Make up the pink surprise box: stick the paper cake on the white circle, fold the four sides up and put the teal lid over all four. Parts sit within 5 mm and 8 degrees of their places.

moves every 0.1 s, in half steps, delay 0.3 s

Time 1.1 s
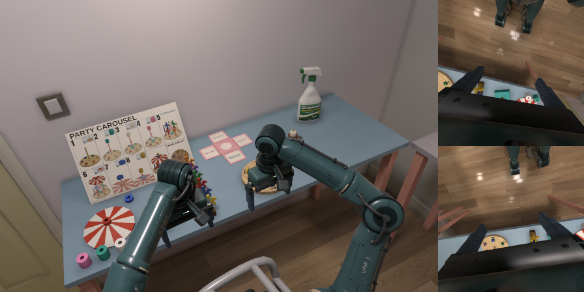C539 R525674394500600500411500454110e584652362 L469671366500600501411500454110e445644301

hold
R500496500 L500496500
R500488500e500488500 L500488500e500488500
R500474500e500474500 L500476500e500474500
R500462500e500462500 L500464500e500462500
R500454500e497456500 L500452500e502458501
R500448500e496454499 L500446500e503456503
R500452500e497454500 L500452500e502456501
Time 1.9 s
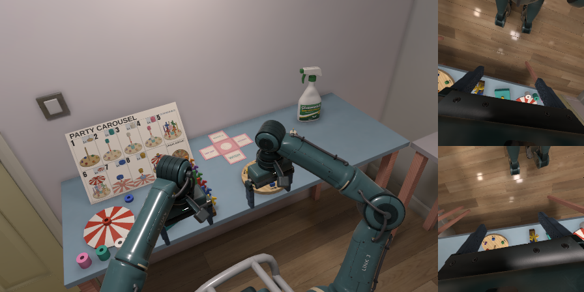C539 R525670394500600500411499454110e584649362 L469667366500600501411500454110e445641301

R500454500e498456499 L500454500e500458500
R500460500e500458500 L500460500e500458500
R500458500e500458500 L500460500e500458500
R500458500e500458500 L500458500e500458500
R500456500e500458500 L500456500e500458500
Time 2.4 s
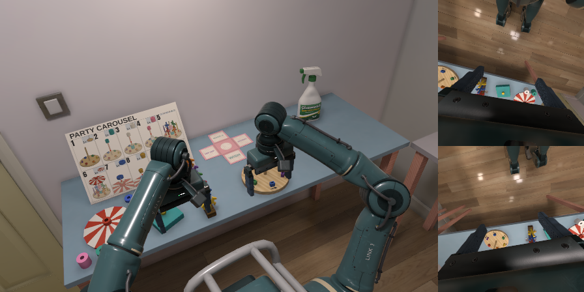C539 R525657394500600500411500454110e583638362 L469654366500600501411500454110e445630301

R500460500e502458501 L500460500e498458499
R500458500e500458500 L500458500e500458500
R500460500e500458500 L500458500e500458500
R500458500e500458500 L500458500e500458500
R500458500e500458500 L500460500e500458500
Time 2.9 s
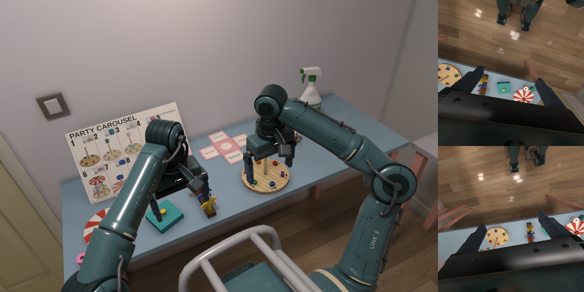C539 R525645394500600500411500454110e583624362 L469642366500600500411500454110e445617301

R500460500e502458501 L500460500e498458499
R500464500e503458500 L500462500e498458499
R500470500e506460502 L500468500e495456496
R500480500e506472502 L500480500e495468496
R500492500
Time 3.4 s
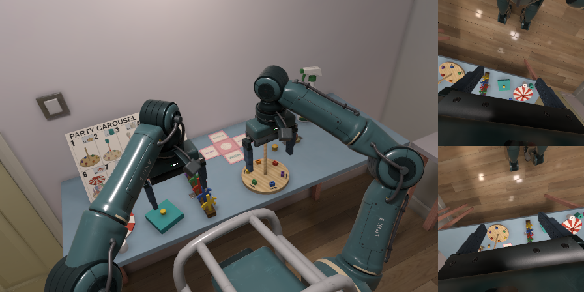C539 R525635394500600500411500454110e583615362 L469632366500600500411500454110e445608301

hold
hold
hold
hold
R502498501
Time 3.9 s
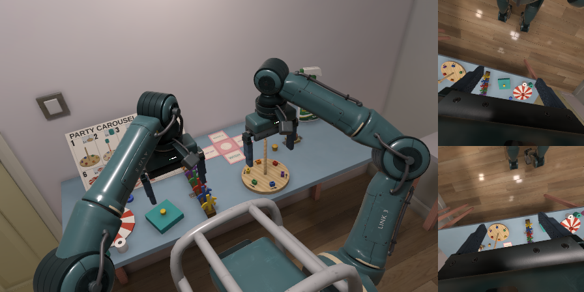C539 R525632394500600500411499454110e584610362 L469629366500600501411500454110e444602300

R507498504502504501500
R516498506502508501500
R529496509504512501500
R541496514506518502500e527502481
R551496517507524504500e534504476
R561498518507528504500e541508474
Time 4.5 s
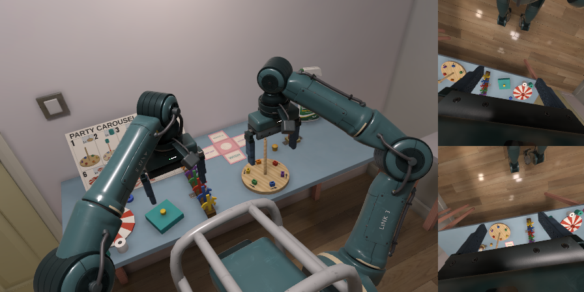C539 R527632395499600501409499458110e585610362 L469629366500600501411500454110e444602300

R572498520506532505500e546514474
R582502521506534508500e553518469
R589508519506536508500e557524467
R595514518505540510500e560530467
R599522516504542511500e561538468
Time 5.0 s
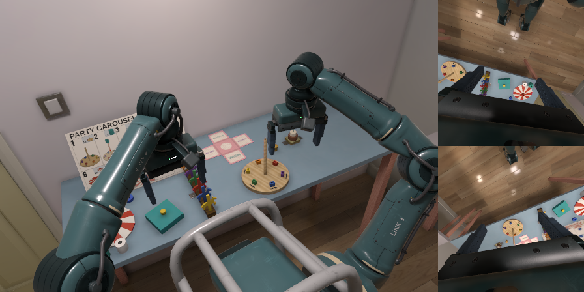C539 R542631399496600507402497481110e595612356 L469629366500600500411500454110e444602300

R600532515501540511500e561546468
R599544514500540513500e562552471
R593554514497540513500e560560475
R583566513495536515500e557568483
R571576513493534515500e550574488
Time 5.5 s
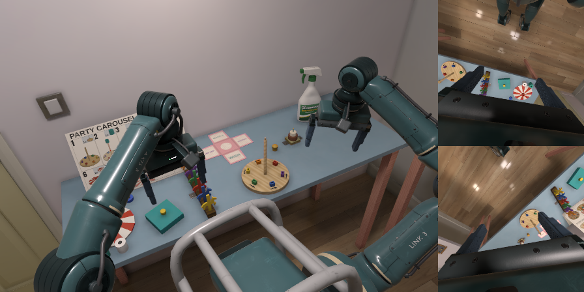C539 R568637404489599512402488516110e611621348 L469629366500600501411500454110e444602300

R556584514490530515500e544576495
R539588515488526514500e537578506
R521592518488522514500e531580513
R503592518488518511500e521578521
R486590520488514508500e512574532
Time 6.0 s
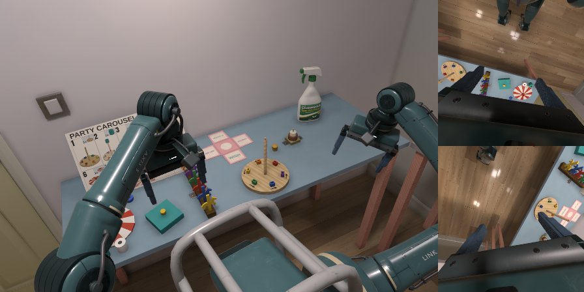C539 R586657408479597511414477546110e626640344 L469628366500600501411500454110e445602301

R470584519489510507500e506570536
R458576519489508504500e498560543
R449568517489506501500e490554552
R444558513489506498500e486546554 L500500500
R441550510488506495500e481534553
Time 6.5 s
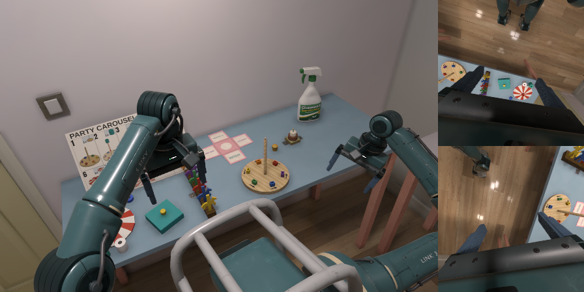C539 R583680413472596504424475560110e631660350 L469629366500600500411500454110e445602300

R444542507491506492500e478522550
R445536506493506489500e475518547
R451528505495508488500e473512548
R455522504496508486500e474502543 Le498496499
R459516502497508485500e475494539 Le498500499
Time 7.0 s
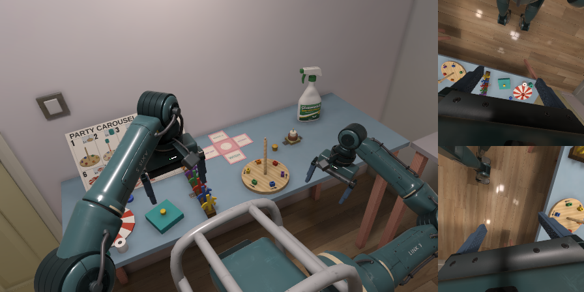C539 R568693415476597497426484566110e627671363 L469629366500600501411500454110e445602300

R463510503500508484500e474492533
R469508502502506486500e477490527
R475506502503506487500e479486521
R480502502502506489500
R483500501503504490500
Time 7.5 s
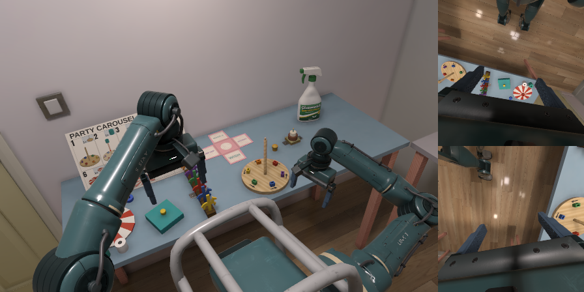C539 R557698416489599496430495571110e620671374 L469629366500600501411500454110e444601300

R487502502504504493500
R492502501502504494500e495492506
R494500500501502496500
hold
hold
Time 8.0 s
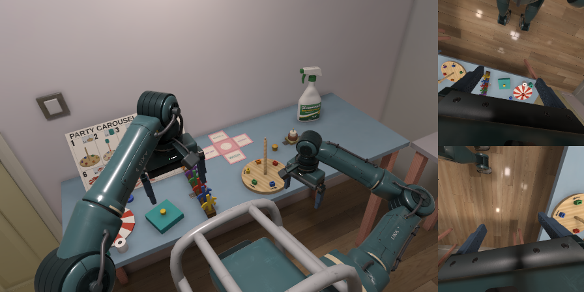C539 R553699416498600499433499574110e615669379 L469629366500600501411500454110e445602301

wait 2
B501499499
B505496497
B509492495
B513488493
B517485491
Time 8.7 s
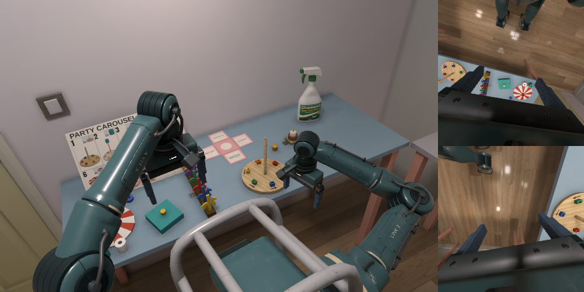C539 R552699416500600500433500574110e614668380 L469628366500600501411500454110e444601301

B521482488
B524479486
B527475484
B530472483
B533470481
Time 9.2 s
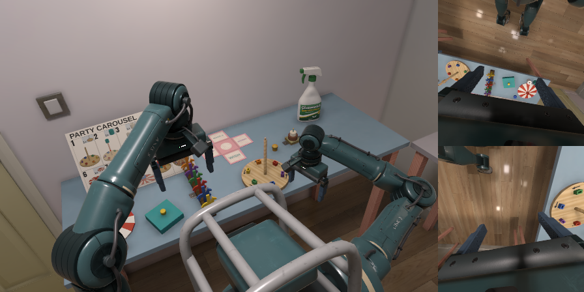C539 R558699424500600500435500576110e619668387 L474628376500600501410500457110e447601312

B536468480
B539465478
B541463477
B542462476
B543461475
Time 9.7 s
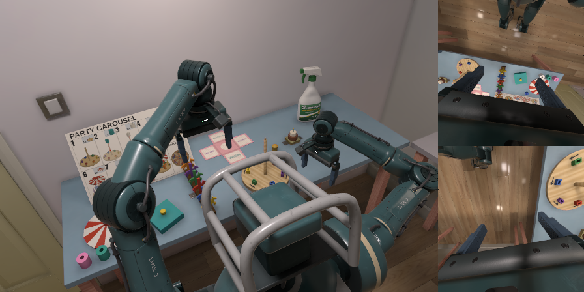C539 R573699442500600500440500580110e632668401 L485628400500600501407500463110e455601337

B544459474
B545459474
B545458474
B545459474
B545459474
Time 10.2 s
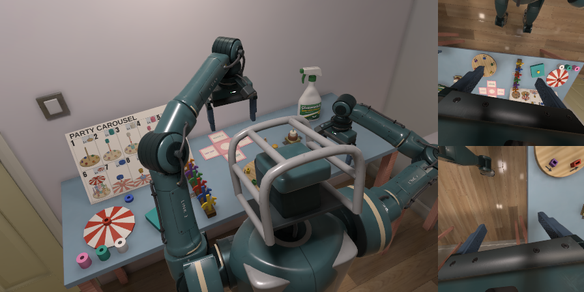C539 R595699465500600500448500585110e650668419 L504628431500600501404500471110e468601371

B544460475
B543460476
B542462476
B540464477
B538466478
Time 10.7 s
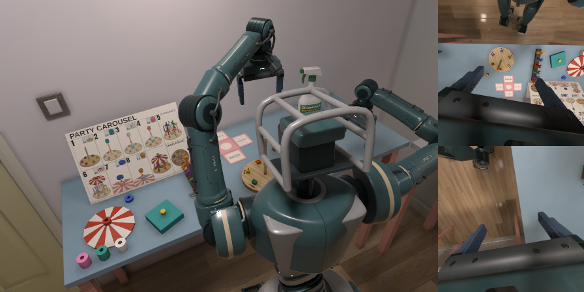C539 R621699488500600500456500590110e670668436 L527629462500600501402500480110e485601406

B536467480
B533470481
B530473483
B527476484
B523479487
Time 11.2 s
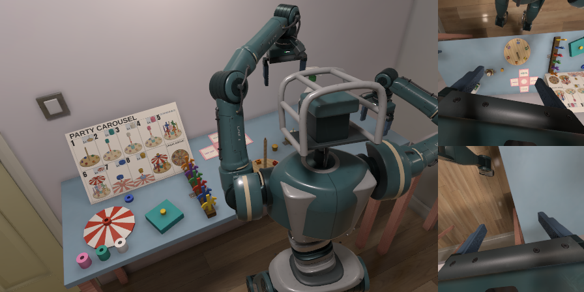C539 R645699505499600500464500593110e690668449 L549629487500600501401500489110e503601435

B520482489
B516486491
B512489493
B508493495
B504496497
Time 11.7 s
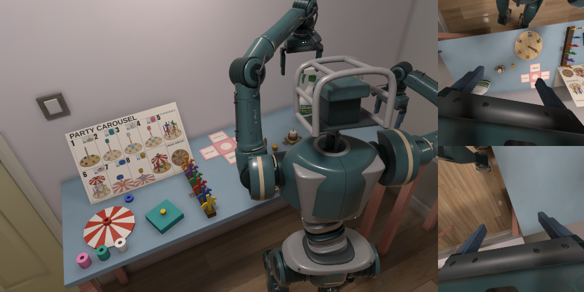C539 R661699515499600500469500595110e703668457 L565629503500600500400500494110e516601453

hold
hold
hold
hold
L502500501500498500460
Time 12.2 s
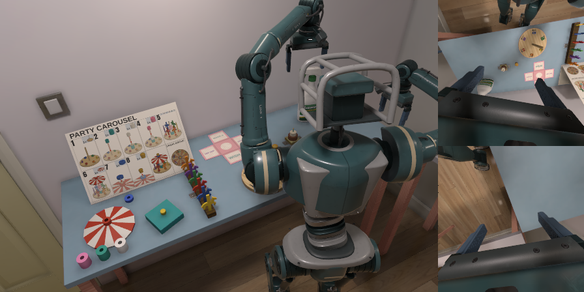C539 R666699518499600500470500595110e707668459 L569629507500600500400500496110e520601458

L500504503500486500460e498502506
L500508506500470500460e494506513
L500518516500454500460e490510521
L502528523500442500460e491512526
L502538531500436500464e494512526
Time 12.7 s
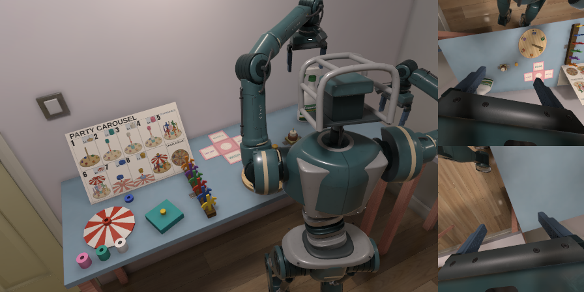C539 R666699518500600500470500595110e707668459 L569629507500600501400500492098e519601458

L503546537500436500500e497512529
L505556544500436500500e500514531
L504564548500436500500e504516529
L505572552500434500500e504522535
L506576555500434500500
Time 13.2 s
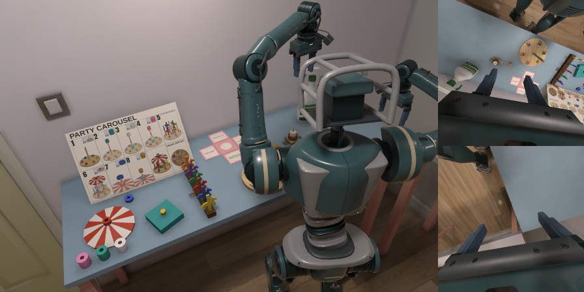C539 R666699518500600500470500595110e707668459 L570637513500600501417500444053e518604464

L504584556500436500500e506528542
L506588558501436498500e506532545
L506592558501436498500e507538548
L504592556500436500500e508542549
L504594554500438500500e505548552
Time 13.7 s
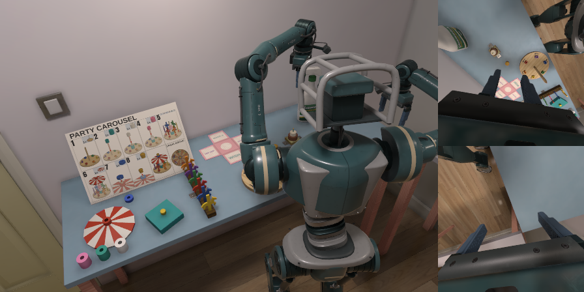C539 R666699518500600500470500595110e707668459 L571656527500600500462500407044e519610474

L504596551500438500500e504554551
L504598548500438500500e507556548
L505598544502438501500e508556543
L504600538502438501500e507556541
L504600535501438498500e504560538
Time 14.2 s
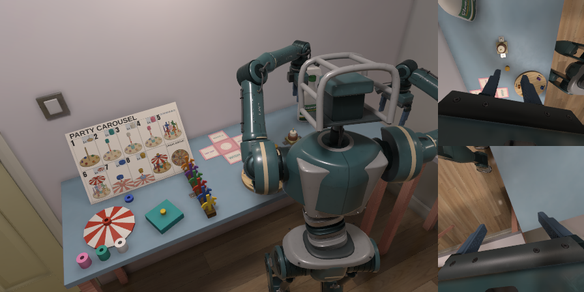C539 R666699518500600500470500595110e707668459 L572681542500600499519499402044e521622487

L502600528501436498500e501562535
L502598520500438500500e501560530
L501578511500458500500
L500552506500480500500
L502524501
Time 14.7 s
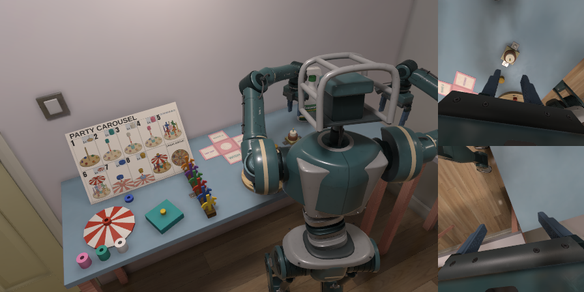C539 R666699518500600500470500595110e707668459 L572707552500600500569500427044e522638498

L501508498502498501500
L500500500
hold
L500502500
L498516499
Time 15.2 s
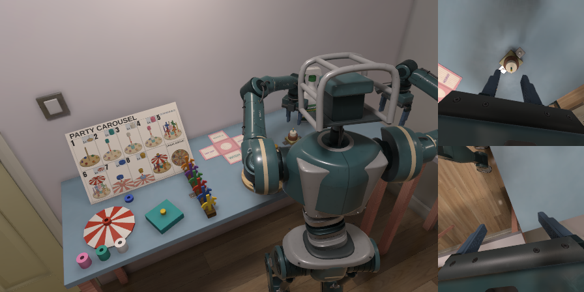C539 R666699518500600500470500595110e707668459 L573720554500600500582500443044e523645501

L498532499e491522508
L498552499e488538514
L500562497
L500554497
L500536500
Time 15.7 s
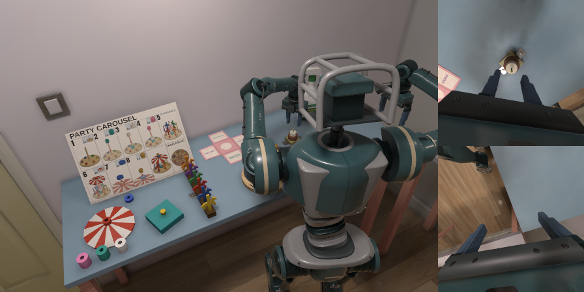C539 R666699518500600500470500595110e707668459 L572724553499600500582501443044e522649503

L500522500
L500514500
hold
hold
L500500500498500499497
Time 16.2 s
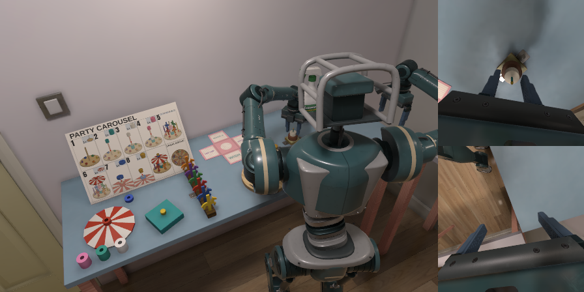C539 R666699518500600500470500595110e707668459 L572734553499600500582501443044e522654504

L500500500498500499496
hold
L500500500500500500497
hold
L500500500500500500497
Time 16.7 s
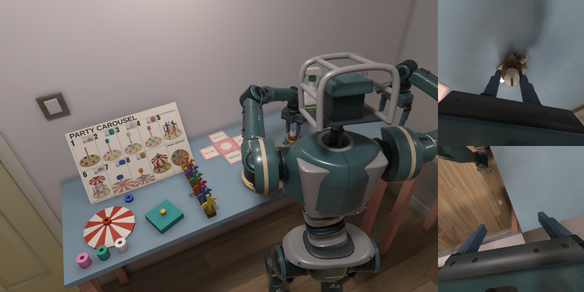C539 R666699518500600500470500595110e707668459 L572735553500600500582500443040e522654504

hold
L500500500500500500497
hold
L500500500500500500497
hold
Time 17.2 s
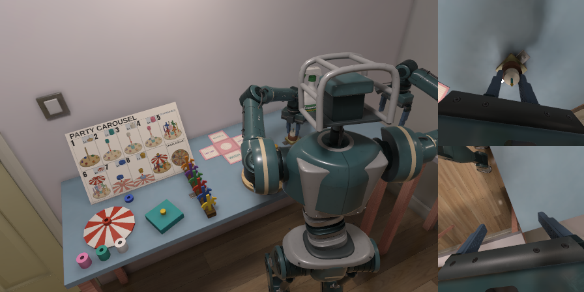C539 R666699518500600500470500595110e707668459 L572735553500600500582500443034e522654504

hold
L500500500500500500496
L500500500500500500509
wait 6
L500480500
L500456500
L499430502
L499422502
L500446500
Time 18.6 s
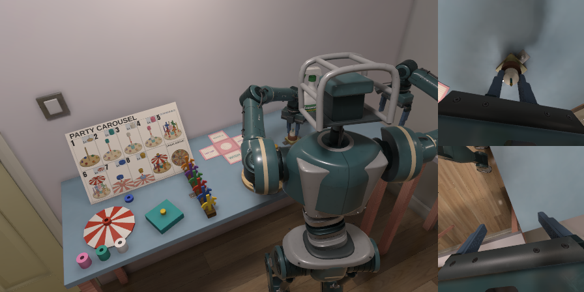C539 R666699518500600500470500595110e707668459 L572734553500600500582500443030e522654504

L500480500500500500509
hold
hold
hold
hold
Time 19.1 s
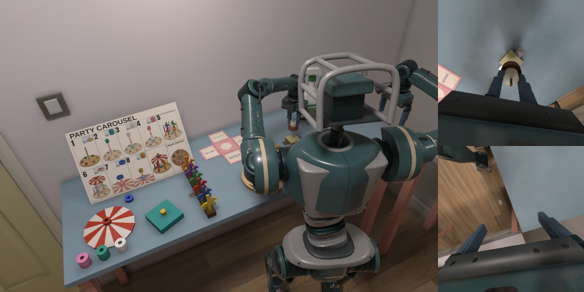C539 R666699518500600500470500595110e707668459 L572720553500600500582500443031e521647502

hold
B500501504
B501505516
B503510532
B505515548
B506518561
B506520568
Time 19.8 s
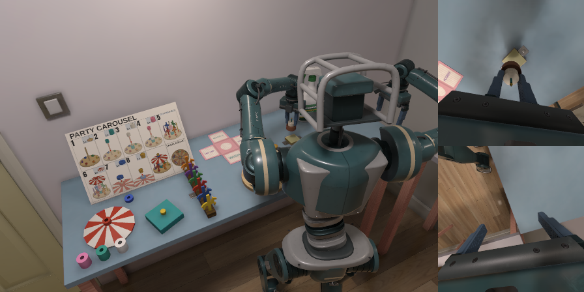C539 R662699520499600500467500595110e706668461 L568720553500600500584500445031e519647501

B506520570
L501500498 B506520567
B505517559
B504514547
B503509532
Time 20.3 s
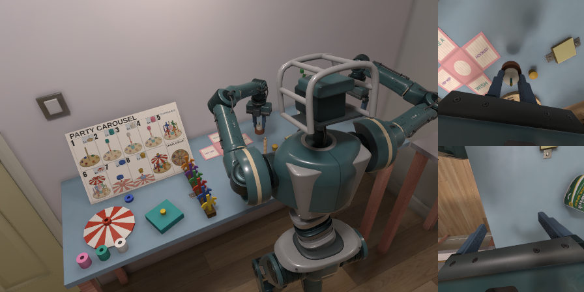C539 R626699539500600500447500585110e684668490 L527720550500600500594500466031e493647489

B502504515
hold
hold
hold
hold
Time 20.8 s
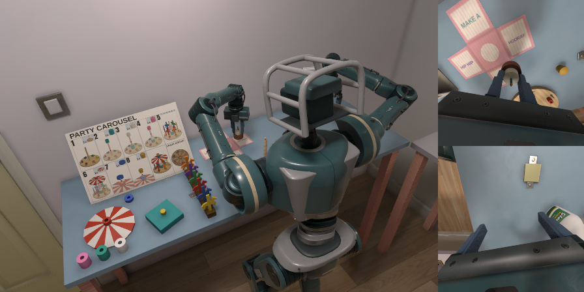C539 R605699546500600500437500577110e666668507 L505720544500600500598500478031e477647477

hold
hold
hold
R479504503496502507500 L499500502500486500500
R457510508493506515500 L496500502500470500500
R433514514490508518500 L493500502500454500500
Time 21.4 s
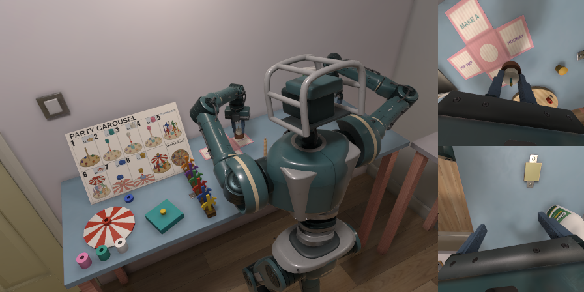C539 R606699546500600500437500577110e666668507 L506720544500600500597500478031e477647477

R418518516490508518500 L490500502500444500500
R409520520493506515500 L488500505499440502500
R409522520494506513500 L485500508499438502500
R411520518494506513500 L482500508500438500500e494506500
R411520518494504513500 L479500509500438500500e490510499
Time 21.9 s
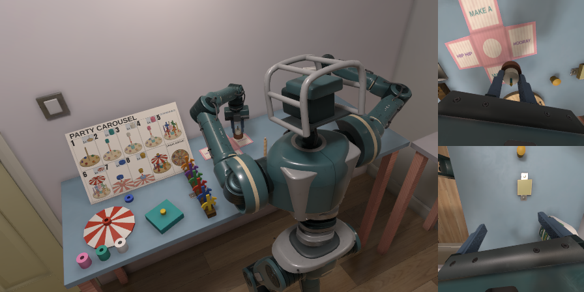C539 R591702548487599493441498581110e658668515 L504720544500600500599500513031e478646477

R412522520494504513500 L478502507500438500500e489514501
R412522520495504512500 L478504510500438500500e490514502
R412522520494504510500 L478504510500438500500
R411522518494504510500 L477502509500438500500
R412522520494504510500 L477504509499438502500e496514502
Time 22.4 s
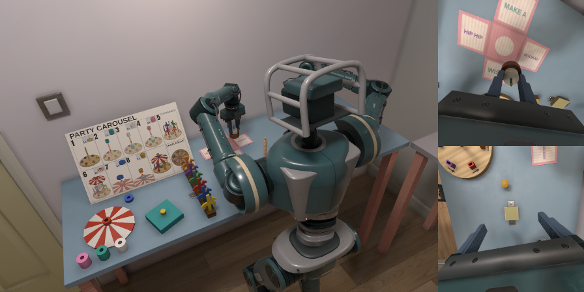C539 R567708553475596487445497584110e644670525 L499721546500600500577500564031e476649477

R412522520495504512500e438508523 L477504509499438502500e495518503
R412522520494506513500 L479508509498438499500e497514503
R413524518492506512500 L479506509500438500500e500508503
R413526518492504512500 L484508507500438500500e494512500
R413526518493504515500 L485510505500438500500e495514503
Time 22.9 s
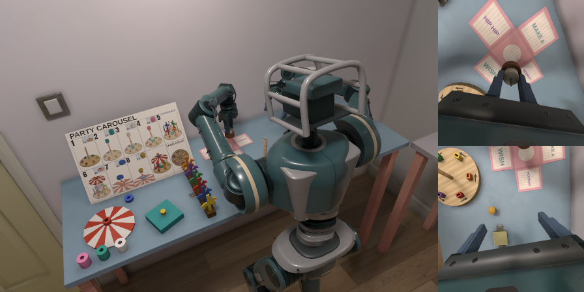C539 R546713557467593483448497585110e630672530 L494722548500600500535500594031e475651478

R413528518491506516500 L486512507500436500500
R418528516489508516500 L490512505500440500500
R439528513490506515500 L496512502500454500500
R461522509492504512500 L496510502500470500500e493514502
R483512504496502507500 L500506500500486500500e492514501
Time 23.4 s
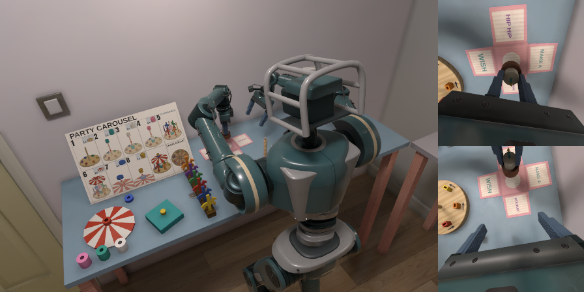C539 R523720561456587478452498588110e611677533 L489724550500600500479500598031e475654478

R494504500
hold
L500498500500500500500
L500500500
hold
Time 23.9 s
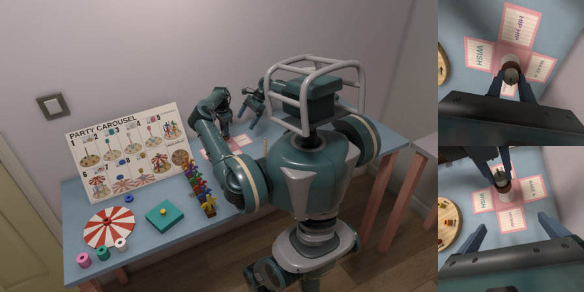C539 R513724563448581474455500589110e603682533 L488726551500600500456500590031e474656479

R498502499 L500508500
R494508495 L501520498
R489516491 L501536498
R486522488 L501550498
R484526489 L500548500
R482528487 L498538499
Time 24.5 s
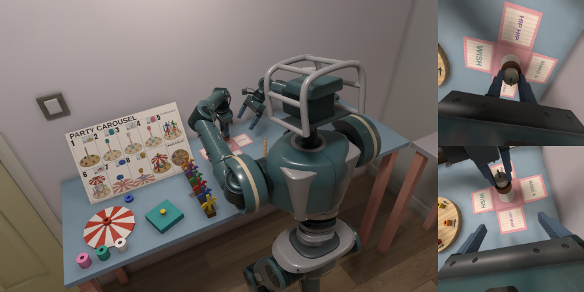C539 R513725563448581474455500589110e603682533 L488728550500600500456500590031e474657479

R485524487 L500524500
R489518491 L500516500
R494510495 L500508500
L500504500
hold
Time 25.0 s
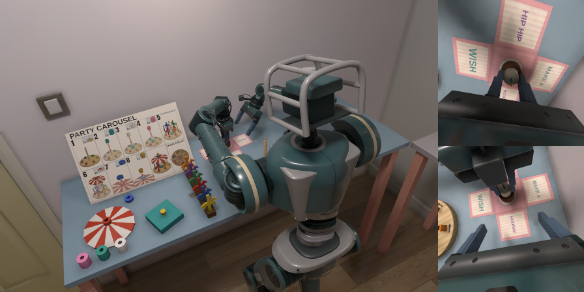C539 R509731559448581474455500589110e601686532 L488738550500600500456500590031e474662480

hold
R499502502 L500500500
R497504500 L500496500
R496506499 L498488499501500496500
R495506496 L498478499504500493500
R495508496 L496474499506500487500
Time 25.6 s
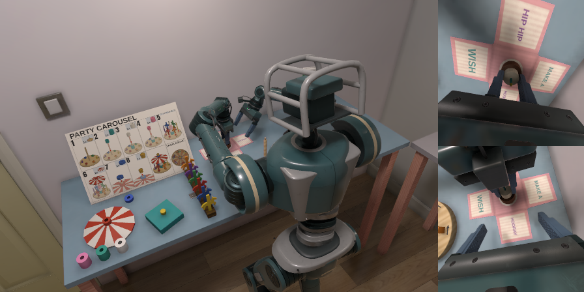C539 R508733559448581474455500589110e601686532 L489739550500600500456500590031e474663480

R494508498 L496476499507500485500
R496506499 L496480499506500487500
L498486499503500490500
L498492499
R500500500
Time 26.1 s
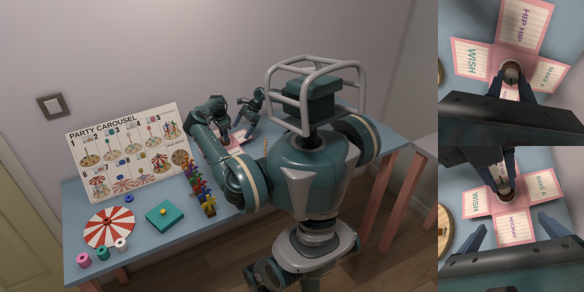C539 R507735558448581474455500589110e600687532 L488734550509599505456500590030e468660477

hold
hold
R491516495
R484534491 L500502500
R475546486
R472546487
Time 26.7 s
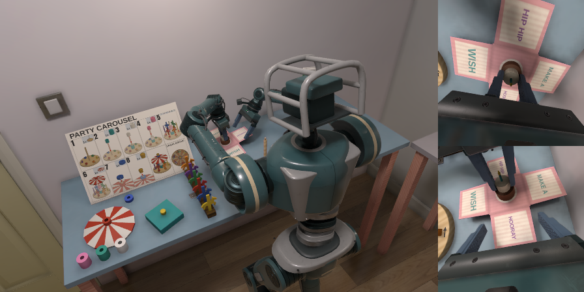C539 R507735558447581474455500589110e599687532 L487732550512599506456500590030e466660476

R472536487
R478524489
hold
R497502497
hold
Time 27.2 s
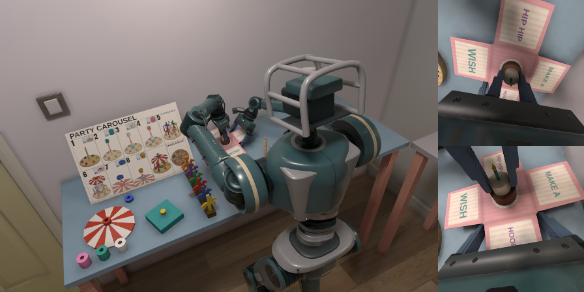C539 R500745554448581474455500589110e594692530 L487733550512599506456500590030e466660476

hold
L500502500500500500527
L500508500
L503524503
L507538504
L512538505
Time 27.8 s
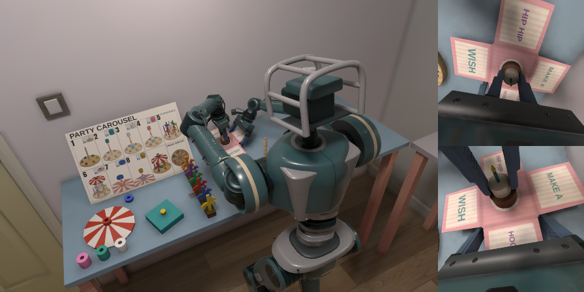C539 R499746554447581474455500589110e593693530 L487733550512599506456500590031e466660476

L513530506
L507522504
L503520503
L502518501
L501518498
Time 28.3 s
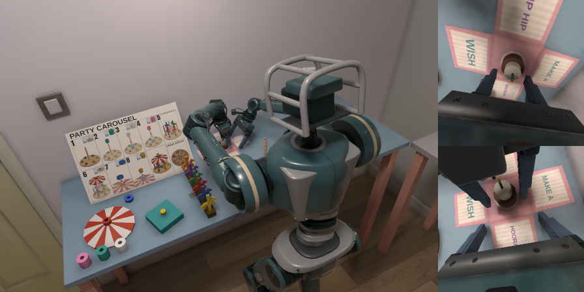C539 R499746554447581474455500589110e593693530 L490740551512599506456501590057e468664477

L500510500
hold
hold
hold
R502496501496500507500e509498502 L494490498499500504500
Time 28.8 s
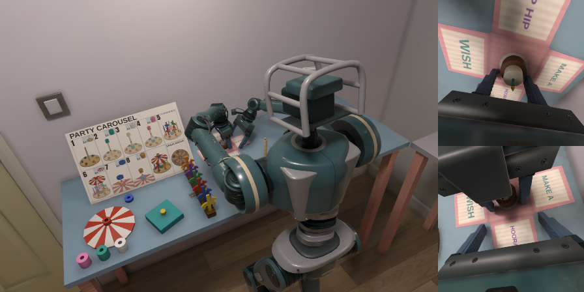C539 R499746554447581474455500589110e593693530 L490745551512599506456500590057e469667478

R505490504493500515500 L490480494496500507500
R510484506490500521500 L485474493495500512500
R512482505489500522500 L482476490494500513500
R509484505490500521500 L482484493494500513500
R507488504493500515500 L488494495494500510500
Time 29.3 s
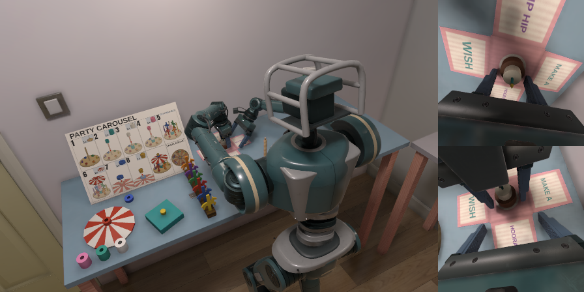C539 R500744554441575470455500589110e596694530 L488741550508600504456500590057e469664478

R503492503495500509500 L494498498
R502496501499500504500
hold
L500500500502500501497
L502500501502500501496
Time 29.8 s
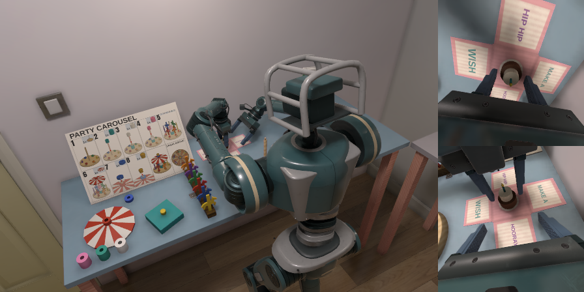C539 R502741555432565466455500589110e599697529 L486739549500600500456500590057e471663479

hold
L500500500498500499497
hold
L500502500500500500497
hold
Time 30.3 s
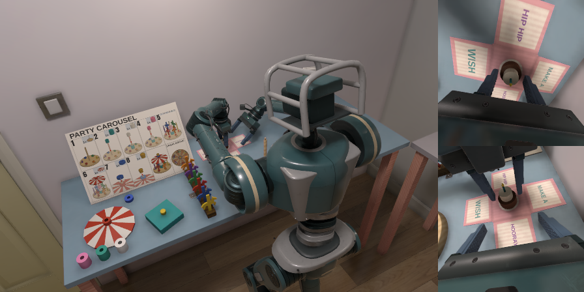C539 R502741555432565466455500589110e600697529 L486739549500600500456500590051e471662479

L500500500500500500497
hold
L500500500500500500497
L500500500
L500500500500500500497
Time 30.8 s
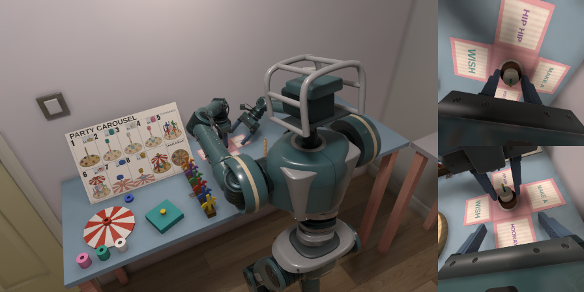C539 R502741555432566466455500589110e600697529 L485739549500600500456500590044e471662479

hold
L500500500500500500497
hold
L500500500500500500497
hold
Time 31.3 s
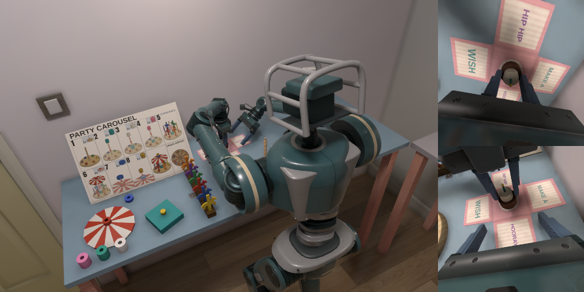C539 R502741555432566466455500589110e600697529 L486739549500600500456500590036e471662479

L500500500500500500497
hold
hold
hold
hold
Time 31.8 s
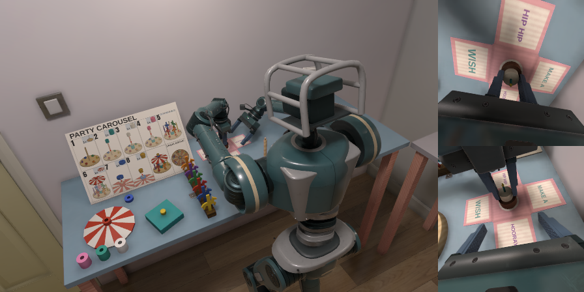C539 R502741555432566466455500589110e600697529 L486739549500600500456500590030e471662479

L500498500
L500494500
L500486500501500498500
L498480499503500497500
L498476499502500494500
L498476499504500493500
L497480500504500493500
L498486499502500494500
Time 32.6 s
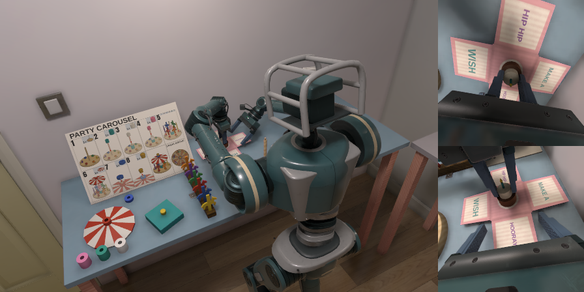C539 R502741555432565466455500589110e600697529 L485736549502600501456500590030e470661478

hold
hold
hold
hold
R490510494
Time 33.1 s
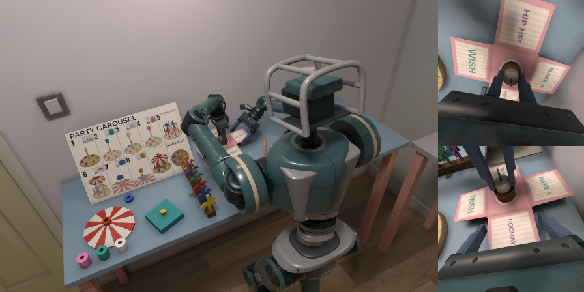C539 R502741555432565466455500589110e600697529 L485732548506600503456500590030e467659476

R478520489
R475522486
R478516489
R485510493
R491506495
R496502499
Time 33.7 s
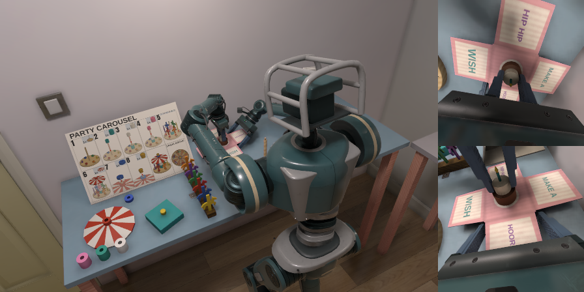C539 R498744553432566466455500589110e597699529 L485732548506600503456500590030e467659476

hold
hold
hold
L499502502501500498500
L499506502501500496500
L498508499502500494500
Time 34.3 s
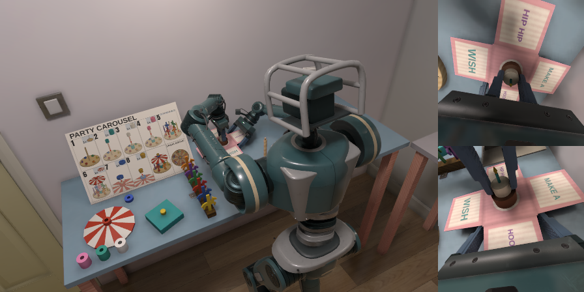C539 R496745552432565466455500589110e595700528 L485732548506600503456500590030e467659476

L498508499502500494500
L498504499504500495500
L498502499503500497527
hold
L499502502500500497500
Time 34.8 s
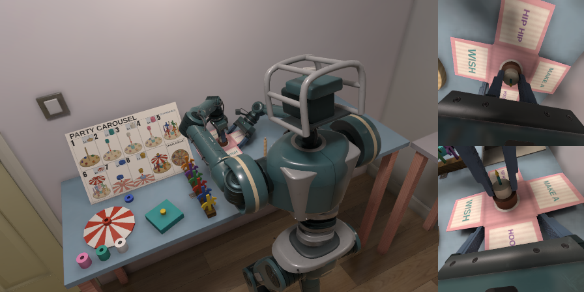C539 R496745552432565466455500589110e595700528 L485734548510599505456500590030e465660475

hold
hold
hold
hold
hold
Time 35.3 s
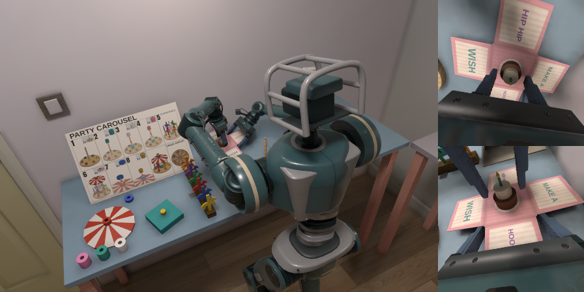C539 R496745552432565466455500589110e595700528 L484734548512599506456500590057e464660474

L512504505
L525508511501500498500
L537514516
L538518517
L532520514
L522520511
L513518506
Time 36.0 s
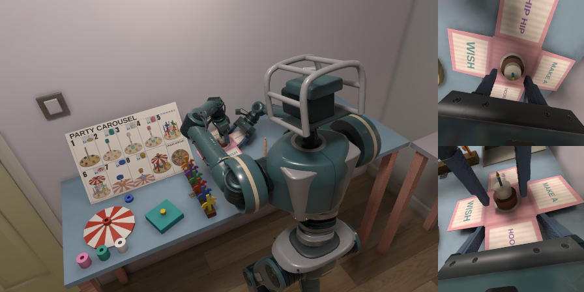C539 R496745552432566466455500589110e595700528 L489736550513599506456500590057e467662476

L506516502
L502516501
R500500500 L500516500
L498518499
L498522499
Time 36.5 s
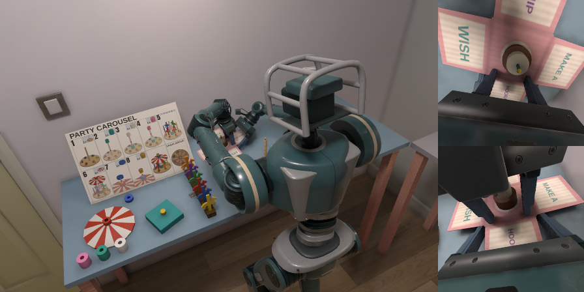C539 R496745552432566466455500589110e595700528 L494741553513599506456500590057e471666479

L498522499
hold
hold
hold
L498524499
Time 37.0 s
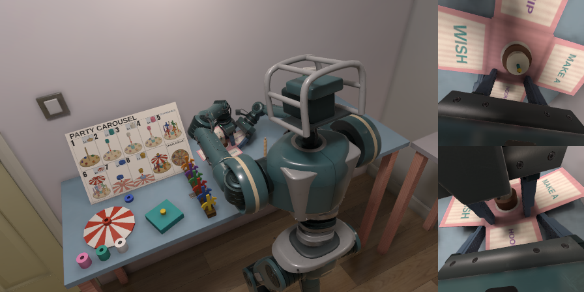C539 R496746552433566467455499589110e594700528 L494742553513599507456500590058e471667479

L498526499
L498528499
L498530499
hold
hold
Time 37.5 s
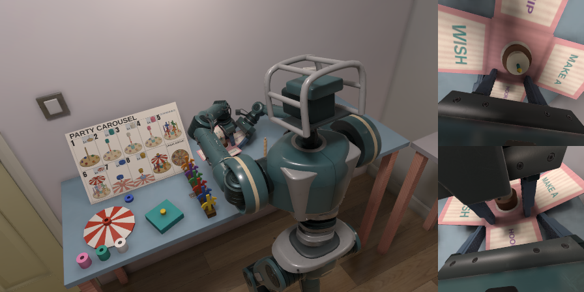C539 R496746552433566467455499589110e594700528 L494742553513599507456500590058e471667479

hold
hold
hold
L503508500
R497498500 L502510501
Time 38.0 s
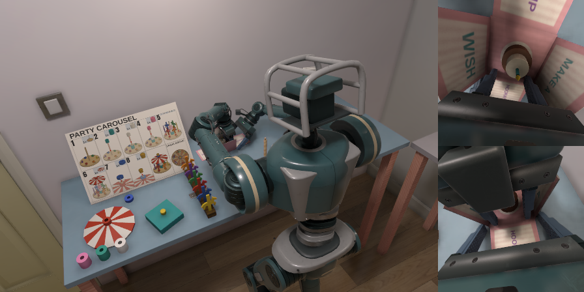C539 R496746552433566467455499589110e595700528 L494745553512599506456500590057e472669480

R496496499 L500510500
R494496498 L501510498
R493492496496500505500
R490488497492500512500
R490488497490500518500
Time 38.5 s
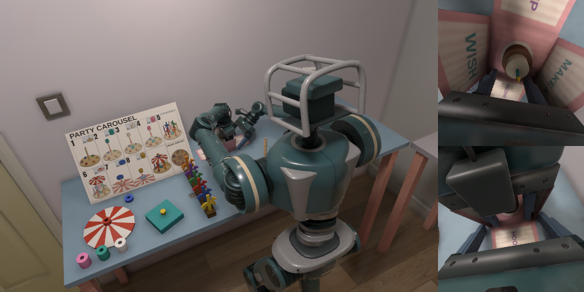C539 R496745552432566466455500589110e594699528 L494746553512599506456500590057e472669480

R490490497490500521500
R493490496490500521500 L501508498
R496490499492500519500 L501506498
R497492500494500513500 L497494497499500502500
R500496500 L491474495497500503500
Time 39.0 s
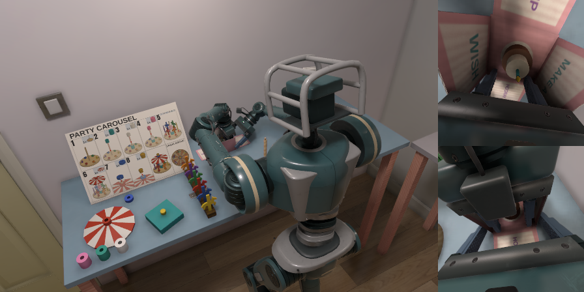C539 R494742551426556463455500589110e594702527 L494746553512599507456500590057e472669480

L475438489496500507500
R502500501501500498490 L462410483495500512500
R500500500501500498490 L457402482493500515500
R500500500500500500490 L466416484493500515540
L479450490494500510540
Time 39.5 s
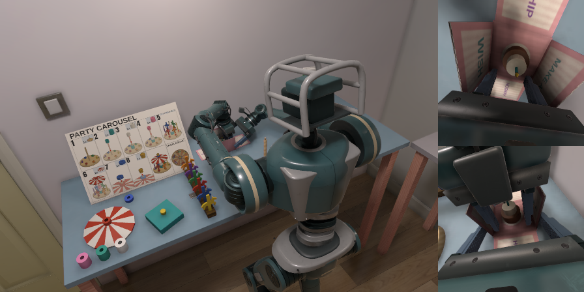C539 R493741551421547460455500589110e594705526 L492740552510599505456500590057e471665479

R500502500500500500503 L493482496496500505540
L500498500500502500540
hold
R500500500500500500497 L500500500500500500500
hold
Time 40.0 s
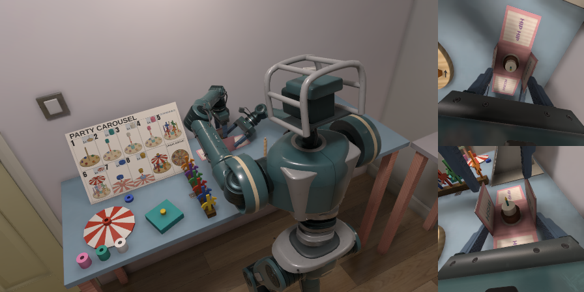C539 R493741551421547460455500589102e594705526 L485723549500600500456500590079e470655477

L500502500
hold
hold
R500500500500500500494 L500514500500502500500
L500530500500504500500
L500548500
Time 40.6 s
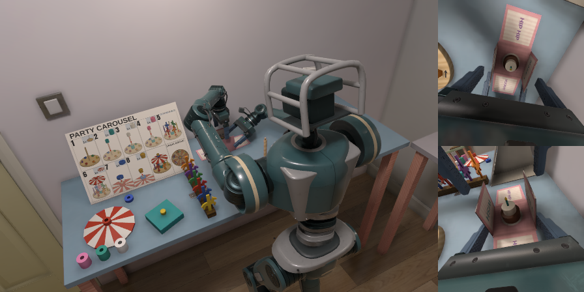C539 R493741551421547460455500589100e594705526 L485723549500600500456500590110e470654477

L500558500
L500568500e506528508
L500570500
L500558500
L500544500
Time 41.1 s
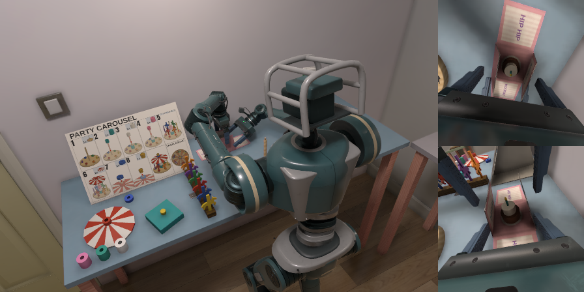C539 R493741551421547460455500589094e594705526 L485732549500600500458500591110e470659478

L500528500
L500518500
L500510500
L500506500
hold
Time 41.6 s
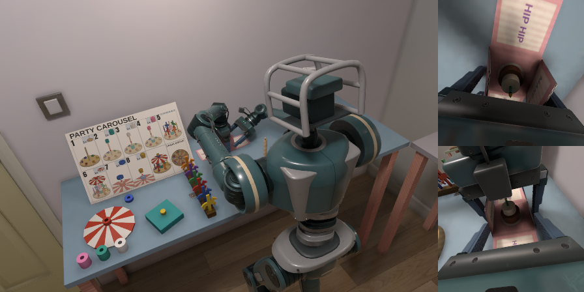C539 R493741551421547460455500589094e594705526 L485745549500600500458500591110e472666479

hold
hold
L501504498498500499488
hold
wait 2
L501504498498500499494
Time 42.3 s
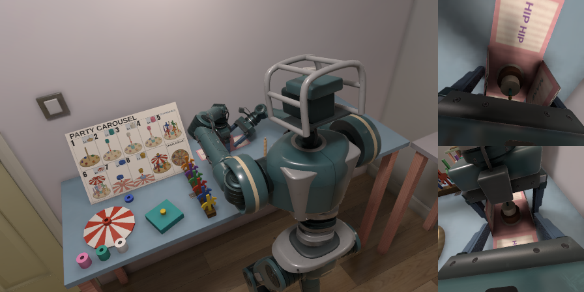C539 R493741551421547460455500589094e594705526 L484747549500600500458500591108e472667480

hold
hold
hold
R506500502500502500516 L503502497
R513502506500504500500 L503500497
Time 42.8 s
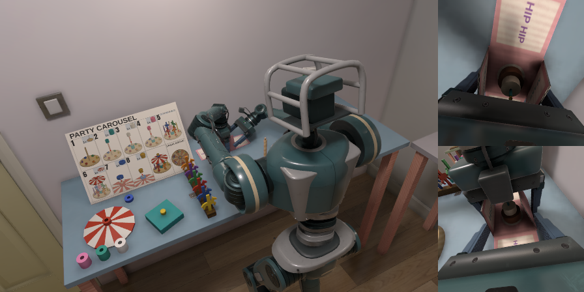C539 R493741551421547460455500589094e594705526 L484747549500600500458500591101e472667480

R530504515 L501494498
R543504521 L501486498
R549502523 L500472500
R546502521e529494506 L498456499
R531500513 L499438502
R515500507 L499428502500502500500
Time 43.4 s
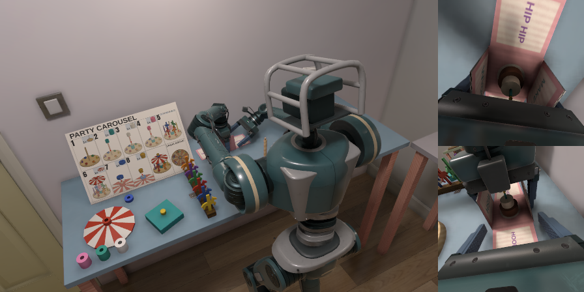C539 R498741554420547462457500590110e599706526 L485745549500600500458500591101e472666479

L500436500500510500500
L500454500500522500500
L500478500500540500500
L500492500500558500500
L500500500500570500500
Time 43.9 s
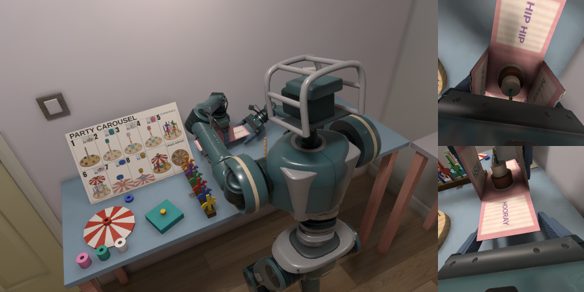C539 R505742557420547462457500590110e603705527 L485730549500600500460500592101e470658477

L500500500502578501500
R495500496 L500500500503580500500
R490500494 L500502500501582498500
R479500490 L500502500500582500500
R472498489 L500500500500580500500
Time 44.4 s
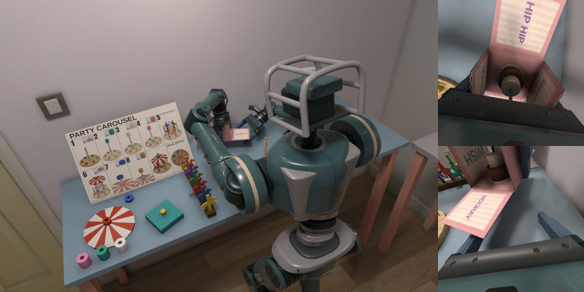C539 R505742557420547462457500590110e603705527 L485727549500600500512500599101e469658477

R466496484 L500498500500576500500
R465496483 L499500502500568500500
R466498484 L500502500500552500500
R475498489 L500502500500536500500
R487498494 L500500500501518498500
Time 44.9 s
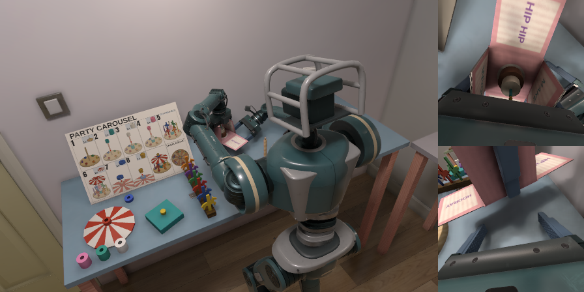C539 R499741554420547462457500590110e600705527 L485727549500600500575500566101e468660477

hold
hold
R500500500
L500502500
R500500500500502500500 L500512500
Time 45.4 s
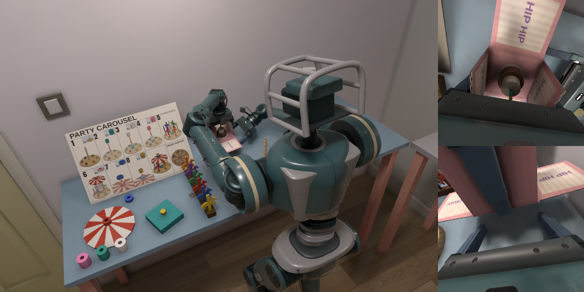C539 R494741552420547462457500590110e596705526 L484728549501600500590500543101e468661477

R498500499 L500526500
R498502499500502500500 L500534500
L500536500
L500532500e505510504
L500528500
L500524500
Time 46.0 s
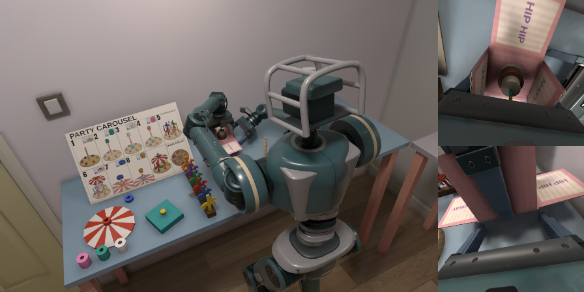C539 R494741551420547463458500591110e597705526 L485732549501600500590500543101e468663477

L498528499
L498530499
L498532499499500504500
L498532496
L498530496
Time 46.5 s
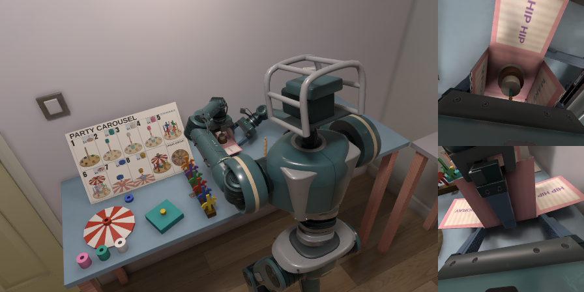C539 R494742552420548463458500591110e597706526 L485738549502600500591498542101e468666478

L498522496
L500510500
hold
hold
hold
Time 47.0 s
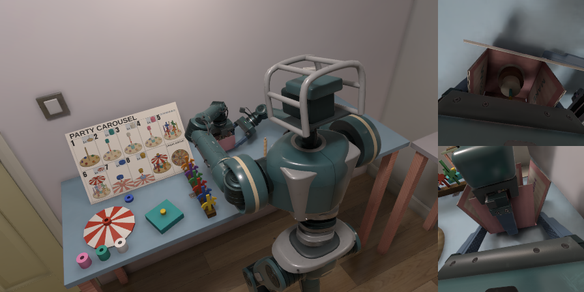C539 R494741551420547463458500591110e597705526 L484743549501600500591499542101e469669478

hold
R496498499 L500506500
R488494495 L500512500
R481490492 L500514500
R479488490500500500497 L500512500
R484490491500500500495 L501508498
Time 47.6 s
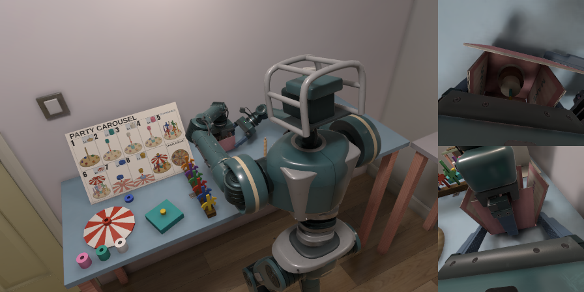C539 R493741551420547463458500591110e597705526 L484744549500600500591500542101e469669478

R488494495 L501506498500500500510
R494500498500500500495
hold
hold
hold
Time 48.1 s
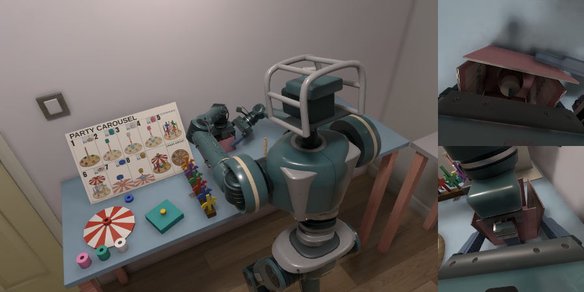C539 R489738549420547463458500591101e594705526 L485746549500600500591500542109e469670479

R500502500 L496490499501500498500
R500504500 L496474499501500496500
L497456500502500494500
R500504500 L498452499502500494500
L498462499
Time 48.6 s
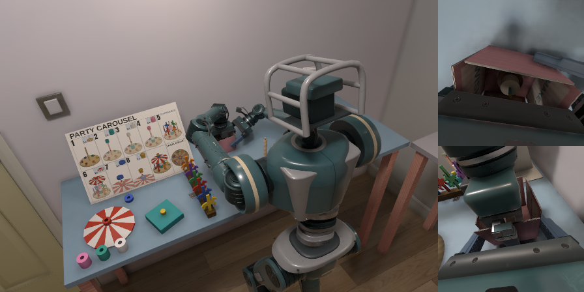C539 R489739549420547463458500591100e594705526 L484745549501600501591499542110e469670478

R500502500500500500507 L502478501500500500500
R500502500 L503492503497500503500
L502500501497500503490
L500502500499500504490
L500504500499500504490
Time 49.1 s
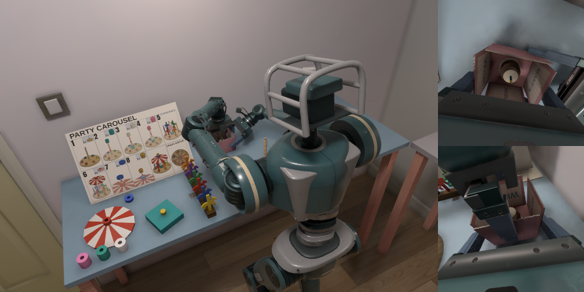C539 R489739549420547463458500591107e594705526 L484736549503600502591496542110e466665476

L502504501499500502490
L500506500499500502490
R500502500 L500506500499500502490
L500508500500500500490
L500506500
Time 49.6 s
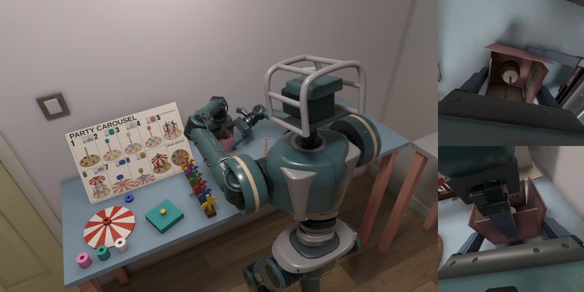C539 R489739549420547463458500591107e594705526 L485737549501600500591499542090e468665478

R500500500500500500490 L500504500500500500504
R500500500500500500490
R500500500500500500490 L500500500
hold
hold
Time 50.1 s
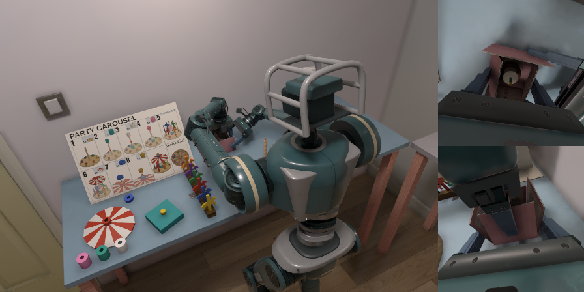C539 R489740549420547463458500591100e594705526 L485738549500600500591500542084e468666478

R499500502500500500495
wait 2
R500500500
hold
L500494500
L500486500501500498500
L500468500503500497500
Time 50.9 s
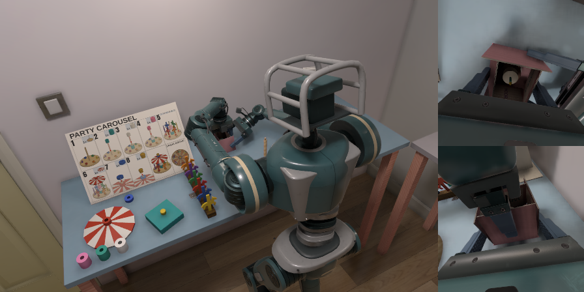C539 R489740549420547463458500591098e594705526 L485738549500600500591500542084e468666478

L500450500
L500424500
L500400500
L500398500
L500422500
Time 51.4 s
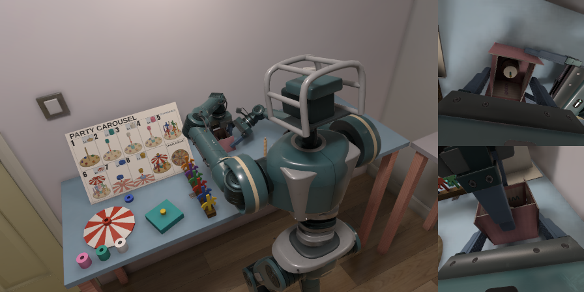C539 R489740549420547463458500591098e594705526 L484730549501600501591498542084e467663477

L500456500
L500482500
L500496500
hold
hold
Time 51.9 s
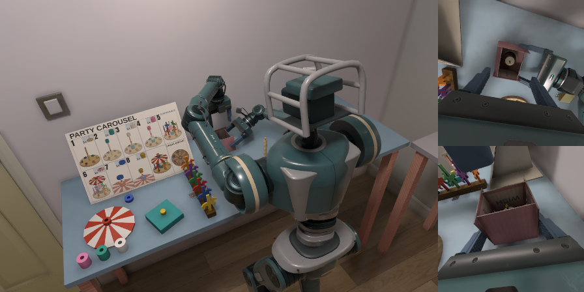C539 R489740549420547463458500591098e594705526 L485710549502600501591498542084e468653475

L489488482500496500460
L477476462500492500460
L460472436500488500460e438460447
L449480415497488500462e425460428
L444488405497490500500
L444494402498492499500
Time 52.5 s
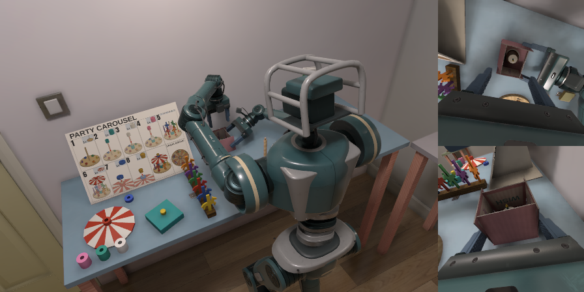C539 R489740549420547463458500591098e594705526 L483708545501600501589498545074e464650472

L444496402500492500500
L441498402499492502500
L443502404497492500500
L443504404497494500500
L443506404500494500500e458510401
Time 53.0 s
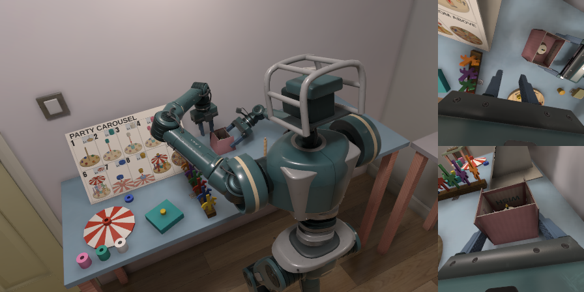C539 R489740549420547463458500591098e594705525 L469705521501600501585498552036e445643450

L441508402500494500500
L443508404497494500500
L443510404497494500500
L444512405499494502500
L444516405499492502500
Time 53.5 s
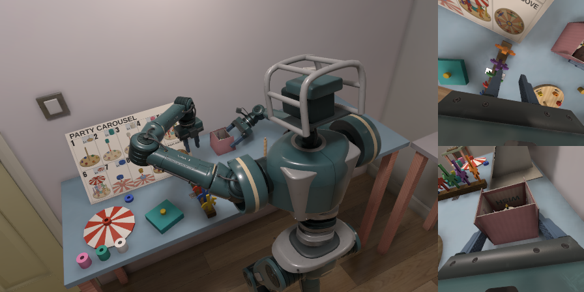C539 R489740549420547463458500591098e594705525 L454706496501600501582498558036e432646423

L444518405499492502500
L443520407499492502500
L443524407499492502500
L445530408499492502500
L446540412497490500500
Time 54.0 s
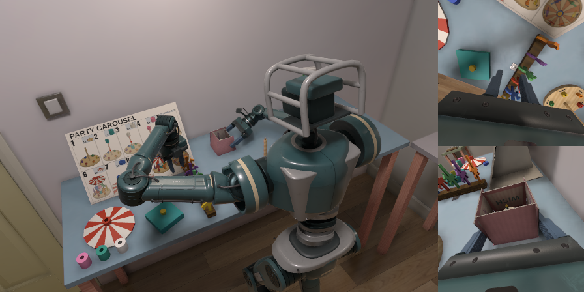C539 R489740549420547463458500591098e594705526 L439710468500600501577499563036e428664391

L450550420497490500500
L464548443499492502500
L481540470499494502500e518520470
L493522489e506502490
Le501496496
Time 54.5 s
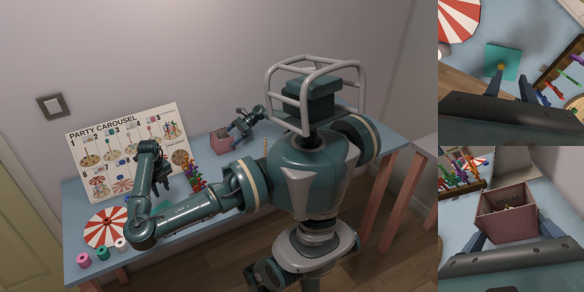C539 R489740549420547463458500591098e594705525 L427719447501600500572499569036e434680374

L500500500
hold
L502502501
L505514497
L508530491
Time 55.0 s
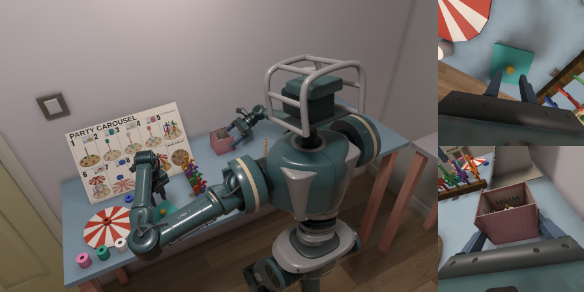C539 R489740549420547463458500591098e594705526 L424724442500600500570500571036e437682370

L508550491
L505562494
L503554497
L501536498
L500522500
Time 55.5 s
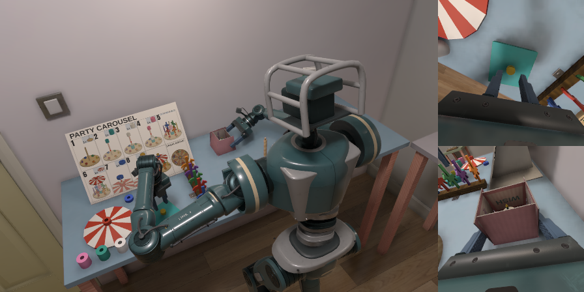C539 R489740549420547463458500591098e594705526 L426730441500600499570500571036e438683368

L500514500
hold
L500502500
L500500500501500498481
hold
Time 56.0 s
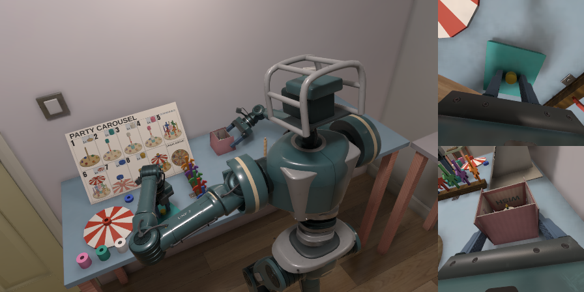C539 R489740549420547463458500591098e594705526 L426740441500600499570501571036e438683367

hold
hold
hold
hold
L500476503500500500494
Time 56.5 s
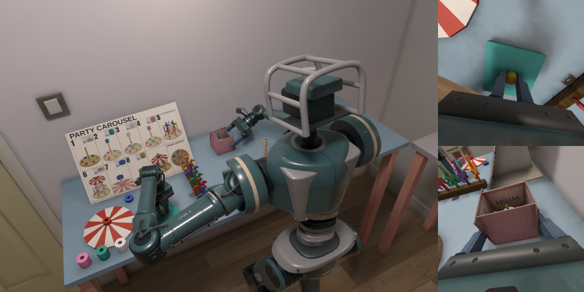C539 R489740549420547463458500591098e594705526 L426740441501600500571500571021e439683367

L502446504
L507416511499502502500
L511400518499504502500
L515396529500506500500
L522400539500508500500
L530410554498508499500
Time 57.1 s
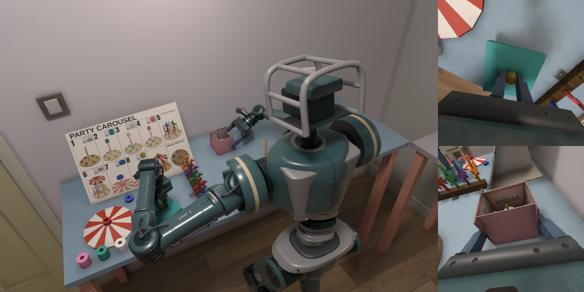C539 R489740549420547463458500591098e594705526 L427730442500600500571500571021e438682368

L538420567498508499500
L543434576500508500500
L548446583500508500500e483432585
L551460588500506500500
L551470594501506498500
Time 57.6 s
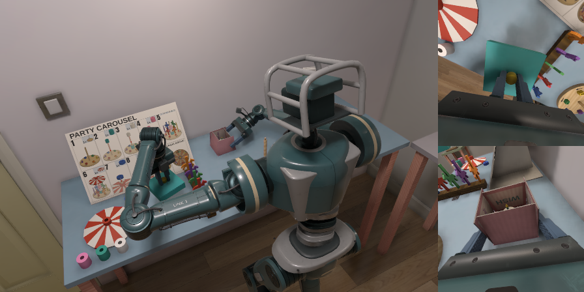C539 R489740549420547463458500591098e594705526 L433705454500600500575500566021e430671382

L554484596501506498500
L556490598501506498500
L556498598502508501500
L554504596502508501500e525464597
L554510596501506498500e532470598
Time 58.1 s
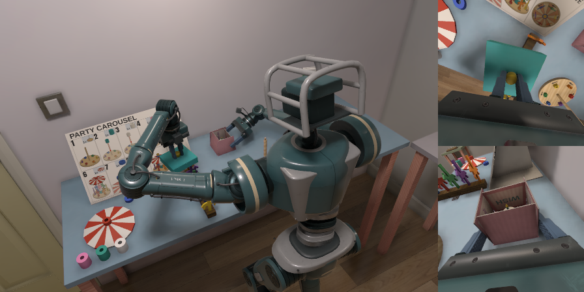C539 R489740549420547463458500591098e594705526 L446695477500600499579500561021e428655407

L553514598501506498500
L553520598502506501500
L553522595502506501500
L553526595503506500500
L550530595503508500500
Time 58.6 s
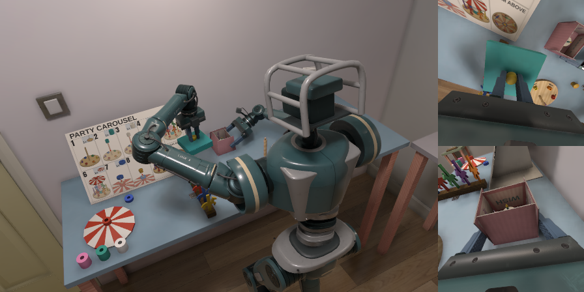C539 R489740549420547463458500591098e594705526 L461696506500600499583500555021e437646439

L550534595502508501500
L550538593500508500500
L551542591501510498500
L545544586503510500500
L533540565502510501500
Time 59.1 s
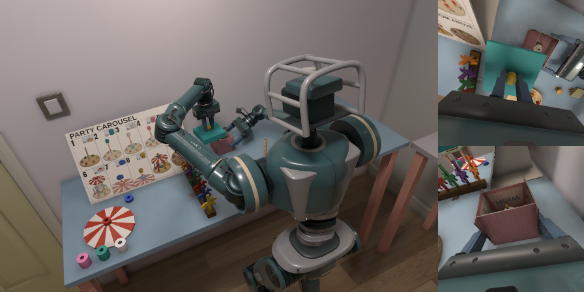C539 R489740549420547463458500591098e594705526 L474703529500600499586500551021e449649458

L519532542502508501500
L504518520
hold
hold
hold
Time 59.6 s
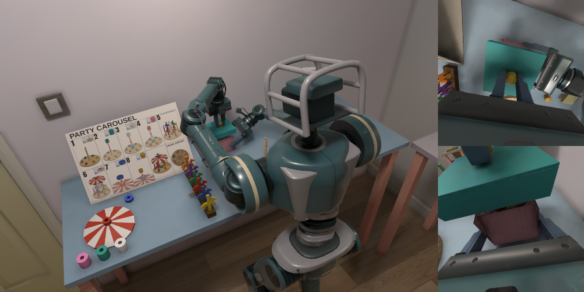C539 R489740549420547463458500591098e594705526 L485713548500600500590500543021e467658476

L500506500
L500512500500502500500
L498518499
L498518499
L501518498
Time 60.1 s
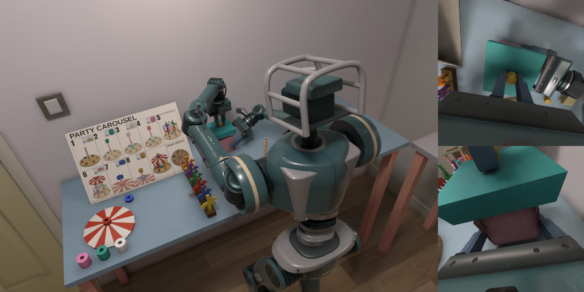C539 R489740549420547463458500591098e594705526 L484714548500600500590500543021e467658476

L500518500
L500520500
L500522500
L500514500
hold
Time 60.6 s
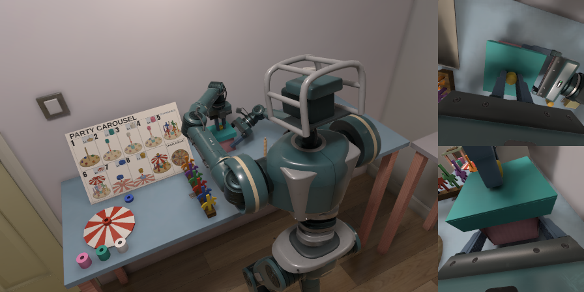C539 R489740549420547463458500591098e594705526 L484719548500600500591500542021e466660476

hold
R500500500500500500512 L500500500
hold
hold
hold
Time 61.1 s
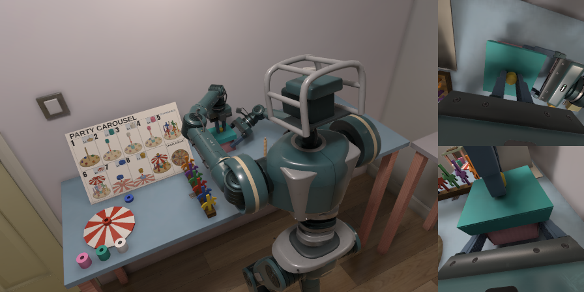C539 R489740549420547463458500591098e594705526 L484722548500600500591500542021e466662476

R502500501
R510500503 L500504500
R519500508 L500506500
R535492514 L500508500
R548482520 L500508500
R554460526e548476515 L500510500
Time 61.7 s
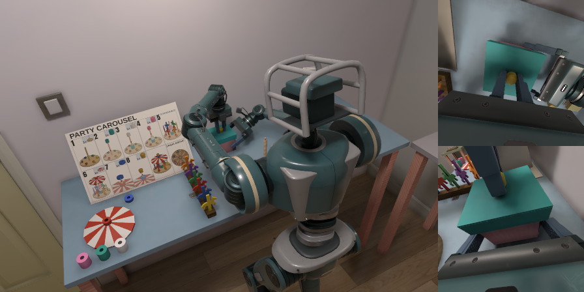C539 R490740550420547463458500591110e594705526 L484722548500600500591500542021e466662476

R551440523 L500508500
R541434519 L500506500
R529446512
R516468506
hold
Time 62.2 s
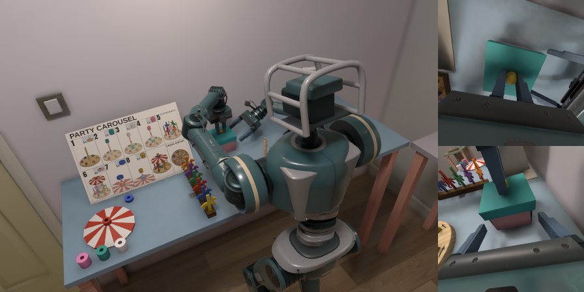C539 R501732555420547463458500591110e604701528 L484724548500600500591500542021e466663476

hold
hold
L500502500
L500504500
hold
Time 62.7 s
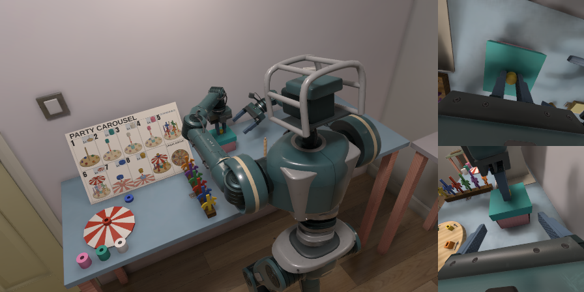C539 R505725557420547463458500591110e608698530 L484724548500600500591500542021e466663476

hold
hold
L500502500500500500515
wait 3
L500496500500500500520
L500486500
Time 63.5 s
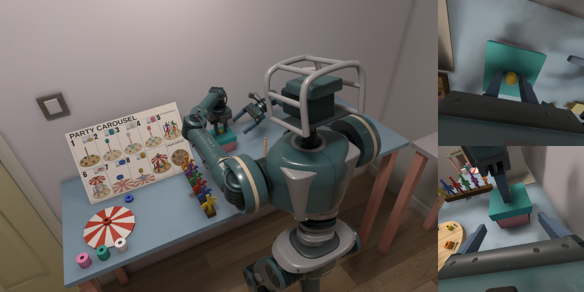C539 R505725557420547463458500591110e608698530 L484725548500600500591500542036e466663476

L500470500
L500448500
L500430500
L499422502
L500426500
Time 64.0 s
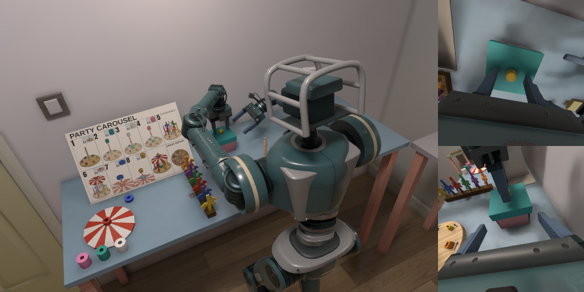C539 R505725557420547463458500591110e608698530 L484720548500600500591500542056e466662476

L500444500
L500462500
L500482500
hold
hold
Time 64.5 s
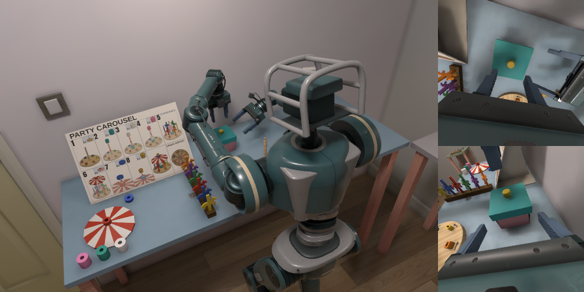C539 R505725557420547463458500591110e608698530 L484703548500600500591500542056e468654475

hold
hold
hold
hold
hold
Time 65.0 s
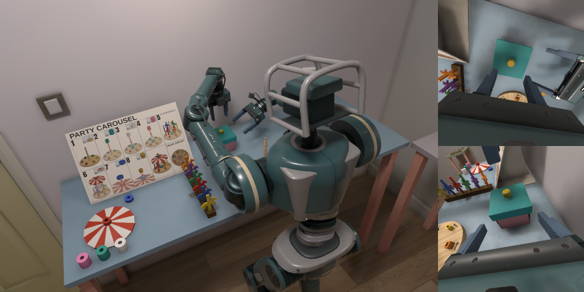C539 R505725557420547463458500591110e608698530 L484701548500600500591500542056e469653475

hold
hold
hold
hold
hold
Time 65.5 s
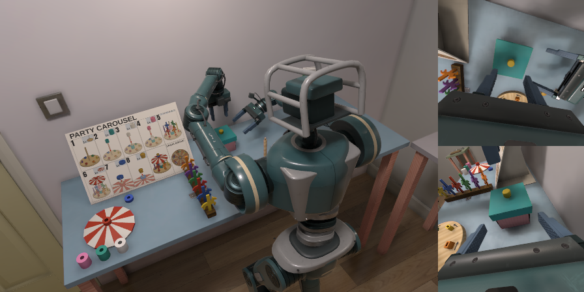C539 R505725557420547463458500591110e608698530 L484701548500600500591500542056e469653475

done
